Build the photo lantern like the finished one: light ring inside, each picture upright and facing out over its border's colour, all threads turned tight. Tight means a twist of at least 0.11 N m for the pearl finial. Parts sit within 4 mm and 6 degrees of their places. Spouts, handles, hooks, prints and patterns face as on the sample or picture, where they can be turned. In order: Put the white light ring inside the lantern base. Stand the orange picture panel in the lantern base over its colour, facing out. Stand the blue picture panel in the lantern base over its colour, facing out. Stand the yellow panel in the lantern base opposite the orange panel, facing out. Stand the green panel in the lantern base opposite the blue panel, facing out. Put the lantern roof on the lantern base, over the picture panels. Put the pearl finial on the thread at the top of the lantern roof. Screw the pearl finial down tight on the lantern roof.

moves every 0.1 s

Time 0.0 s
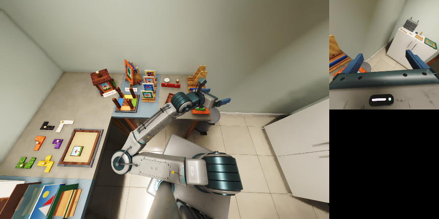C561 R568612334587530540549462422110e457635260

hold
Re502507502
Re506517507
Re510524512
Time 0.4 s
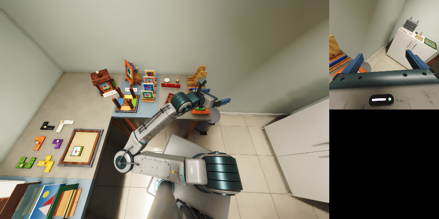C561 R568612334587530540549462422110e458638262

Re508519510
hold
hold
hold
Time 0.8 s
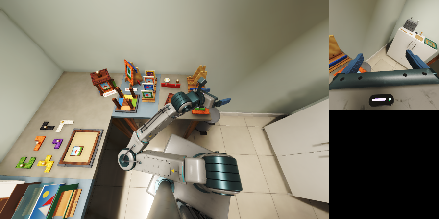C561 R568612334587530540549462422110e460643264

B502500505
B508500517
B516500534
R500500501 B524501550
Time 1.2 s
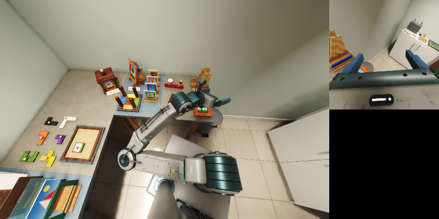C561 R568612334587530540549462422110e460643265

B529502561
R499500501 B532502568
B533502568
B532502566
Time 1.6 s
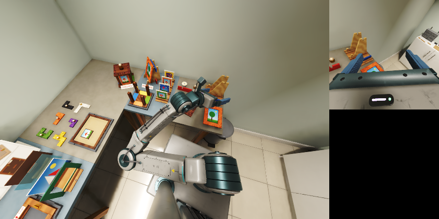C561 R568612334587530540549462422110e460643264

B529502560
B524501549
B517501534
R501500499 B509500517
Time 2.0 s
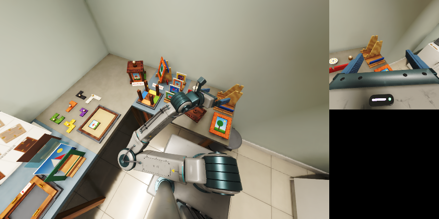C561 R568612334587530540549462422110e460643264

hold
R501500499
hold
hold
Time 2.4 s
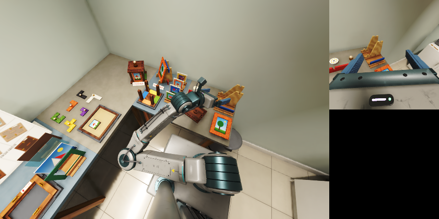C561 R568612334587530540549462422110e460643264

hold
hold
R501500499499500500500
R502501498497500499500
R504502497493501498500
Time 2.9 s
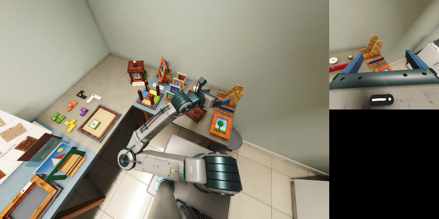C561 R568612333587530539549460422110e460643264

R505503495489501498500e497489502
R506505494485501498500e495484502
R508506492481500497500e494482502
R509506490477500496500e495480504
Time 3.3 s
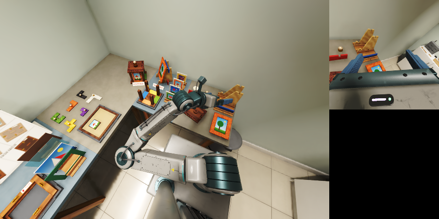C561 R571614331589534531546442433110e458637265

R509506489474499497500e495477505
R509507488470498497500e495474505
R510508487467497497500e496470505
R510508486463496498500e496468506
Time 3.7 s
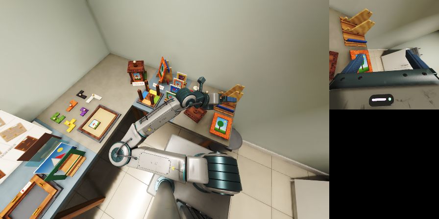C561 R575617326590540517544416467110e456625267

R509507486460494499500e497465506
R508507487457491500500
R507506488455489502500
R507505490452487503500e503455507
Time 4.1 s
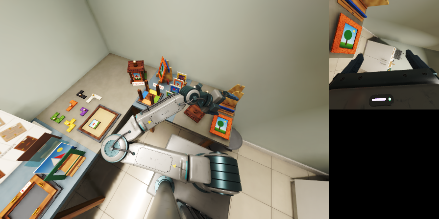C561 R579620320589545500543415530110e456609270

R506504492450484504500
R505504494449482506500
R505503497449480507500
R505502501448477508500
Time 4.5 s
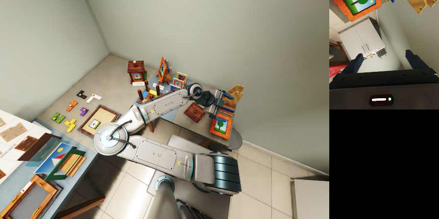C561 R581622317587547488530466589110e459589273

R503502504448474508500
R502502508448471509500
R501502511448470509500
R501503515450468509500
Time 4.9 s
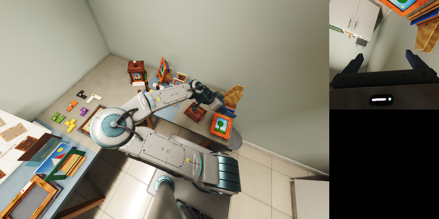C561 R582623321587548487488544589110e467568274

R499503519452466509500
R497502521454465508500
R495502523456463507500
R492502526458462505500
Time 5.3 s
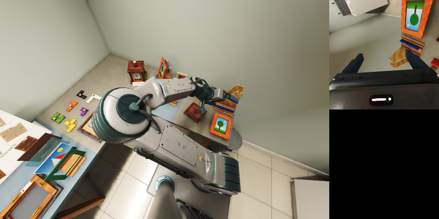C561 R581625330585553498449583522110e480549274

R490501527461462504500
R488500528465462502500
R487499528468462501500
R485498528471462499500
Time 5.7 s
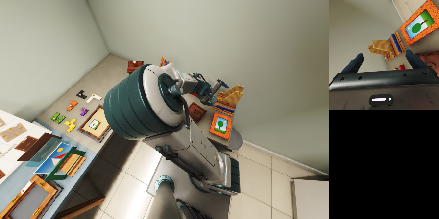C561 R575625342579559515456572447110e495535273

R484496527474463498500
R483494525478465497500
R483493523481467496500
R483492521484470495500
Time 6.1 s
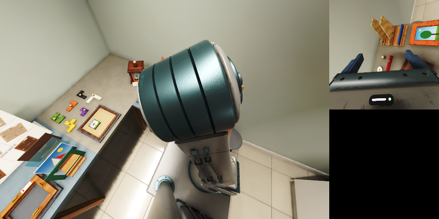C561 R568623353569565534499547412110e508527270

R484491520487472495500
R485491517489475495500
R486492514491478495500
R488492512493481495500
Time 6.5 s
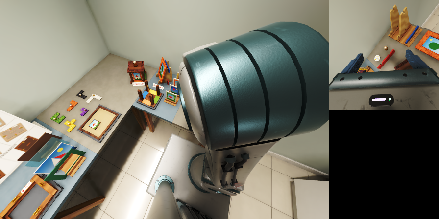C561 R561619361558567547536530412110e518522267

R490492510495485496500
R492494508497488497500
R495496506498491497500
R497497503498495498500
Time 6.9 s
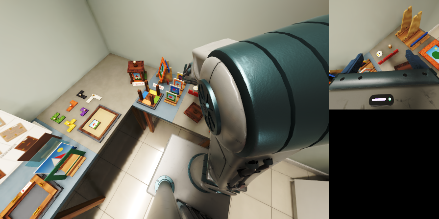C561 R557616364552567553554522419110e523520266

hold
hold
hold
R501504502500500500460
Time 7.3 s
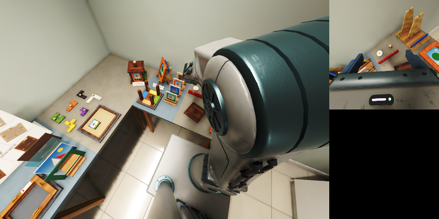C561 R557616364552567553556521420110e524520266

R501509505498499501460
R501516511496498501460
R502523515495497502485
R502532521493496503500
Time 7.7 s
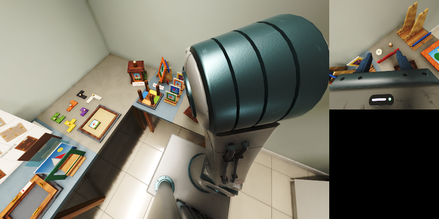C561 R557623369549570551558518420062e518523273

R502539525491496503500
R503544529489495504500
R503547531489494505500
R505548531489494505500
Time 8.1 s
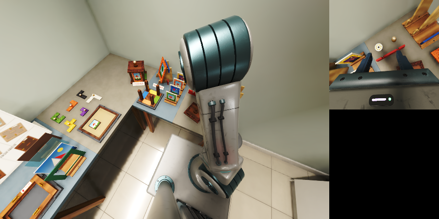C561 R558641381542580543562509422062e521532295

R504548530489494504500
R504545528491494504500
R504541525493495504500
R505534519495496504500
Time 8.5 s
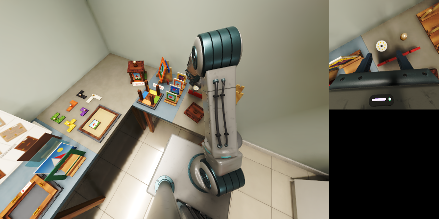C561 R559662393534588534568502427062e532544316

R506527514496497502500
R505518509498499501500
R503511505
R501505502
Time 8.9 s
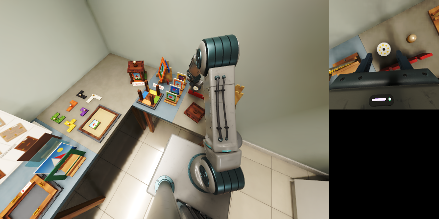C561 R561671398531590531570500428062e537551323

R501501500
hold
hold
R501503501
R503507503
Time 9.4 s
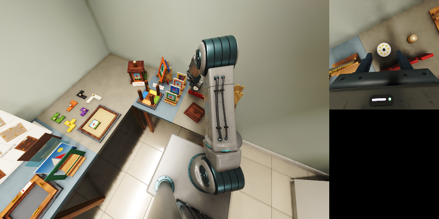C561 R561671398531590531570500429062e536552323

R505514506
R506518508500500500495
R506518507
R505513505
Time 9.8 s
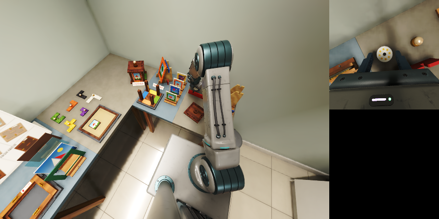C561 R564678401531590531570500428057e537557328

R504510503500500500497
R503507502
R501504501
hold
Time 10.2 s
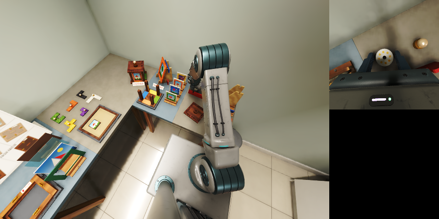C561 R565682402531590531570500428054e538560329

R500500500
R500500500500500500495
hold
R500500500500500500495
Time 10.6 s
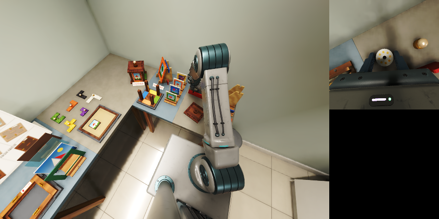C561 R565682402531590531570500428049e538560330

hold
R500500500500500500495
hold
hold
hold
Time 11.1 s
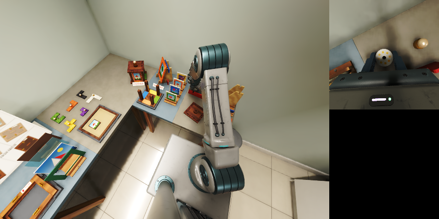C561 R565682402531590531570500428043e538560330

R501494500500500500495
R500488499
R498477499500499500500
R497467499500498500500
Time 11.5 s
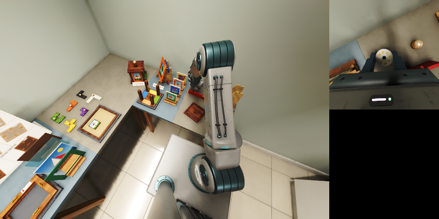C561 R564674402531590531571500429043e539556327

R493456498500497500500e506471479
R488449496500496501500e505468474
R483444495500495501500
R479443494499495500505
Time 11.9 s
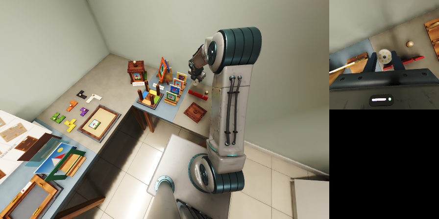C561 R558652400528590533575501434038e542543316

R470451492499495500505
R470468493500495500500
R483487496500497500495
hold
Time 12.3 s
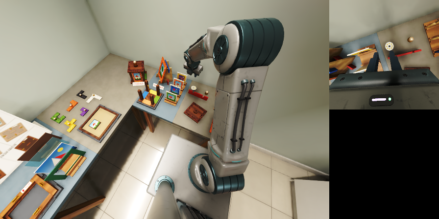C561 R549640398527590534579500438028e541535307

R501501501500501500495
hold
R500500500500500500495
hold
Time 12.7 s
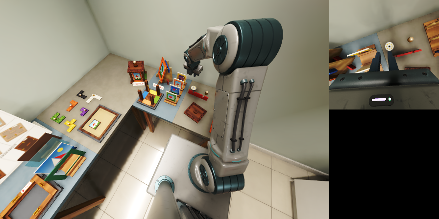C561 R549641398527590534578500438018e541535307

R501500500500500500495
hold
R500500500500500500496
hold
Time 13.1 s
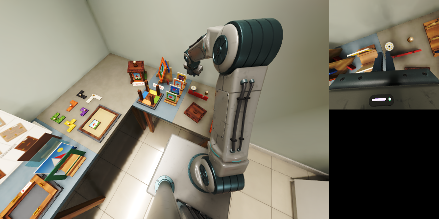C561 R549641398527590534578500438007e541535307

R500500500500500500497
hold
R501500500500500500540
R504502499500499500540
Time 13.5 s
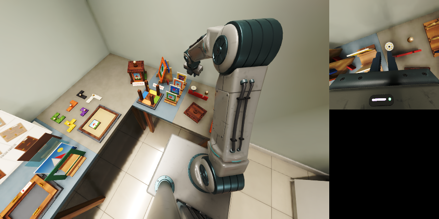C561 R550641398527590534578500438031e541535307

R508506499500498500540
R512516500499496501522
R514527500498494501500
R514539500498492501500
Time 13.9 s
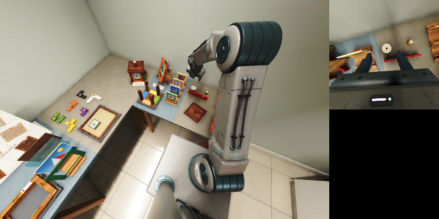C561 R555650398523591534583500444062e544537310

R510546500498491501500
R506544500499492501500
R504536499499493501500
R502524499499495500500
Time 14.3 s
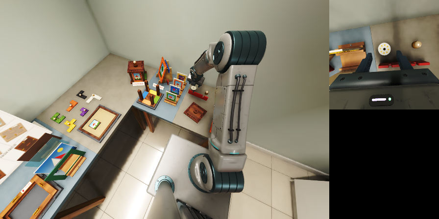C561 R557667398518592535589500454062e547546319

R502514500500497500500
R500506500
R500502499
hold
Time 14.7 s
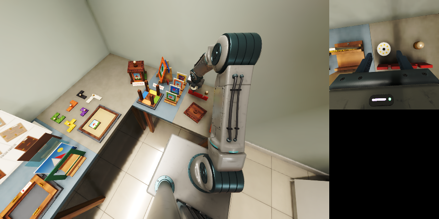C561 R557670398518592535589500455062e547548321

hold
R501503502
R502508504
R503516507
R504522509500500500495
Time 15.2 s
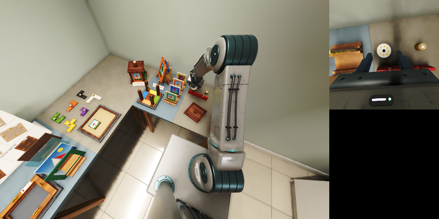C561 R558673399518592535589500455062e547551324

R504520509
R503516506500500500497
R503511504
R502508503
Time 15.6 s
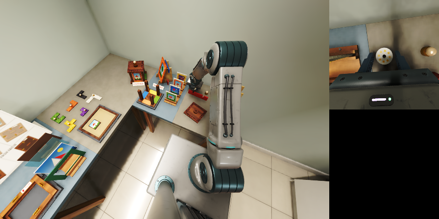C561 R559681402518592535589500455054e548557328

R501504502
hold
R500500500
R500500500500500500495
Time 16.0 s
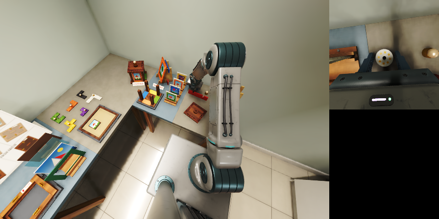C561 R560682403518592535589500455054e547558329

hold
hold
R500500499500500500495
hold
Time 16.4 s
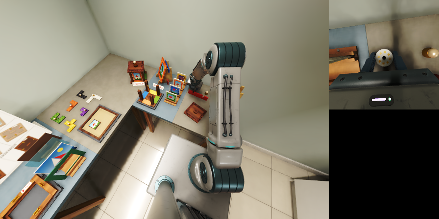C561 R560682403518592535589500455044e547558329

R500500500500500500495
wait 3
R500500500500500500495
hold
hold
R500495500
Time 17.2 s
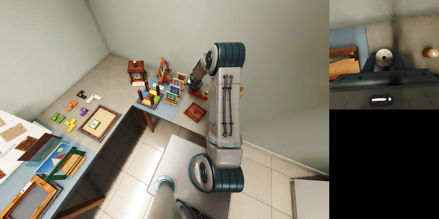C561 R560682403518592535589500455042e547558329

R500488499
R499478499
R497469499
R493458498
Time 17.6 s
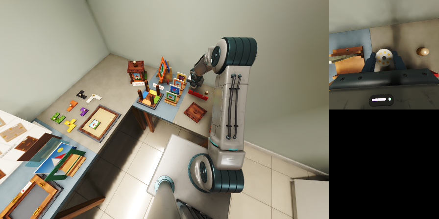C561 R559671402518592535589500455042e549552325

R490450497e503471475
R486445495e500470472
R481445494500499500500e499472471
R473451492e494476474
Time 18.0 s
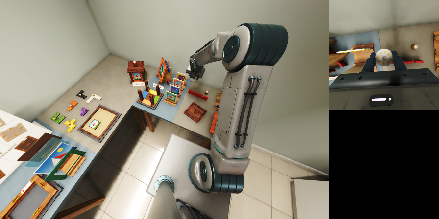C561 R551647400517592536590500456042e550539313

R465461490e488481478
R454475488e481487483
R445487486499499500500e476493488
R442495484e473496491
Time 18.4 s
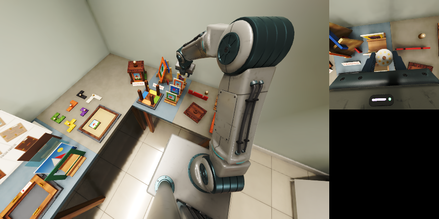C561 R531638394517592535590500457042e542533305

R441498484
R441500484500499501500
R442500484
R442499483
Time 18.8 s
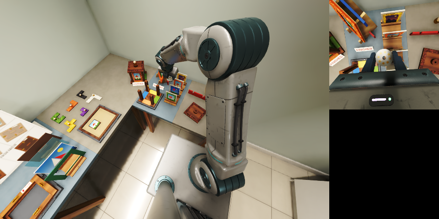C561 R505638387516592535591500458042e531533302

R441498483
R443496484500499500500
R447496485
R456496488
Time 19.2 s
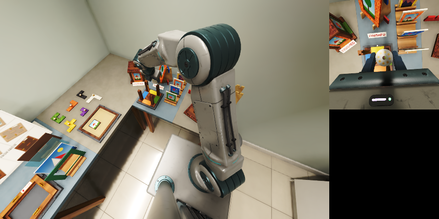C561 R481636380516592535591500458042e520536301

R465497491
R477498493
R486498496
R494499498
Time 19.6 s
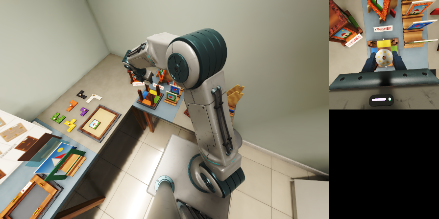C561 R472635377516592535591500458042e515538301

hold
hold
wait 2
R499503500
R499508501500499500500
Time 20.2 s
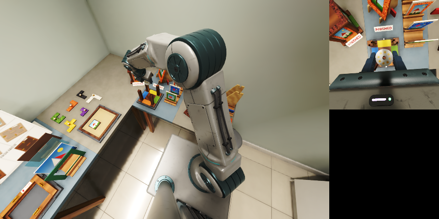C561 R472636377516592535591500458042e515538301

R499511501500499499500
R499512500
R499511500
R500511500
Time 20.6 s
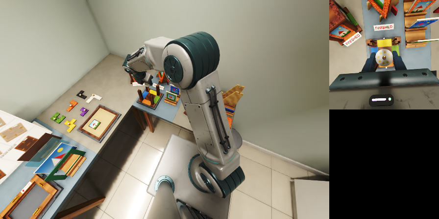C561 R471641377517592536591499459042e513540303

R500512500
R500512500
R500511500
R501509500
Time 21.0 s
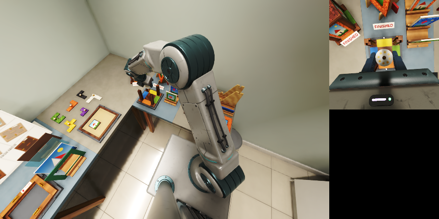C561 R471646377517592536591499459042e512542304

R501505500
hold
hold
R500500500503500498509
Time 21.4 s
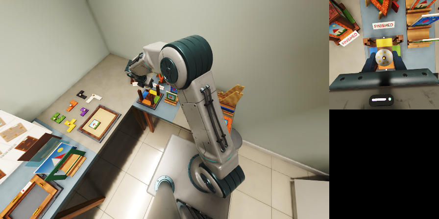C561 R471647378517592536591499459042e511542305

R500501500507500496500
R499502499513500494500
R500503499518500492500e468502475
R500503499519500491500
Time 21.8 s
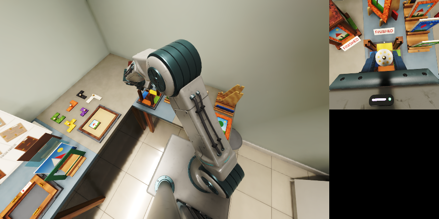C561 R472648378524582551591499459043e502543298

R499502499520500491500
R500503500520500491509
R500503499520500491500
R500503499519500491500
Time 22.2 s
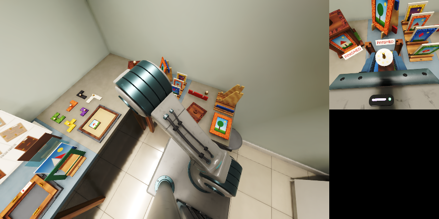C561 R472650378533560573591499459043e487549288

R499503499519500491500
R499502499515500493500
R500501499510500495500
R501501499505500498500
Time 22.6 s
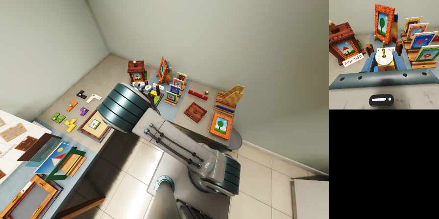C561 R471650377538539584591499459043e477558282

hold
hold
hold
R500503500
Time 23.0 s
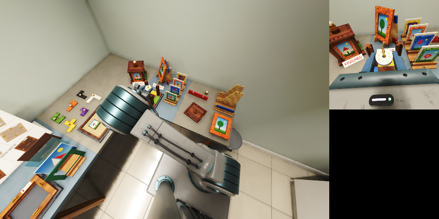C561 R471651377538537585591499459043e476558282

R501507500
R501512500
R501516500
R500523500e489519502
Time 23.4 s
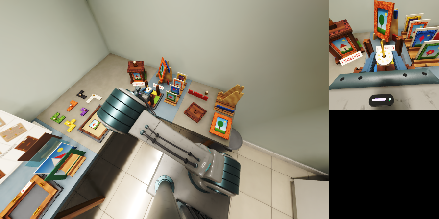C561 R472657377538537585591500459043e474562283

R500529500
R500533500
R500532500
R500526500
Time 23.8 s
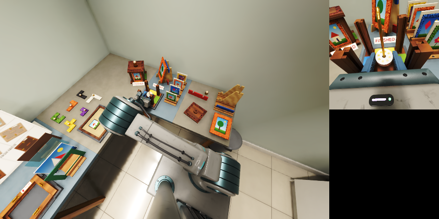C561 R472670377538537585591499459043e469573285

R501518500
R501512500
R500509500
hold
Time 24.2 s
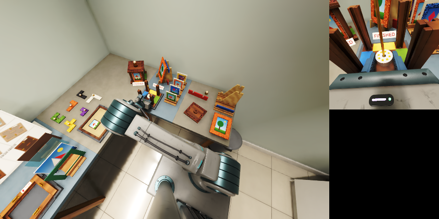C561 R472675378538537585591499459043e467578286

hold
hold
R500501499500500500510
R500501499500500500504
R499499497
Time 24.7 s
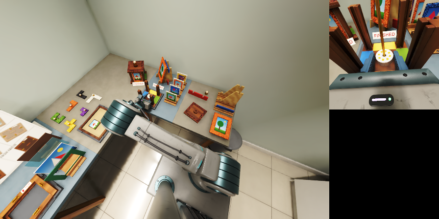C561 R472676377538537585591499459046e467578286

R498497494
R495494488
R492489482499500501500
R492482482497500502500
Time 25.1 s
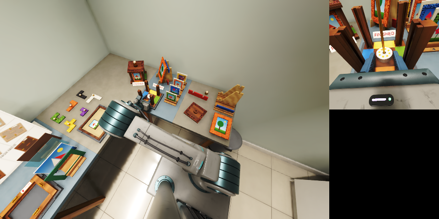C561 R470673373538538584591499459046e467575283

R494473487495500503500
R497466494491500505500
R500461498485500507500
R501460499482500509500
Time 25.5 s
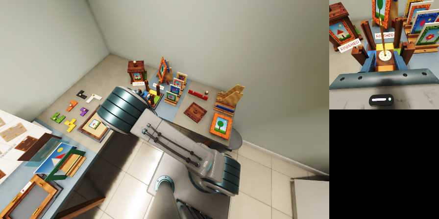C561 R468660369535552578591499459046e478557283

R501463500480500510500
R502465501480501510500
R505466503481502511500
R509472505485505512484
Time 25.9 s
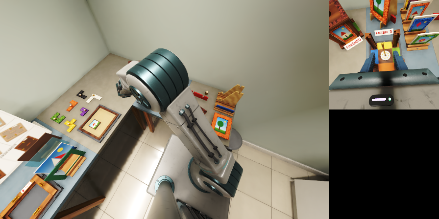C561 R469644370526577558591501458047e499540289

R514480507491509513500
R521488511495515513500
R529494516496520514500
R538497520496525517500
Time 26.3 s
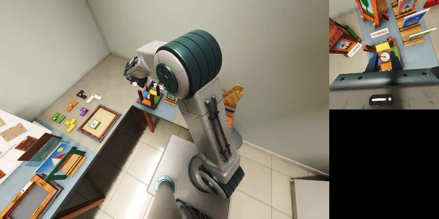C561 R478638375520587545578513439031e511535294

R546499524495530519500
R550501526494534519500
R552503527493536518500
R552506527493537516500
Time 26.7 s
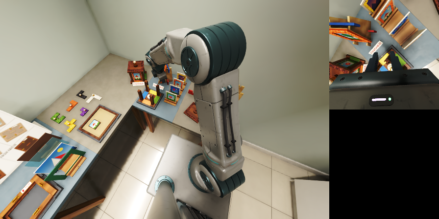C561 R498639386513595528533523408031e524535303

R551509527492538515500
R547513524491535513500e520518529
R542516521492531510500
R532519517494526507500
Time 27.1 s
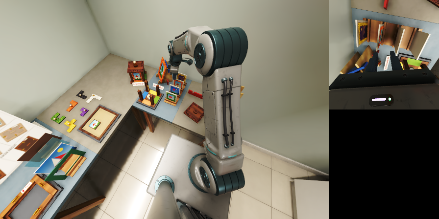C561 R518644397505599511478512403031e533543315

R524521513495519504500
R515520508496511502500
R506515503498505501500
R502509501
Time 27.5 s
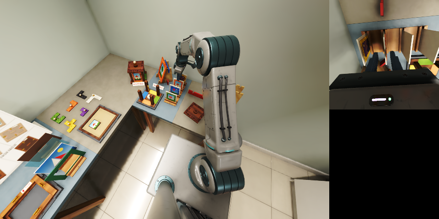C561 R526652401502600504459504409031e536551322

hold
hold
hold
R499504499
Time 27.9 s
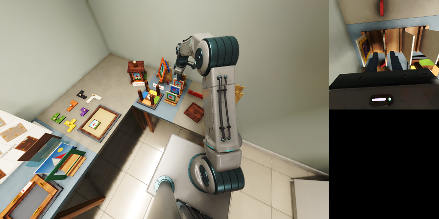C561 R526653401502600504459505409031e536551323

R499508498
R499514498
R499519499
R500519500
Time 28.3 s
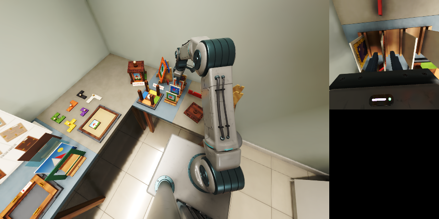C561 R525660400502600504459505409031e536553324

R500514500
R500510500
R500508500
hold
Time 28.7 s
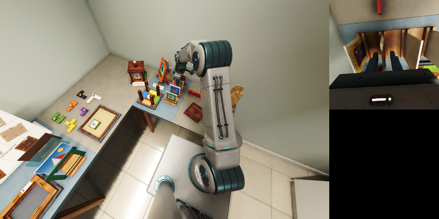C561 R525665400502600504459505409031e535556326

hold
R501500500500500500470
hold
R500500500
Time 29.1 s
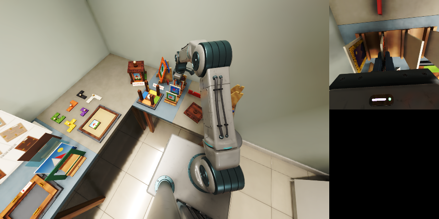C561 R525665400502600504459505409006e535556326

hold
hold
hold
R500494500
R499487499
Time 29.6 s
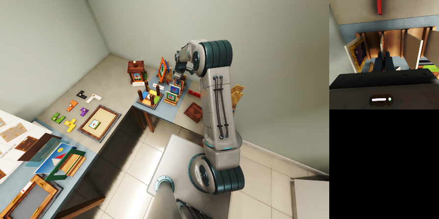C561 R525663400502600504459505409006e535555326

R497476497
R493466495499500501500
R486456491
R479449488500500501500
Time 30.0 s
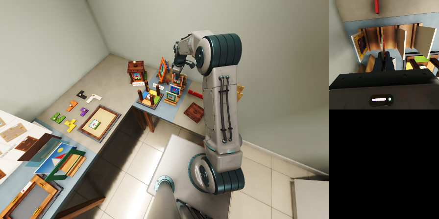C561 R521647397501600504459504409006e535548320

R475445485500500501500
R473444484499499502500
R469448482
R463455479499500502500
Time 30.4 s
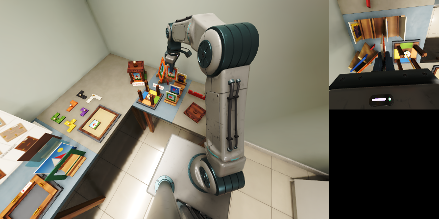C561 R508624390499600503459503409006e533538309

R455469475e485487477
R449483472500500502500
R445497470
R446506469500500502500
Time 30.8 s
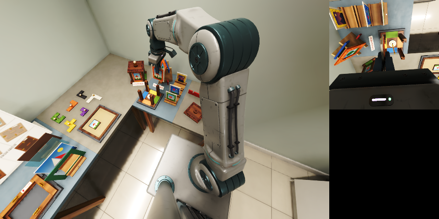C561 R486618377497600503459502409006e526533301

R449513471499500502500
R454517475
R463519480500500501500
R473517485
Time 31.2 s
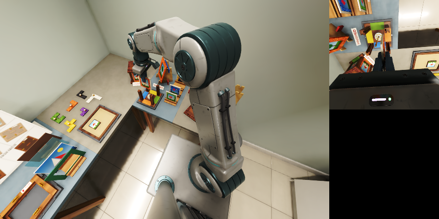C561 R468625367495600503459501409006e519534298

R485514491500500501500
R494511496
R498507499
hold
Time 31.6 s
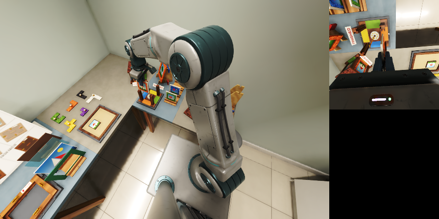C561 R465629365494600503459500409006e516536299

hold
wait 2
R502500498
R502502497499500501500
R502503498
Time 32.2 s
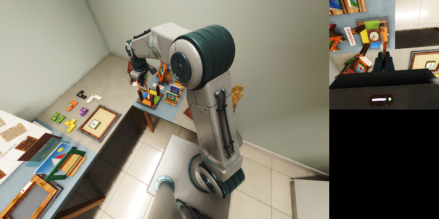C561 R465630364494600502459499409006e517535299

R503503499
R503504499
R503505499
R502507499
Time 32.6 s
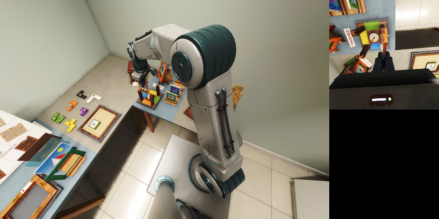C561 R466632364494600502459499409006e517535299

R501506499
R501505499
R502504499
R501505500500500499500
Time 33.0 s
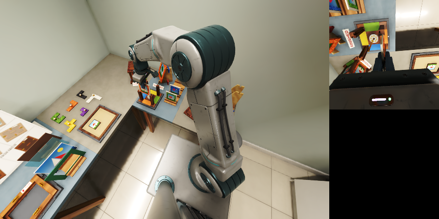C561 R467634364494600502459499409006e517536299

R500506500
hold
hold
R501500500
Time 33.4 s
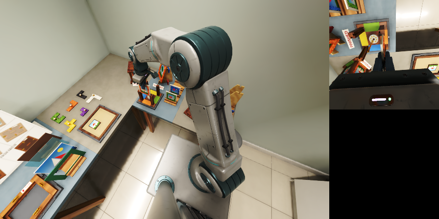C561 R467636364494600502459500409006e517536300

hold
R501501500499500499500
R500504500499500498500
R499509500499500496500
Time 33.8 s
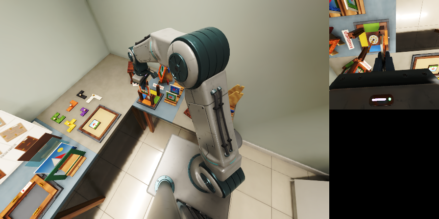C561 R466637364496600501459499409006e516537300

R498516501498500496500
R498522501498500496500
R499530501
R500534500e489513509
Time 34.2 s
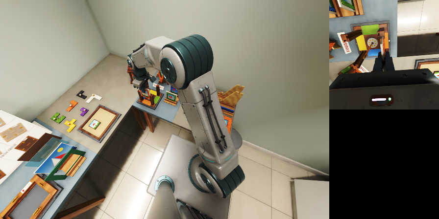C561 R466648364501600499459499409006e512542304

R500532500e490512508
R500528499
R500521499
R500513500
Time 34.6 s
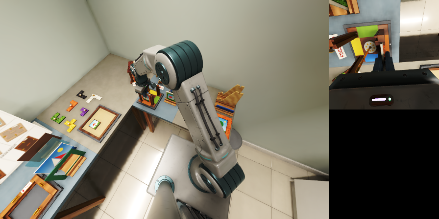C561 R466659364501600499459499409006e508547308

R500509500
R500507500
R500504500
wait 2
R500501500
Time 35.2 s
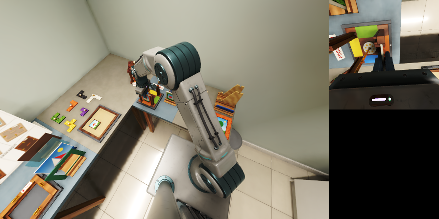C561 R466661364501600499459500409006e507549309

R500500500500500500524
hold
hold
hold
hold
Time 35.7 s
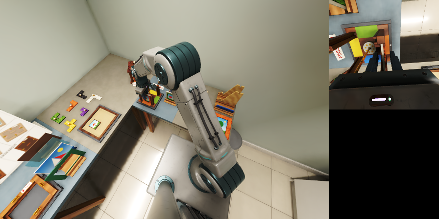C561 R466661364501600499459500409030e507549309

R500495500
R501488500
R501478500
R501471500
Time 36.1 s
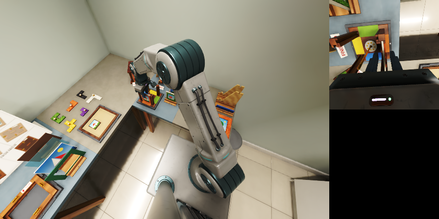C561 R466654364501600499459500409030e509546307

R507473502
R514479505
R524486508501500500500
R533492511
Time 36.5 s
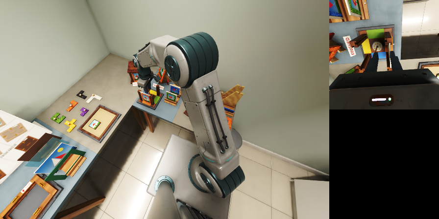C561 R473646367500600500459501409030e514541305

R543496516501500499500
R552499519501500499500
R557500521502500499500
R558500521
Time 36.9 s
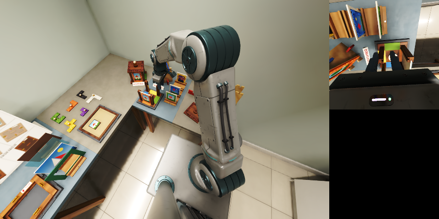C561 R496646376501600502459503409030e524539307

R556502520502500500500
R552505519
R541510515501501499500e512505509
R529516511
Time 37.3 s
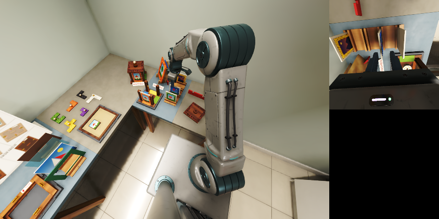C561 R516649383502600504459504409030e532539310

R514516506501500499500
R506512503
R501506501
hold
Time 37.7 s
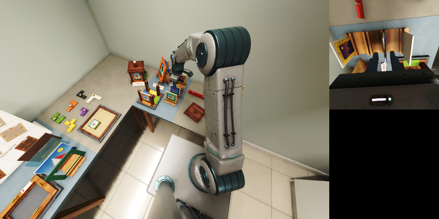C561 R518653384502600505459505409030e533542313

hold
hold
R500503499
R499508499
R499515499499499501500
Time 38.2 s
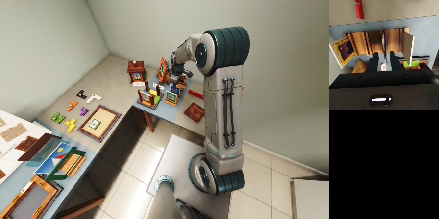C561 R518655384502600505459505409030e533542314

R499519500
R500518500
R500514500
R500511500
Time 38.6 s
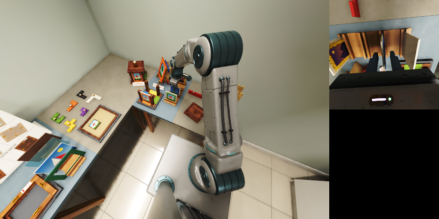C561 R518662384501600504459504409030e533546318

R501508500
R500504500
hold
hold
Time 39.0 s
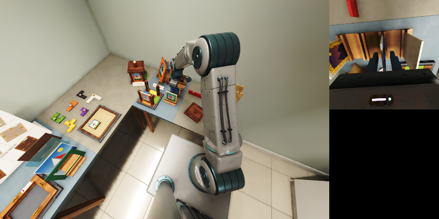C561 R518664384501600504459504409030e533547318

R500500500500500500470
hold
hold
hold
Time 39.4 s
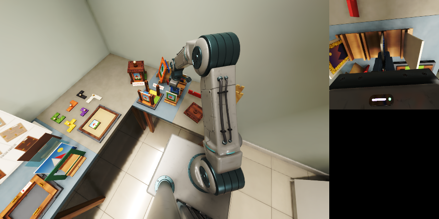C561 R518664384501600504459504409006e533547318

hold
hold
R500495499
R500489499
R498480499500502500500
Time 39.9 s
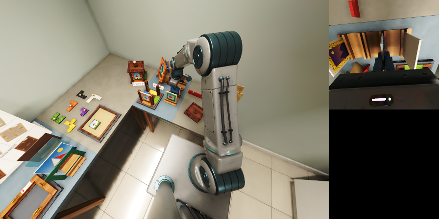C561 R518661384502600504459504409006e533546317

R496471499500505500500
R490463499500511500500
R485458499500519501500
R480452499501524501500
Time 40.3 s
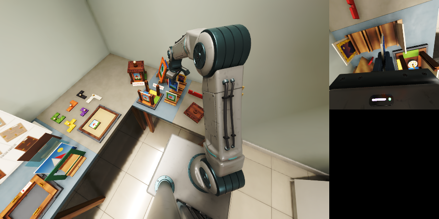C561 R513645384502600504440504420006e531540311

R478448499501527501500
R475447499501529501500
R471450499501530501500
R462458499501532502500
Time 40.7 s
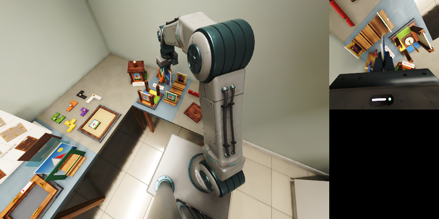C561 R501622383502600505412505454006e526534302

R454467499501533502500
R447481499500532501500e469511499
R443492499501530501500e466516502
R444502498501529502500e467519503
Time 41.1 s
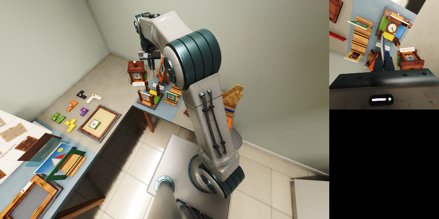C561 R477615382504600505400504499006e514538301

R450508498501527502500
R461514499501523502500
R472520500501520501500
R482523500501516501500
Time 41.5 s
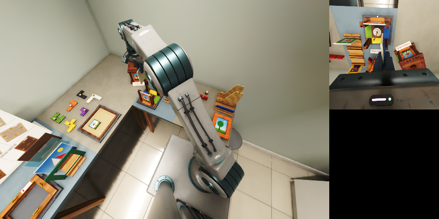C561 R462622382504600505406502533006e502547303

R488524500501511501500
R494518500501506501500
R498512500500503500500
R500506500
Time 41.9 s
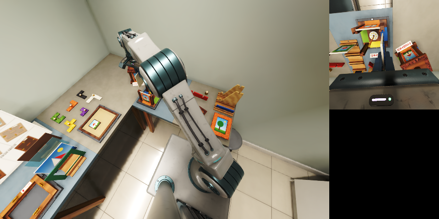C561 R459629382504600506409501541006e499550304

hold
hold
hold
hold
R500501498501500501500
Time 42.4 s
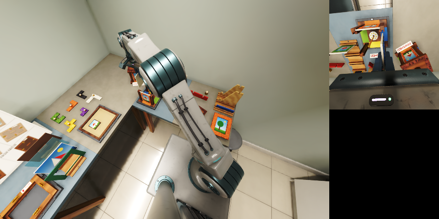C561 R459630382504600506409501541006e499551304

R500504497
R499505497
R499506497
R499506498
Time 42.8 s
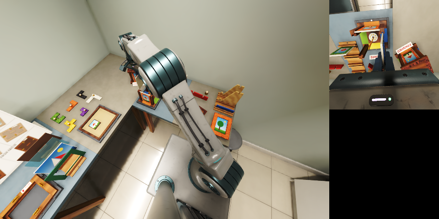C561 R459632381503600506409500541006e499550303

R500505499
R500505499
R499504498
R499505498
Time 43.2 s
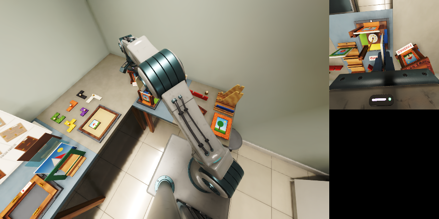C561 R459634380503600507409500541006e498550303

R500506500499500500500
hold
hold
R500500499
hold
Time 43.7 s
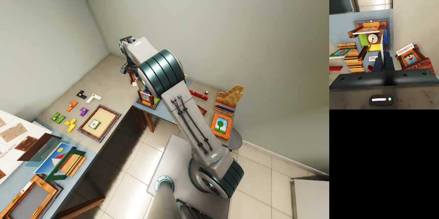C561 R459636380503600506409500541006e498551303

R501501499
R501504500498500501500
R501509501497500502500
R501516502496500502500
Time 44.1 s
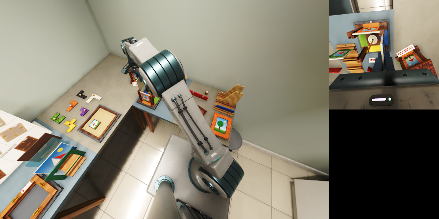C561 R459638381501600503409500541006e498552305

R501522502496500502500
R501529501
R501534500
R500532500
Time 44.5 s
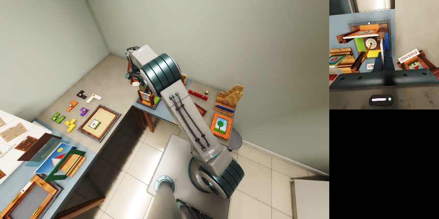C561 R459652381500600500409500541006e497557309

R500527500500500500500
R500520500
R500514500
R500510500
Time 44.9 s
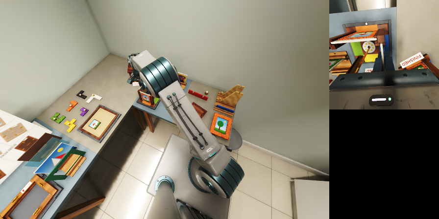C561 R459660381500600500409500541006e496561311

R501507500
R501504499
R500501499
hold
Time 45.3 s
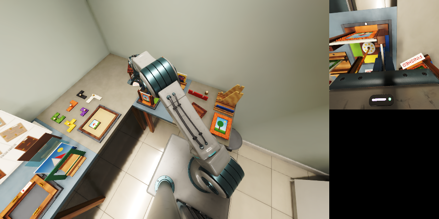C561 R459661381500600500409500541006e495562312

R500501500
R500501500500500500524
hold
hold
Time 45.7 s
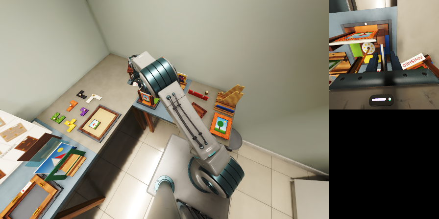C561 R459661381500600500409500541030e495562312

hold
hold
R500495500
R501489500
R501479499
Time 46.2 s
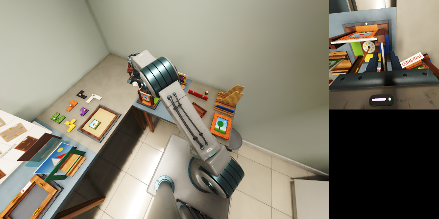C561 R459658381500600500409500541030e496561311

R502472500
R505471502500504500500
R512474505500508500500
R522475509500514500500
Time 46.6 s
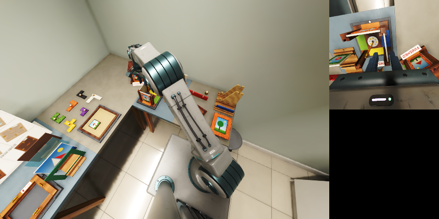C561 R463646383500600500413500548030e499556309

R531474513500519500500
R540473517501524500500
R546474520501528500500
R551479521501530500500
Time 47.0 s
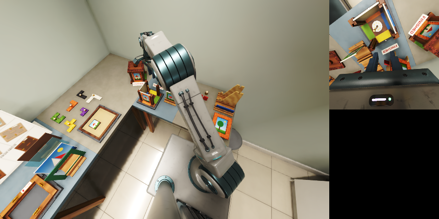C561 R481635391501600502437499578030e505551309

R554486523501530500500e513498507
R555492524501530500500
R555497524501529500500
R556501524501529501500
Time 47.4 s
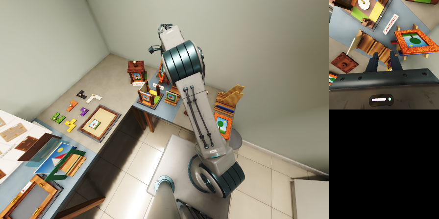C561 R505632401501600502478498597030e512551314

R555503523501530501500
R551509522502529500500
R546517520502528500500
R535525515501525501500
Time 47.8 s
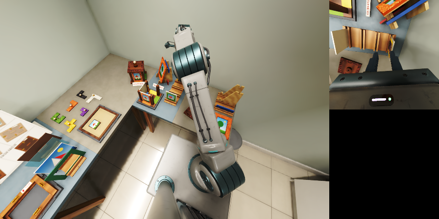C561 R526637411502600504521496598030e519557322

R524531510501521501500
R514533507501515500500
R509530505501509500500
R505522502501504500500
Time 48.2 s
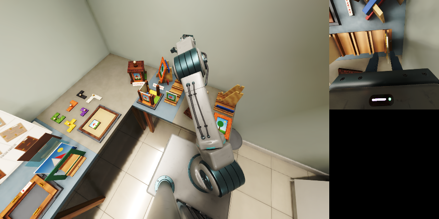C561 R532651414502600504540495591030e521564328

R502514500500502500500
hold
R500502500
hold
hold
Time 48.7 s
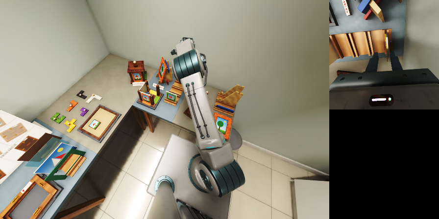C561 R532653414502600504542495591030e520566329

R500503502
R501507504
R502514505
R502518505500500501500
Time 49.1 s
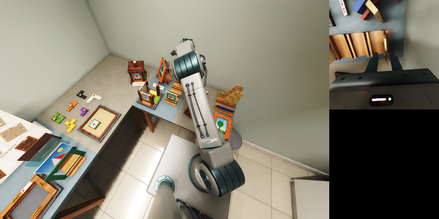C561 R532657415502600504541495591030e521569330

R501518504
R501515502
R501511500
R501507500
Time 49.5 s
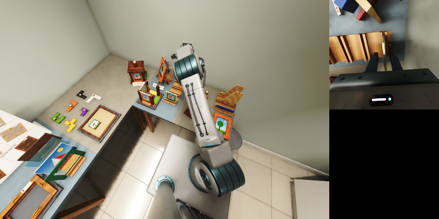C561 R533663416501600504541496591030e522572332

R500504500
hold
hold
R500500500500500500470
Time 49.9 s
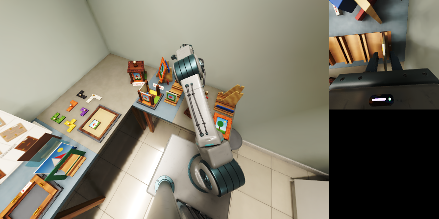C561 R533664416501600504541496591030e522573333

hold
hold
hold
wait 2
R500494499
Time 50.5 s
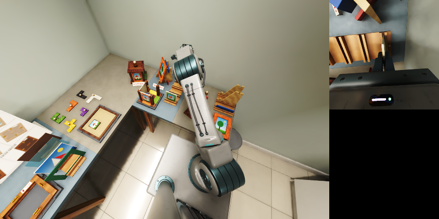C561 R533664416501600504541495591006e522573333

R500488498499499500500
R500478496499496500500
R498471494499490500500
R496464489499479500500
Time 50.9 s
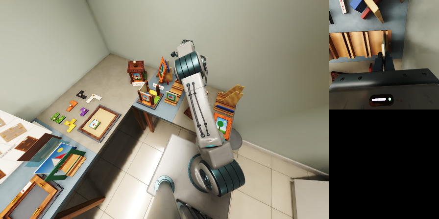C561 R532656415501600504535496594006e522568330

R496461486500468499500e501470483
R494455482500459499500
R493451479499454499500
R492450478499451499500
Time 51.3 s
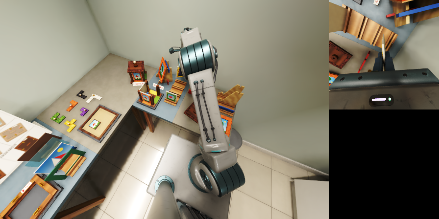C561 R530637408500600504477496597006e524553321

R489454477500450499500
R482461477500450499500
R474469477500450499500
R466480477500450499500
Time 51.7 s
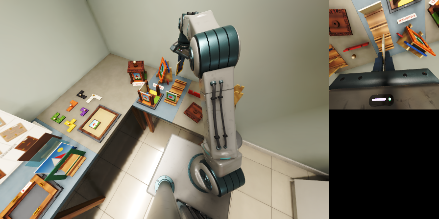C561 R522620398498600504416497555006e528540310

R459489477500450500500
R453495478501449500500
R450500479502449500500
R449505483502450500500e489499495
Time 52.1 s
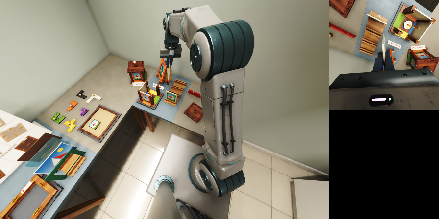C561 R502617387496600503402497481006e527535304

R451508490502451500500
R454513499502454499500
R461517506502459500500
R469518508502467500500
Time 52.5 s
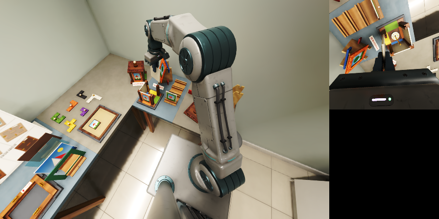C561 R483622386495600502437498422006e522540308

R477517508502476500500
R486514505501486501500
R494511502501493501500
R499505501
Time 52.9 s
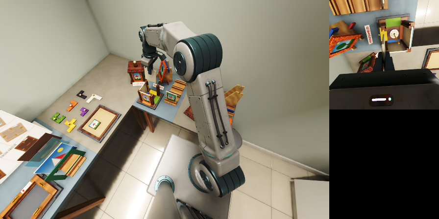C561 R476629388493600502459499409006e519545312

R500501500
hold
hold
R502502498499499499500
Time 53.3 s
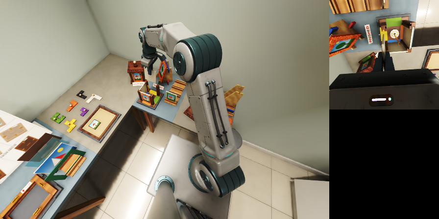C561 R475629388493600502459500409006e519545312

R504505497499499498500
R504506497
R503506498
R502506499
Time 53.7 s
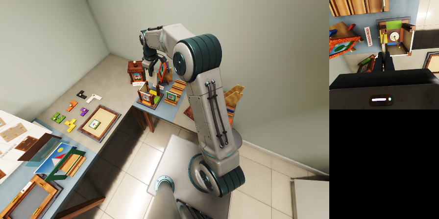C561 R477632387495600502460500409006e519545312

R501506499
R502505499
R502504499
R501505500
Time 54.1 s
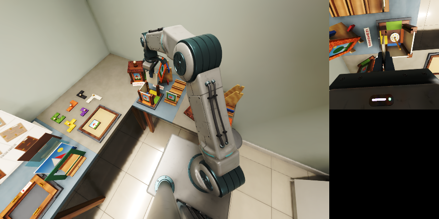C561 R477634387495600502460500409006e519546313

R500506500500500499500
hold
R501501499499500499500
hold
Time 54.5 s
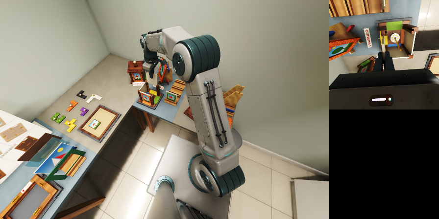C561 R477636387496600501460500409006e519546313

hold
R500505500499500498500
R498510500499500496500
R497517501498500496500
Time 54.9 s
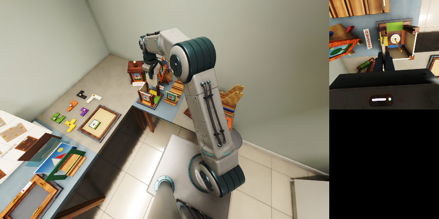C561 R477639387499600500459500409006e518548314

R498521501498500496500
R499529500
R499533500
R500532500
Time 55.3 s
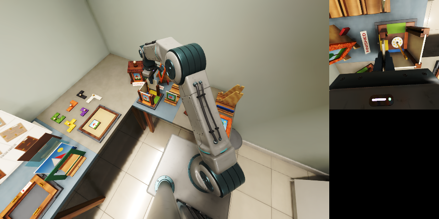C561 R476651387502600499459500409006e514554318

R500528500
R500520500
R500514500
R501509500
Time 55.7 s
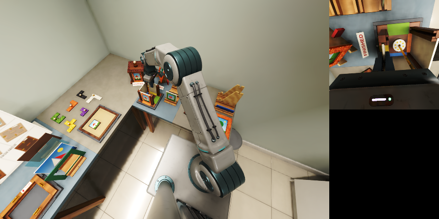C561 R476660387502600499459500409006e513558320

R501507499
R500504499
hold
hold
R500501500
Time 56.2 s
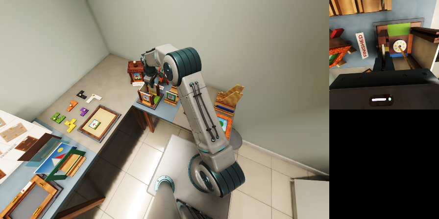C561 R476661387502600499459500409006e513559321

R500500500500499500524
hold
hold
hold
R500499500
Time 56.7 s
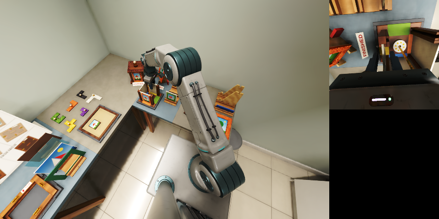C561 R476661387502600499460500408030e513559321

R500495500
R500489500
R500481499
R501475499
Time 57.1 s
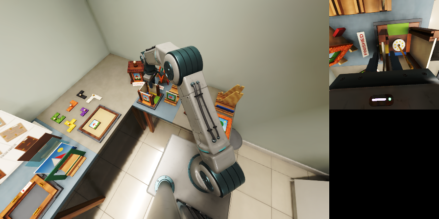C561 R476657387502600499460500408030e514557320

R505476497
R511481494
R520488489501501500500
R528494484e512477483
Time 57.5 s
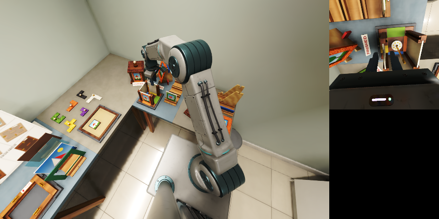C561 R481648384502600500460501409030e517549315

R538497477501500500500
R545498474502500500500
R547499473502501500500
R543501474502501499500
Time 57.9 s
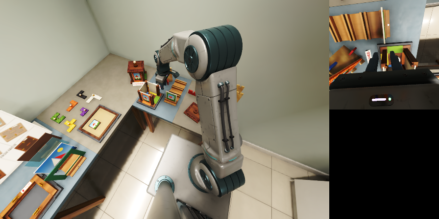C561 R499647374501600503459503409030e526537306

R534507480
R525512486501500499500
R514513493
R505510498500500500500
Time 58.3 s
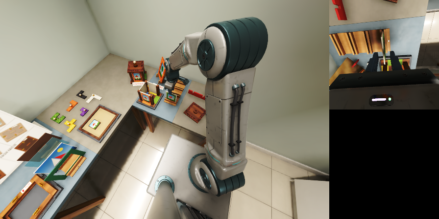C561 R511651367502600505459505409030e531534303

R501506500
hold
hold
hold
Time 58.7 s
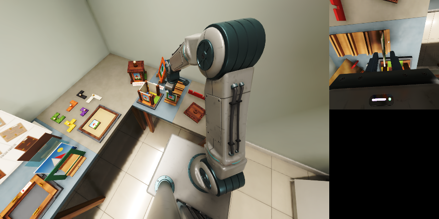C561 R511653368502600505459505409030e531534304

R500504501
R500508501
R500514501
R500519501499499500500
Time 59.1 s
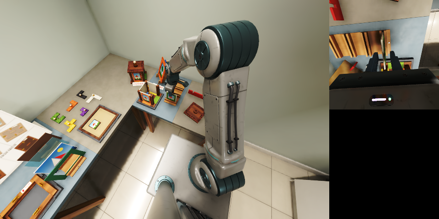C561 R511658368502600504459505409030e530536306

R500518501
R500514501
R500510500
R500508500
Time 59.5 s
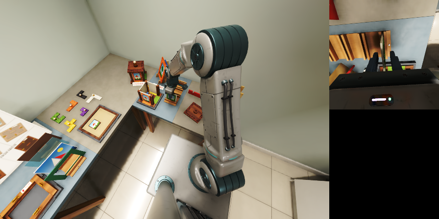C561 R511663368502600504460504409030e529539310

hold
hold
R500500500500500500470
hold
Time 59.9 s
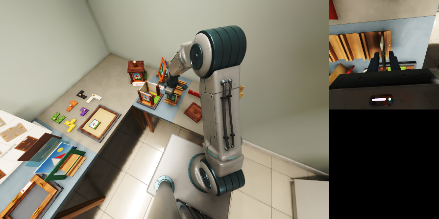C561 R511664368502600504460504409009e529540310

hold
hold
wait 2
R500495499
R500489499
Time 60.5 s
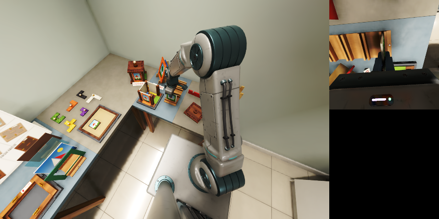C561 R511664368502600504459504409006e529540310

R499481499500498501500
R498473499500493501500
R495468499499483500500
R491465500498473499500
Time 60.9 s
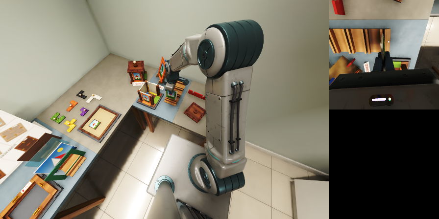C561 R509653368501600504472504404006e532535305

R488461502497465500500e509491490
R485457502496459500500
R481459502497456501500
R476465502497455502500
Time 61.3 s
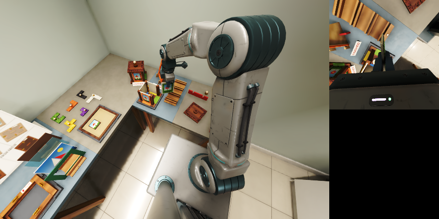C561 R503635369500600499530499405006e536532301

R470477502497457502500
R465488502498461502500
R466495501498466502500
R471497501499472502500
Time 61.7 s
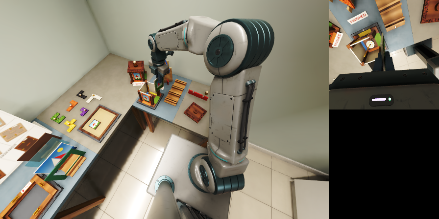C561 R489628369499600494579497438006e536535306

R479498501499479502500
R486498500499486502500
R493502500500492501500
R497505500500497501500
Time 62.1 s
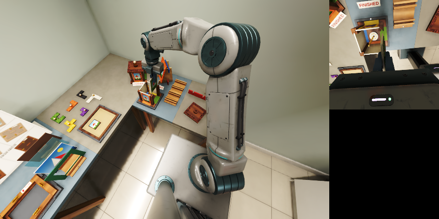C561 R482628370498600493591499458006e534538309

R499505500500499501500
hold
hold
hold
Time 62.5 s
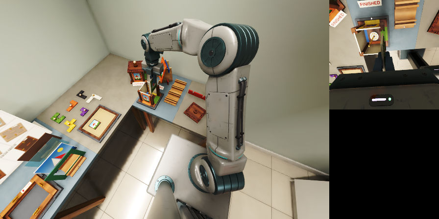C561 R482629370497600493591500459006e534538309

R501502501500500499500
R502505502501500499500
R502506503
R502506503
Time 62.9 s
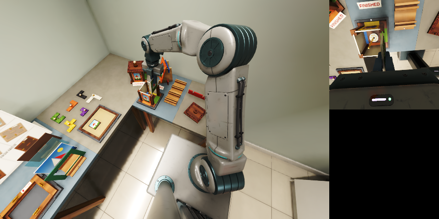C561 R482631371498600494591499459006e534539310

R501506502
R501506501
R501505501
R501504502
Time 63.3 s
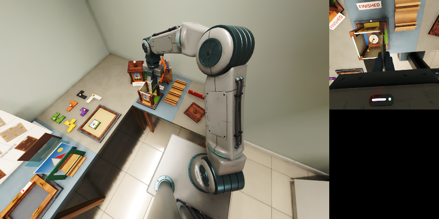C561 R483634371498600494591499459006e534540311

R501505501
R500506500501500499500
R500504500
hold
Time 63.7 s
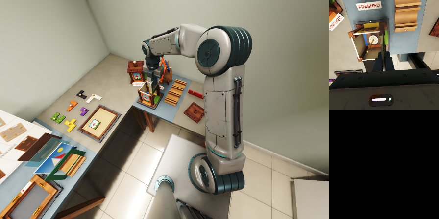C561 R483636371499600494591499459006e533540312

hold
hold
R500504499502500499500
R499509497503500499500
R499516497504500499500
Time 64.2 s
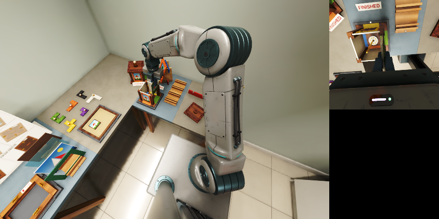C561 R482638371500600497591499459006e533540311

R499522497504500498500
R499529498
R500533500e492511510
R501532500e492512510
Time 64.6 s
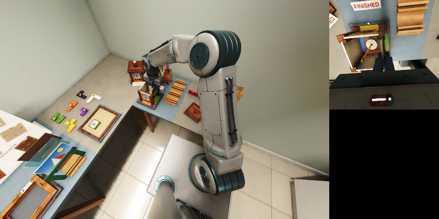C561 R482651370501600500591499459006e529543314

R500528499
R500521500
R500514500
R500509500
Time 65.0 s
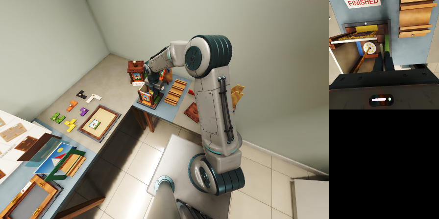C561 R482660370501600500591499459006e527547317

R500507500
R501504500
hold
hold
R500501499
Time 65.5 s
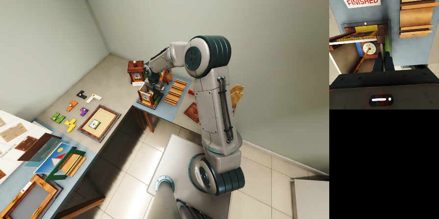C561 R482661370501600500591499459006e527548318

R500500499500500500524
hold
hold
hold
R500499500
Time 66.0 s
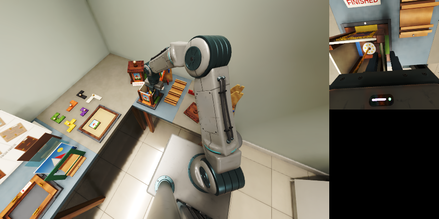C561 R482661370501600500591499459030e527548318

R500495500
R500489500
R501480500
R502474500
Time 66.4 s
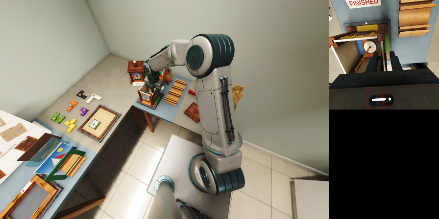C561 R482656370501600500591499459030e529545316

R506474497500503498500
R513478495501505497526
R521485491502508496500
R531491487502511495500
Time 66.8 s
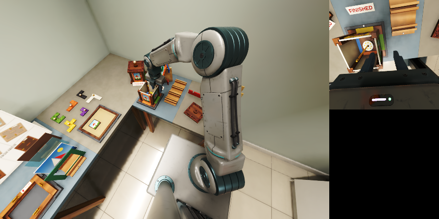C561 R488647368505600501588497453056e531539310

R540495484502514493500
R548497481504517491500
R553498478505518491500
R555499477506519491500
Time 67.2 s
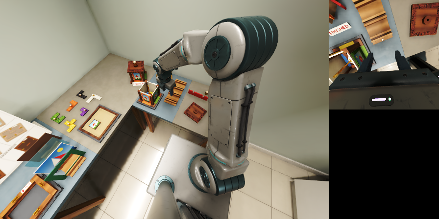C561 R508645360517598505573491433056e534531300

R556503478506520490500
R554508478507520490500
R551516478508519491500e494495490
R549523479509519491500
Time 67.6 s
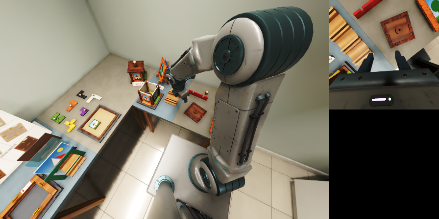C561 R532649351532594508549491413056e534527292

R544528483509517491500
R537531486508514493500
R529529490506510495500
R522524494504507497500
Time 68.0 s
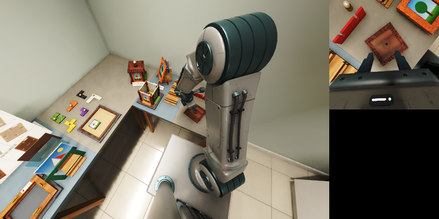C561 R548661344544589511528498404056e528531297

R514517498503504498500
R508511500
R502505500
hold
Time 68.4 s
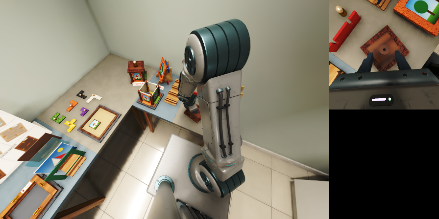C561 R553667344545588512525500403056e524534301

R500500500
hold
R501501501
R502504501
R504508501
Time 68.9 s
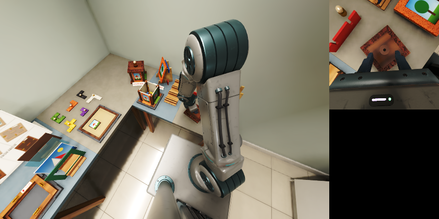C561 R553668344545588512525500403056e524535302

R507514501
R510519501500500500492
R510519502
R508515502
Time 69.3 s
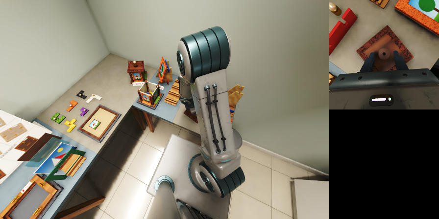C561 R557675345545588512525500403048e520541308

R506511501
R504508501
hold
R501501500
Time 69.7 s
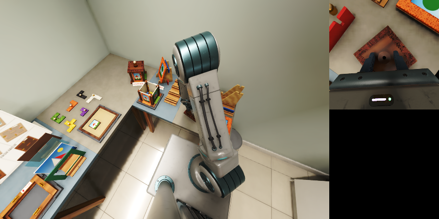C561 R558678345545588512525500403048e518544311

R500500499500500500460
R500500499500500500460
R500500500500500500460
R500500500500500500490
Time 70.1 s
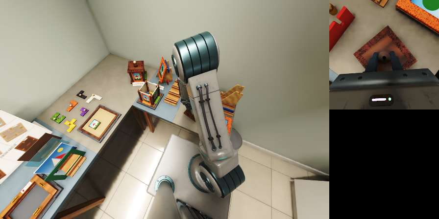C561 R558678345545588512525500403031e518544311

R500500500500500500490
R500500500500500500490
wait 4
R500495500
R500489500
R496482500500499500500
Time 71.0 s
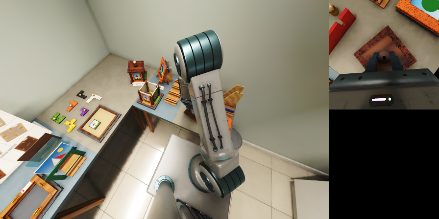C561 R558676345545588512525500403031e520542309

R490476500
R477476501499498500500
R465478502499496500500
R455478503500495500500
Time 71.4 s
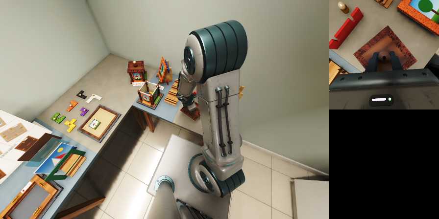C561 R549667346545588513528500404031e524535301

R448476503500495500500
R446475503500494500500
R446475504500494501500
R447475503500494501500e491495484
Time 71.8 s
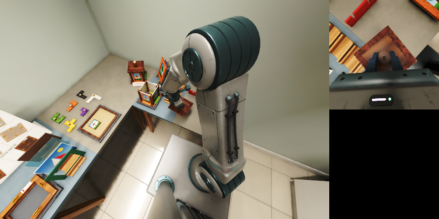C561 R526656347544588517537500407031e522530293

R447476503500494500500
R446476503500494500500
R447476504500494500500
R449476503500495500500
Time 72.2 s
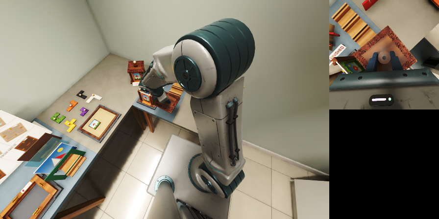C561 R502645348542588521545500411031e517530289

R452478502500495500500
R460482502500496500500
R469486502500496500500
R480490502
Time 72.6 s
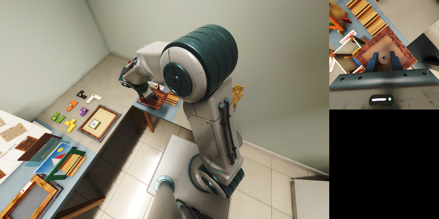C561 R485637349541588523551499414031e513531288

R488494501501499500500
R495497500
R499499500
hold
hold
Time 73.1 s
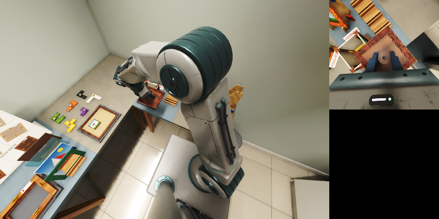C561 R481635349541588525552500414031e512532288

hold
R499500505
R497500511
R494501521
R492501529
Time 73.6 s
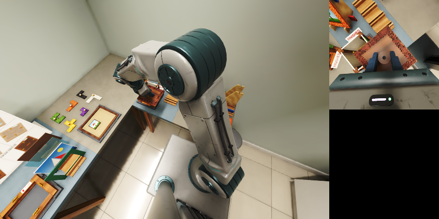C561 R480635354541588524552500414031e510534291

R490501536500499501500
R488501539
R489501537500500501500
R491501531
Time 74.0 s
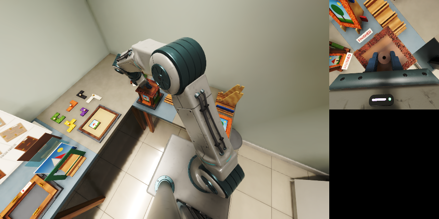C561 R474636370540589524552500414031e506543301

R494502522
R496504513
R498507506
R500510502
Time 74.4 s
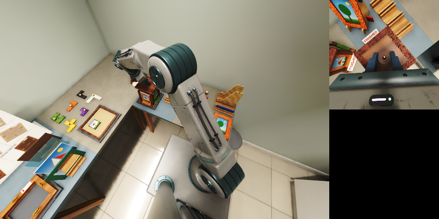C561 R472638377539589524552500414031e504548305

R500511500
R500513500
R500516500
R500517499
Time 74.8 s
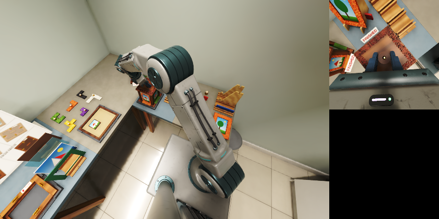C561 R472644377539589524552500414031e503550307

R500513499
R501509499
hold
R500503500
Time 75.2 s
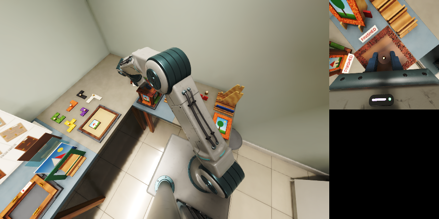C561 R472648377539589524552500414031e502552308

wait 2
R500502500
R500501500500500500525
hold
R500500500
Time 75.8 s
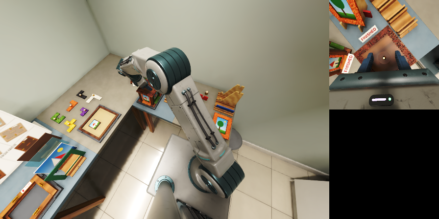C561 R472648377540589524552500414056e502552308

hold
hold
R500495499
R499488499
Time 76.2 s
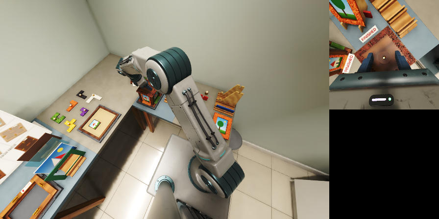C561 R472646377540589524552500414056e502551307

R500480498
R502477499500502501500
R511483500502507503500
R521493502504511505494
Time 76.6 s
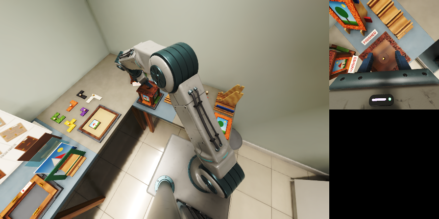C561 R475639376538589523546504411055e505547305

R533502504505516508500e515487496
R542508505506522510500
R552511506506527511500
R559513507507530512500
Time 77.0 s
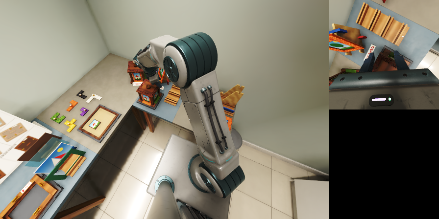C561 R495642379532593519511517402050e513541304

R562514507507532513500
R562514506506533513500
R562513507505534512500
R562514507504534511500
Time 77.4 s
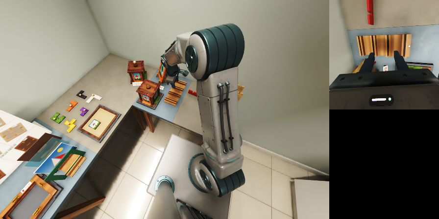C561 R522649382522596514458522412050e526538307

R562514507503534510500
R562514507503534510500
R563514507502534510500
R563514507501534510500
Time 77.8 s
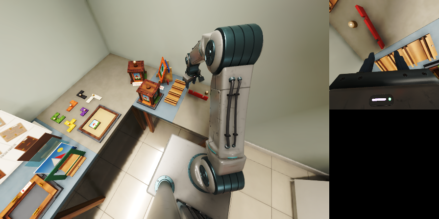C561 R549655386513599507417515446050e539540313

R562514507500534509500
R561514507500534508500e529516517
R557514506499532507500
R551514506499529506500
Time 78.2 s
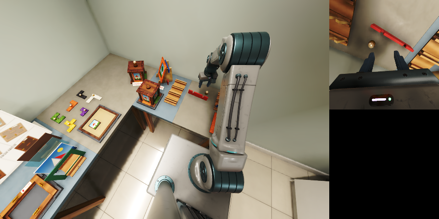C561 R574661389504600502400504494050e552547320

R541516504498523504500
R529518503499516503500
R515517502500509502500
R506513500
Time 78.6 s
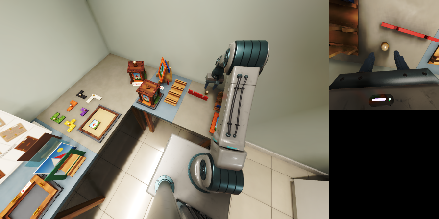C561 R585669390499600500401499515050e560555326

R501507500
hold
hold
hold
R499504499
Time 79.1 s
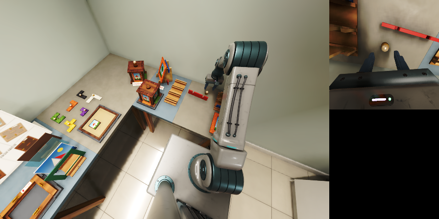C561 R585670391500600500401500515050e561556326

R499509499
R498518498
R498523498499500500492
R498522498
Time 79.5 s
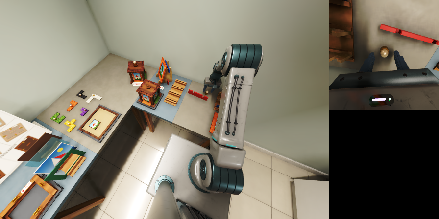C561 R584678390500600499401500515042e561559329

R499518500
R500513500
R500509500
R500504500
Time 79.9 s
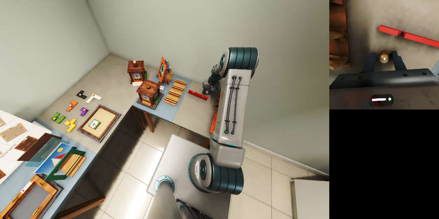C561 R584683390500600499401500514042e562563331

hold
R500500500501500500460
R500500500501500500460
R500500500500500500460
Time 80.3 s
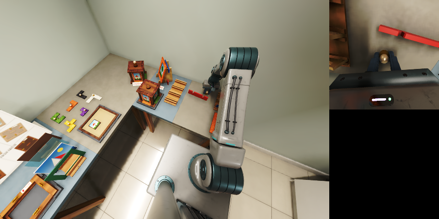C561 R584683390500600500401500514025e562563331

R500500500500500500490
R500500500500500500490
R500500499500500500490
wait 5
R500495500
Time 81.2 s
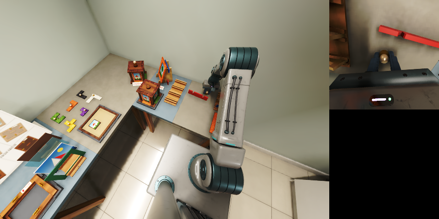C561 R584683390500600500401500514025e562563331

R499488501500499500500
R496478502500494500500
R492471503500488500500
R484466506499477499500
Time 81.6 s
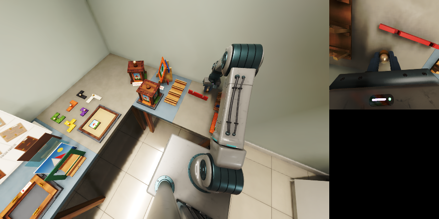C561 R582675390500600500400500505025e561558328

R477463509499467499500
R470459512500459500500
R467456512500454500500
R464459511500452500500
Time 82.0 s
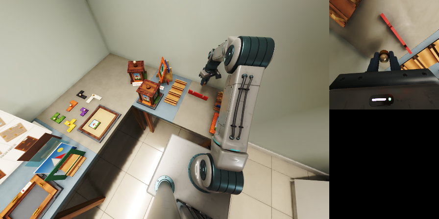C561 R570657395500600500414500448025e558550322

R459465509499451500500e491489492
R455473505499450500500e489491494
R451481501500450500500
R447489497500451500500
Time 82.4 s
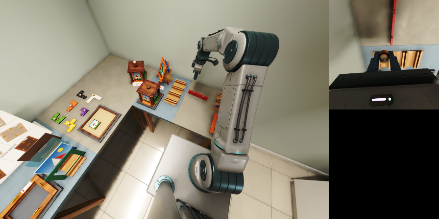C561 R551645397500600499473500404025e555546319

R444495494500451500500
R442499493500451500500
R441500493500451500500
R441500492499451500500
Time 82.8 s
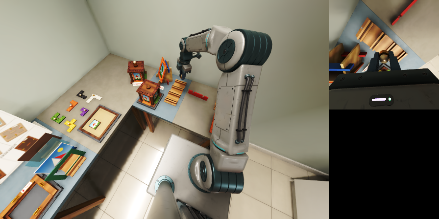C561 R526644394501600500546499411025e549546319

R441500492499450501500
R442500490500450501500
R443498488500451500500
R445497483500451500500
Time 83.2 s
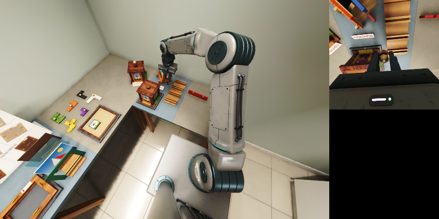C561 R500643389501600499594499467025e543549322

R448496479500452501500
R455494477500456501500
R462494476500461500500
R470495479499469500500
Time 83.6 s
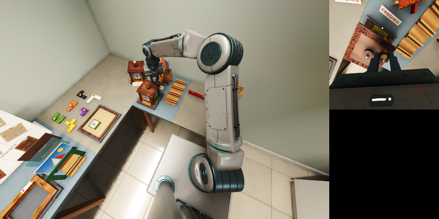C561 R480641379501600500594499533025e538550322

R477496483499476500500
R485497489500484501500
R491498493500490500500
R496499497
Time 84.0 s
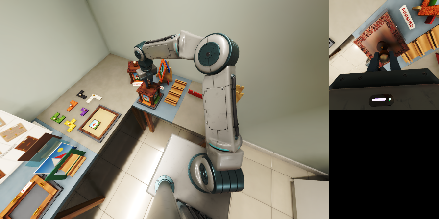C561 R473640374501600499582500558025e536550322

hold
hold
hold
hold
R498500502500497500500
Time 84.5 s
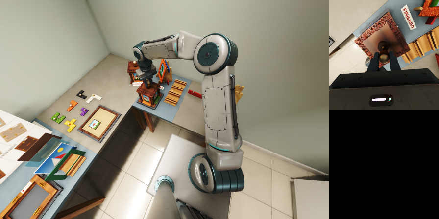C561 R473640374501600499581500558025e536550322

R497501504500494500500
R496502505500494500500
R496503504500494500500
R497504503
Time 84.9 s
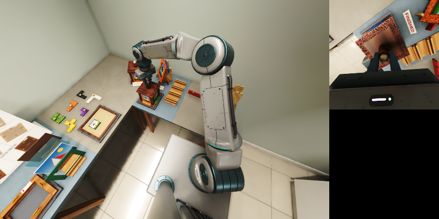C561 R471641375501600499576500565025e534552324

R499506501
R500506500
R500506499
R500506500
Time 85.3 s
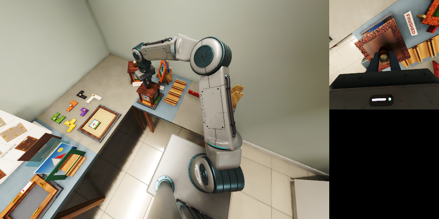C561 R470643376501600499575500566025e534554324

R501508500500499500500
R501509500
hold
hold
R501505500
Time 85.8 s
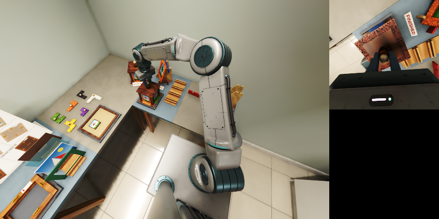C561 R470643376501600500575500566025e534554325

R501502500
R501501500
R502501501
R501501501
R500501501
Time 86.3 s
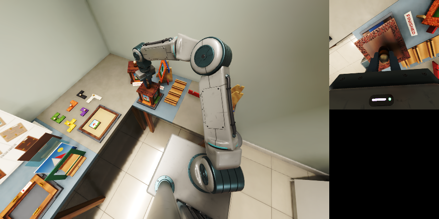C561 R471643376501600499575500566025e534554325

R499501501
R498501500
hold
R499501499
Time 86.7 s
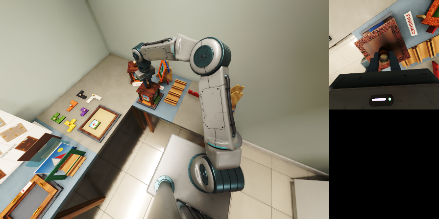C561 R470643376501600499575500566025e534554325

hold
R500501498
R501500499
hold
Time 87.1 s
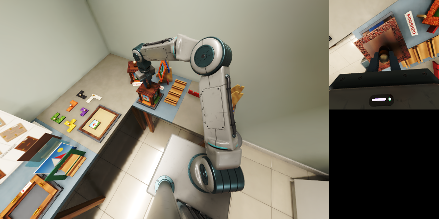C561 R471644375501600499575500566025e534553324

R502499500
R502500501
R501500502
hold
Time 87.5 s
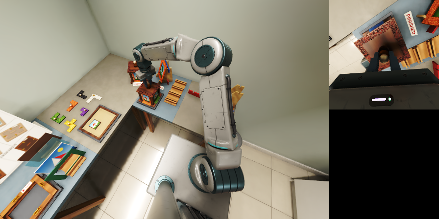C561 R471644376501600499575500566025e534553324

R500502501
R499503500
R499504500
R500504499
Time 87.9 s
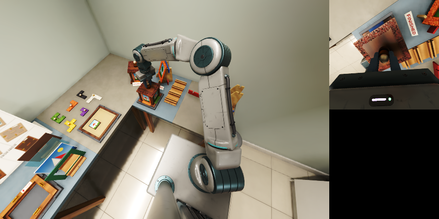C561 R471645376501600499575500566025e534554325

R500503499
R500501500
hold
hold
R500501500500500500511
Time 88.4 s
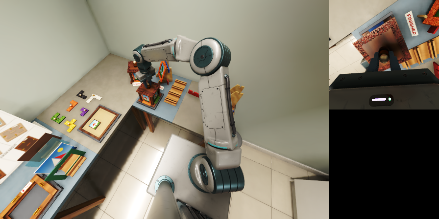C561 R471645376501600499575500566025e534554325

hold
hold
hold
R500499500500501500500
hold
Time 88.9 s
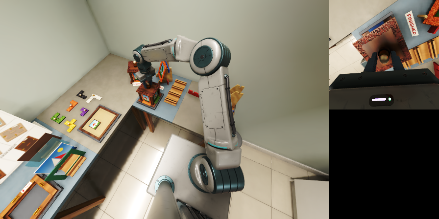C561 R471645376501600499575500566036e534554325

R500499499500501500493
R500499499
R500499500500501500493
hold
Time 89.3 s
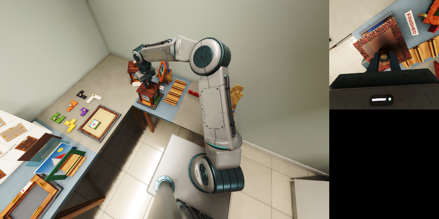C561 R470645376501600499576500565025e534554325

R500500500500500500493
hold
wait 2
R500501500500514500500
R500501500500530500500
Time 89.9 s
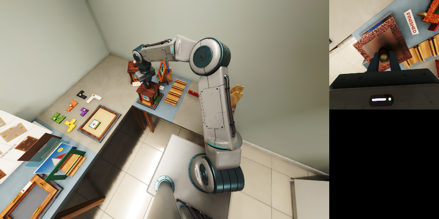C561 R470645376501600499581500558025e533554324

R500502500501544500500e488492491
R500502500501553500500
R500502500500557500500
R501502500500558500500
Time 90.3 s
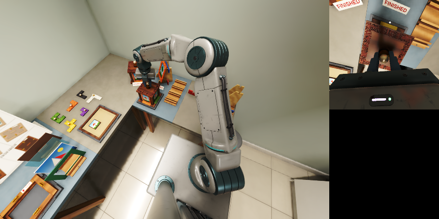C561 R470645376500600499599499488025e528551321

R501502500500558499500
R501501500500558499500
R501501500500558500500
R501501500500557499500
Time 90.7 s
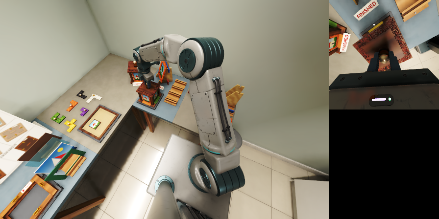C561 R470645376500600499554499416025e523548317

R501502499500557499500
R501501499500558500500
R501501499500558500500e483498490
R500502499500557499500
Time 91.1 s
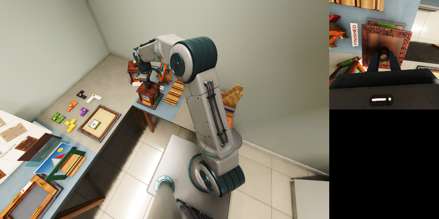C561 R470645376500600499470500405025e516547312

R500502499500557499500
R500502499500558500500
R500502498500558500500
R500502498500557500500
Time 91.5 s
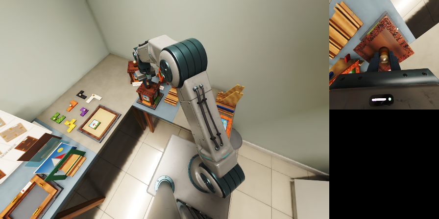C561 R471645376501600499408500461025e510547309

R500502498500557500500
R500502498500558500500
R499502498500558500500
R499502498500557500500
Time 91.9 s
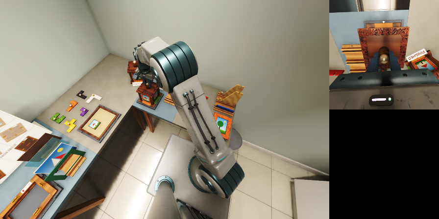C561 R471645376501600500411501546025e504547305

R499502498500557500500e482505491
R498502498500557500500
R498502498500557500500
R498502499500558500500
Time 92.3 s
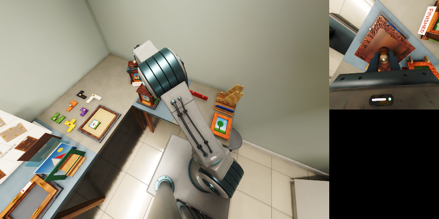C561 R471645376501600499477501597025e497549301

R498502499500558500500
R498502499500557500500
R498502499500557500500
R498502499500556500500e482510492
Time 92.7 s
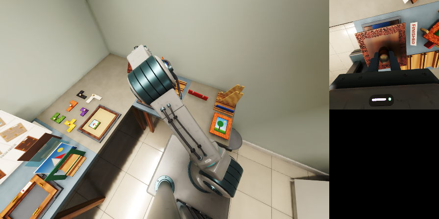C561 R471645376501600499560500580025e492552298

R498502499500548500500
R498502499500537500500
R498502499500520500500
R498502499500507500500
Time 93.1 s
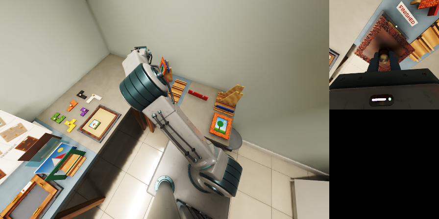C561 R471646376501600499593500536025e487555296

hold
hold
R499502499500499500511
hold
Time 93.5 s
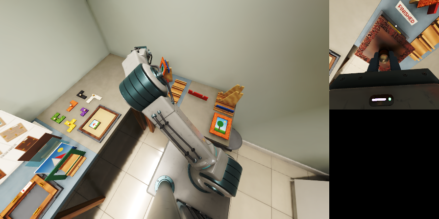C561 R471646376500600499594500535026e487555296

hold
hold
R500499500500497500500
R500498500500485500500
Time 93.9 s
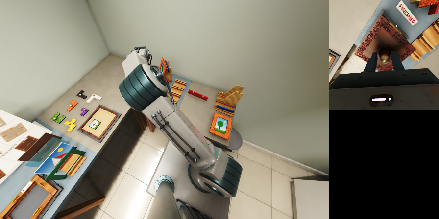C561 R471646376501600499593500537036e487555296

R500498500500471500500
R501498500500458500500
R500499500500448500500
R500500500500444500500
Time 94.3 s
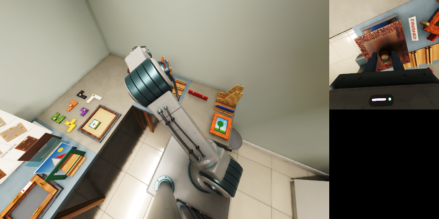C561 R470645376501600499556500583036e491552298

R500500500500443500500
R501499500500443500500
R501499500499443500500
R501500500499444500500
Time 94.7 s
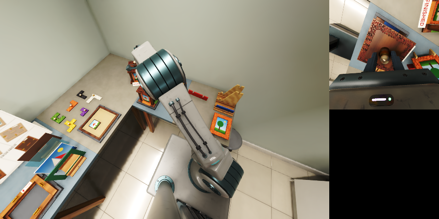C561 R471645376501600499474501596036e498549302

R500500501499444500500e512497507
R500500500500443500500
R500500500500443501500
R501500500499444501500
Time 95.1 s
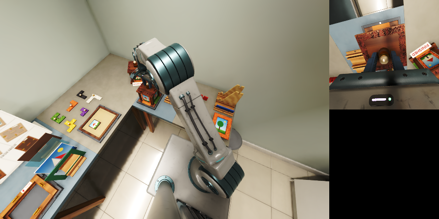C561 R470646376501600500410501543036e504547305

R501499500499444500500
R500500500500443500500
R500500500500443500500
R501500500500443500500
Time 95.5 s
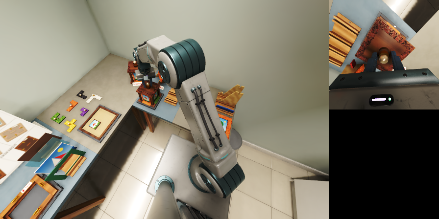C561 R470645376501600499408501460036e510547309

R500500500500443500500
R500500499500444500500e511501507
R501500500499444500500
R501500500499443500500
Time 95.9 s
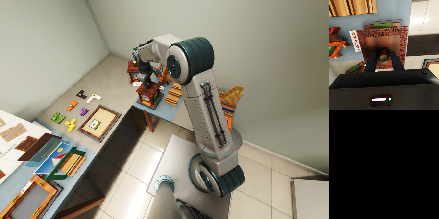C561 R470645376501600499471499404036e516547312

R501500500500443500500
R500500500500444500500
R500500500500444500500
R500500500500443500500
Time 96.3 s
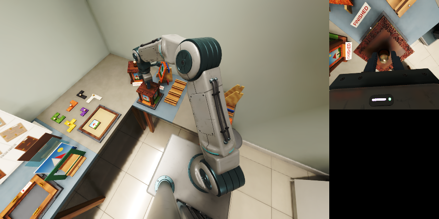C561 R470645376501600499553499415036e522548316

R501500500499443500500
R500500500499443500500
R500500500500444501500
R500500499500444501500e512504507
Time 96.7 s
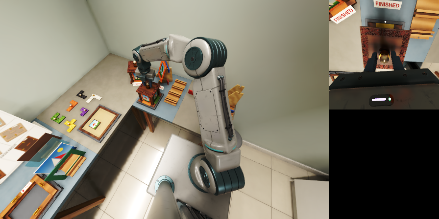C561 R470645376501600499599499485036e528551321

R501500499500445500500
R500500500500452500500
R500500501499464500500
R501500500499480500500
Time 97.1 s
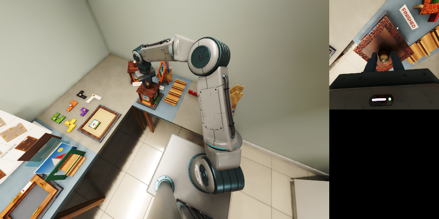C561 R470645376501600499585499553036e532553324

R500500500500493500493
hold
hold
R500500500500501500493
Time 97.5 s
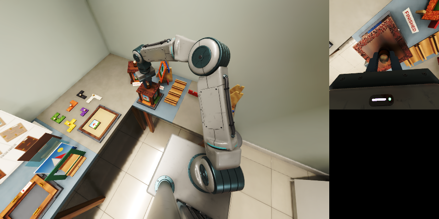C561 R470645376501600499581499558029e533553324

hold
R500499500500500500493
hold
hold
R500500500500502500500
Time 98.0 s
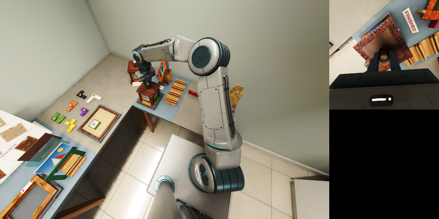C561 R470645376501600499581499558025e533553324

R500501500500514500500
R500502499500529500500
R500502499500543500500
R500502499501552500500
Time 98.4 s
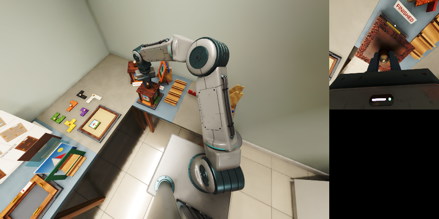C561 R470646376501600499598499522025e530552322

R500502500501556500500
R500502500500557500500
R500502499500557500500
R500502499500558500500
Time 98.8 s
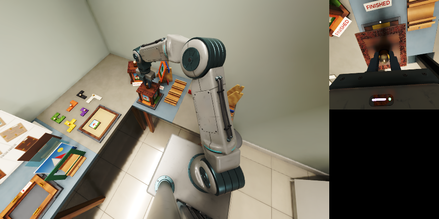C561 R470646376501600499581499441025e525549318

R500502499500558500500
R500502499500557500500
R500502499500557500500e483497490
R500502499500557499500
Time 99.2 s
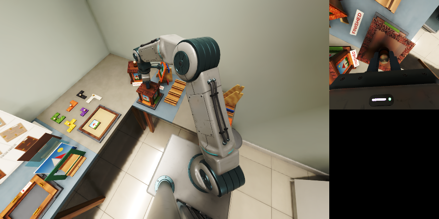C561 R470646376500600499508499400025e519547314

R500502499500557499500
R500502499500557500500
R500502499500557500500
R500502499500557500500
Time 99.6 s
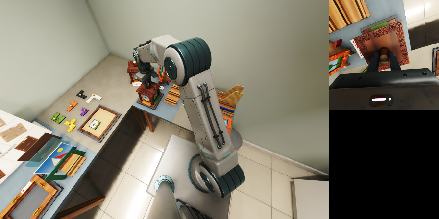C561 R470646376501600499430500429025e513547311

R500502499500558500500
R500502499500558500500
R500502499500557500500
R499502499500557500500e482503490
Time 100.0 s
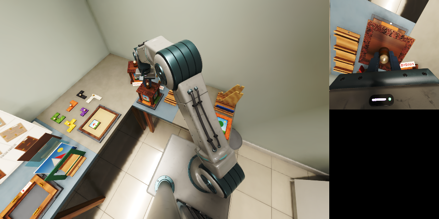C561 R471646376501600499400501507025e507547307

R499502498500557500500
R499502498500557500500
R499502499500557500500
R499502499500557500500
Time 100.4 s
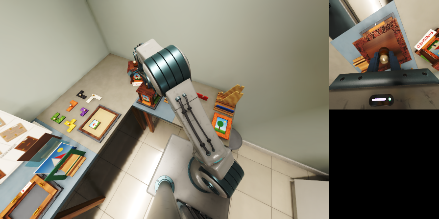C561 R471646376501600499440501580025e500548303

R499502499500557500500
R499502499500557500500
R499502499500557499500
R499502499500558499500
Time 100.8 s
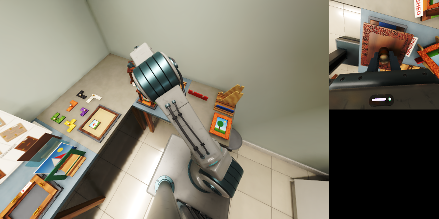C561 R471646376501600499522501598025e494551300

R499502499500558500500
R499502499500555500500e483510491
R499502499500547500500
R499502499500537500500
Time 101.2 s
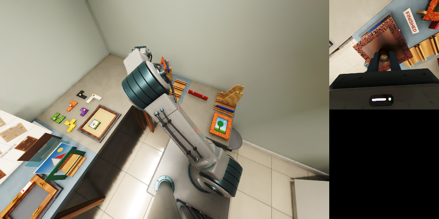C561 R471646376501600499585500552025e488554297

R499502499500521500500
hold
R499502499500501500500
hold
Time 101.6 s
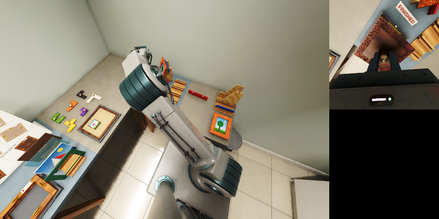C561 R471646376501600499594500535025e487555296

R499502499500500500511
hold
hold
hold
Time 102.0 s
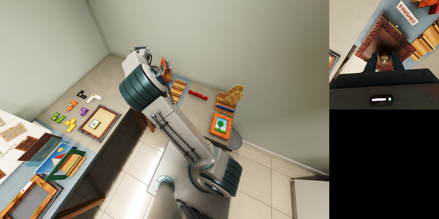C561 R470646376501600499594500535036e487555296

R501500499500497500500
R500499500500485500500
R500498500500471500500
R501498500500457500500
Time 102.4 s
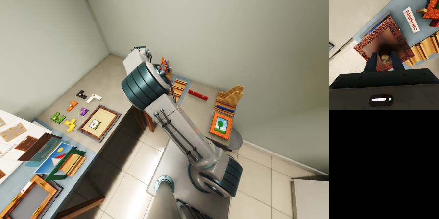C561 R470646376501600499578500562036e488554297

R501499500500447500500
R500499500500443500500
R500499500500442500500
R500500500500442500500
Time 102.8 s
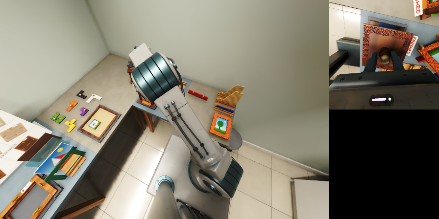C561 R470645376501600500504500600036e495550300

R501500500499443500500
R501500500499443500500
R500499500499442501500e513496507
R500500500500442501500
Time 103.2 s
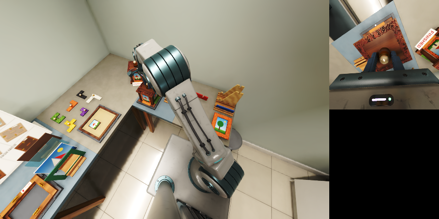C561 R470645376501600499426501567036e501548303

R500500500500442500500
R501500500500443500500
R501499500500443500500
R501500500499442500500
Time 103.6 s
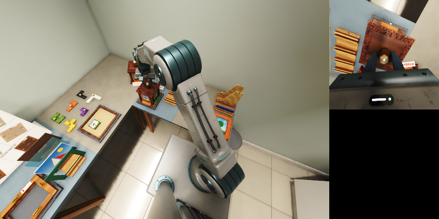C561 R470645376501600500401501486036e507547307

R500500500499442500500
R500500500500442500500
R500500500500442500500
R501500500500443500500
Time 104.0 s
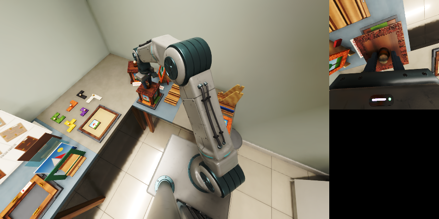C561 R470646376501600499448500415036e514547311

R501500500500443500500
R500500500499442500500e511502507
R500500500499442500500
R500500500500442500500
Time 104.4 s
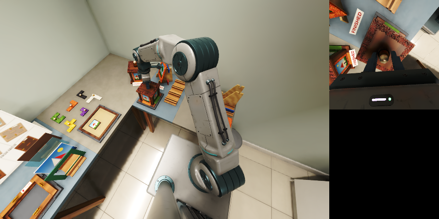C561 R470646376501600499532499405036e519548315

R501500500500443500500
R501500500500443500500
R500500500500442501500
R500500500499442500500
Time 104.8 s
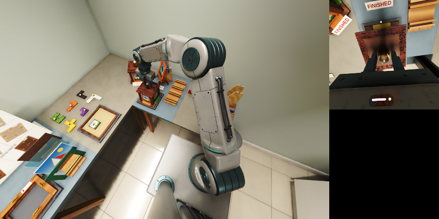C561 R470646376501600499593499464036e525549319

R501500500500442500500
R500500500500443500500
R501500499499444500500
R500500500499452501500
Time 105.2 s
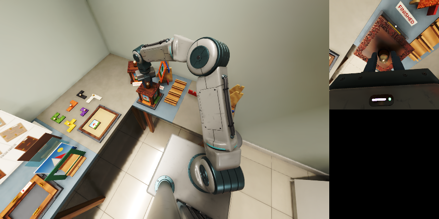C561 R470646376501600499589499546036e531552323

R500500500500463501500
R500499500500479500500
R500500499500493500493
hold
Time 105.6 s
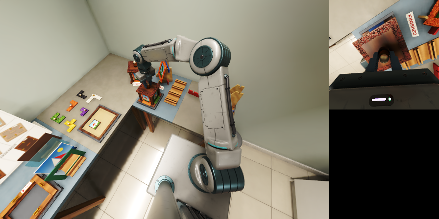C561 R470646375501600499574500568029e534554325

R501500500500501500493
hold
R500499500500500500493
hold
R500500500500503500500
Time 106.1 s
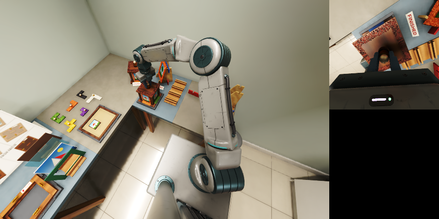C561 R470646376501600499574500567025e534554325

R500501500500515500500
R500502500500529500500
R500502500500542500500
R500502500500552500500
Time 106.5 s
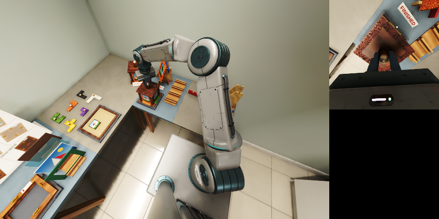C561 R470646376501600499594500533025e531553323

R500502500500556499500
R500502500500557499500
R501502500501557499500e483493489
R501502500501557499500
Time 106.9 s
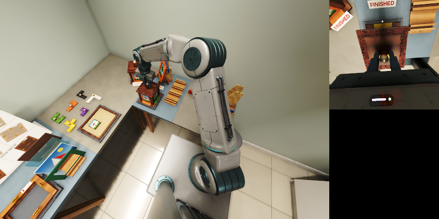C561 R470646376500600499587499451025e525549319

R501502500500557499500
R501502500500557500500
R501502500500558500500
R501502499500558499500
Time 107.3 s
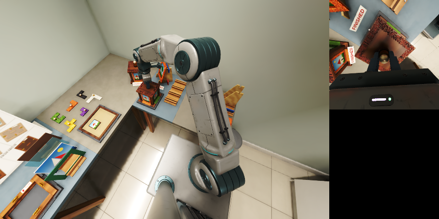C561 R470646376500600499520499402025e520548315

R501502499500557499500
R501502499500557500500
R501502499500557500500
R501502499500557500500e482500490
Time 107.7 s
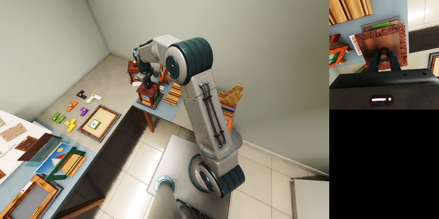C561 R470646376500600500439500421025e514547311

R500502499500558500500
R500502498500558499500
R500502498500557499500
R500502498500557500500
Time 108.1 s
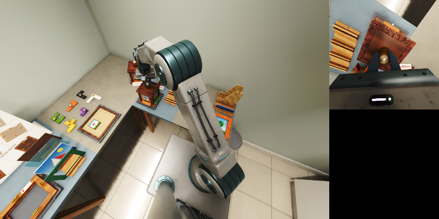C561 R470646376501600500400501495025e507547307

R500502498500557500500
R500502498500557500500
R499502498500557500500
R499502498500557500500
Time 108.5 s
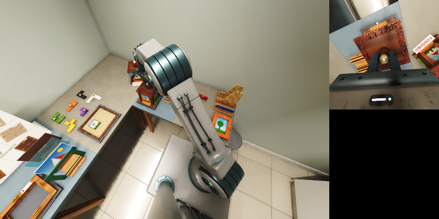C561 R471646376501600500431501573025e501548303

R499502498500557500500
R499502498500557500500
R499502499500557500500e482508491
R499502499500557500500
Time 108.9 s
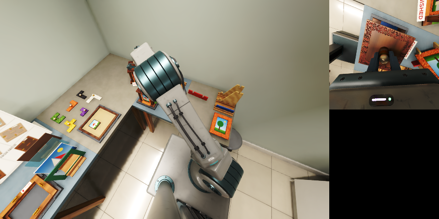C561 R471646376501600499510501599025e495551300

R498502499500557500500
R498502499500556500500
R499502498500548500500
R500502498500538500500
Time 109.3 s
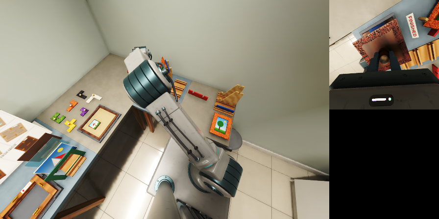C561 R470646376501600500578500563026e489554297

R500502498500522500504
R499502498500508500500
hold
hold
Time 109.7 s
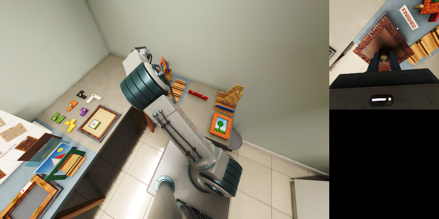C561 R471646376501600500588500547025e488554296

hold
hold
R499502498499505500492
R499502498499510500500
R499502498500511500500
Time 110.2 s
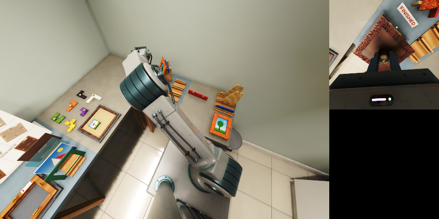C561 R471646376501600499592500539025e487555296

R499502499500510500500
R499502499499507500500
hold
hold
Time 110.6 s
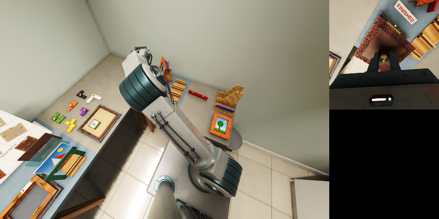C561 R471646376501600499595500531025e487555296

R498502499500500500526
hold
hold
hold
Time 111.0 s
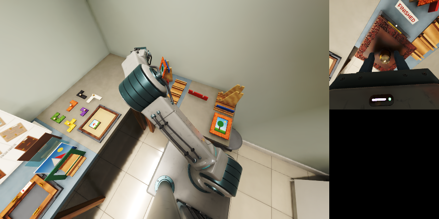C561 R470647376501600499595500531051e487556296

R501499500
R501495500
R501489500
R501479499
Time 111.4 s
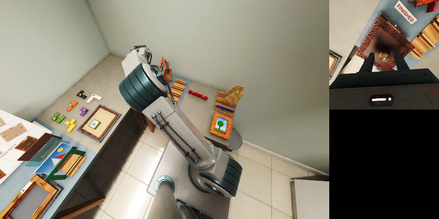C561 R471643376501600499595500531051e487555296

R501470498
R503463494
R506461490e507482485
R508464488
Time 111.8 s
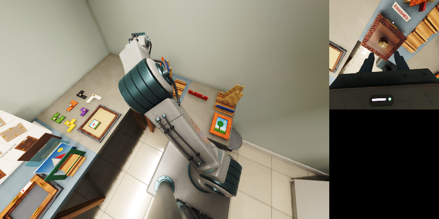C561 R472627373500600499595500531051e490548291

R508470488
R506478491
R503487494
R502494498
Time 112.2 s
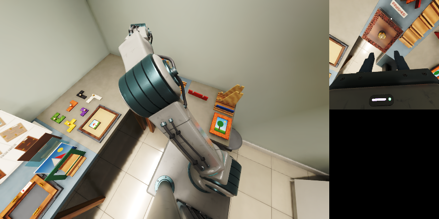C561 R474619369500600499595500531051e493542286

hold
R501500500
hold
hold
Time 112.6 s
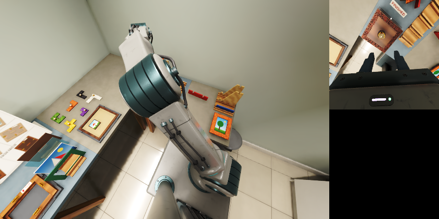C561 R475619369501600499595500531051e494542286

hold
hold
hold
hold
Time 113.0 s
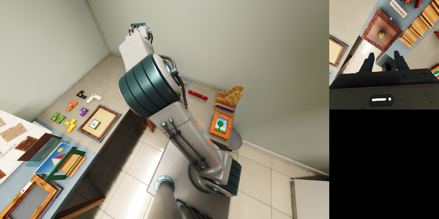C561 R475619369501600499595500531051e494542286

done
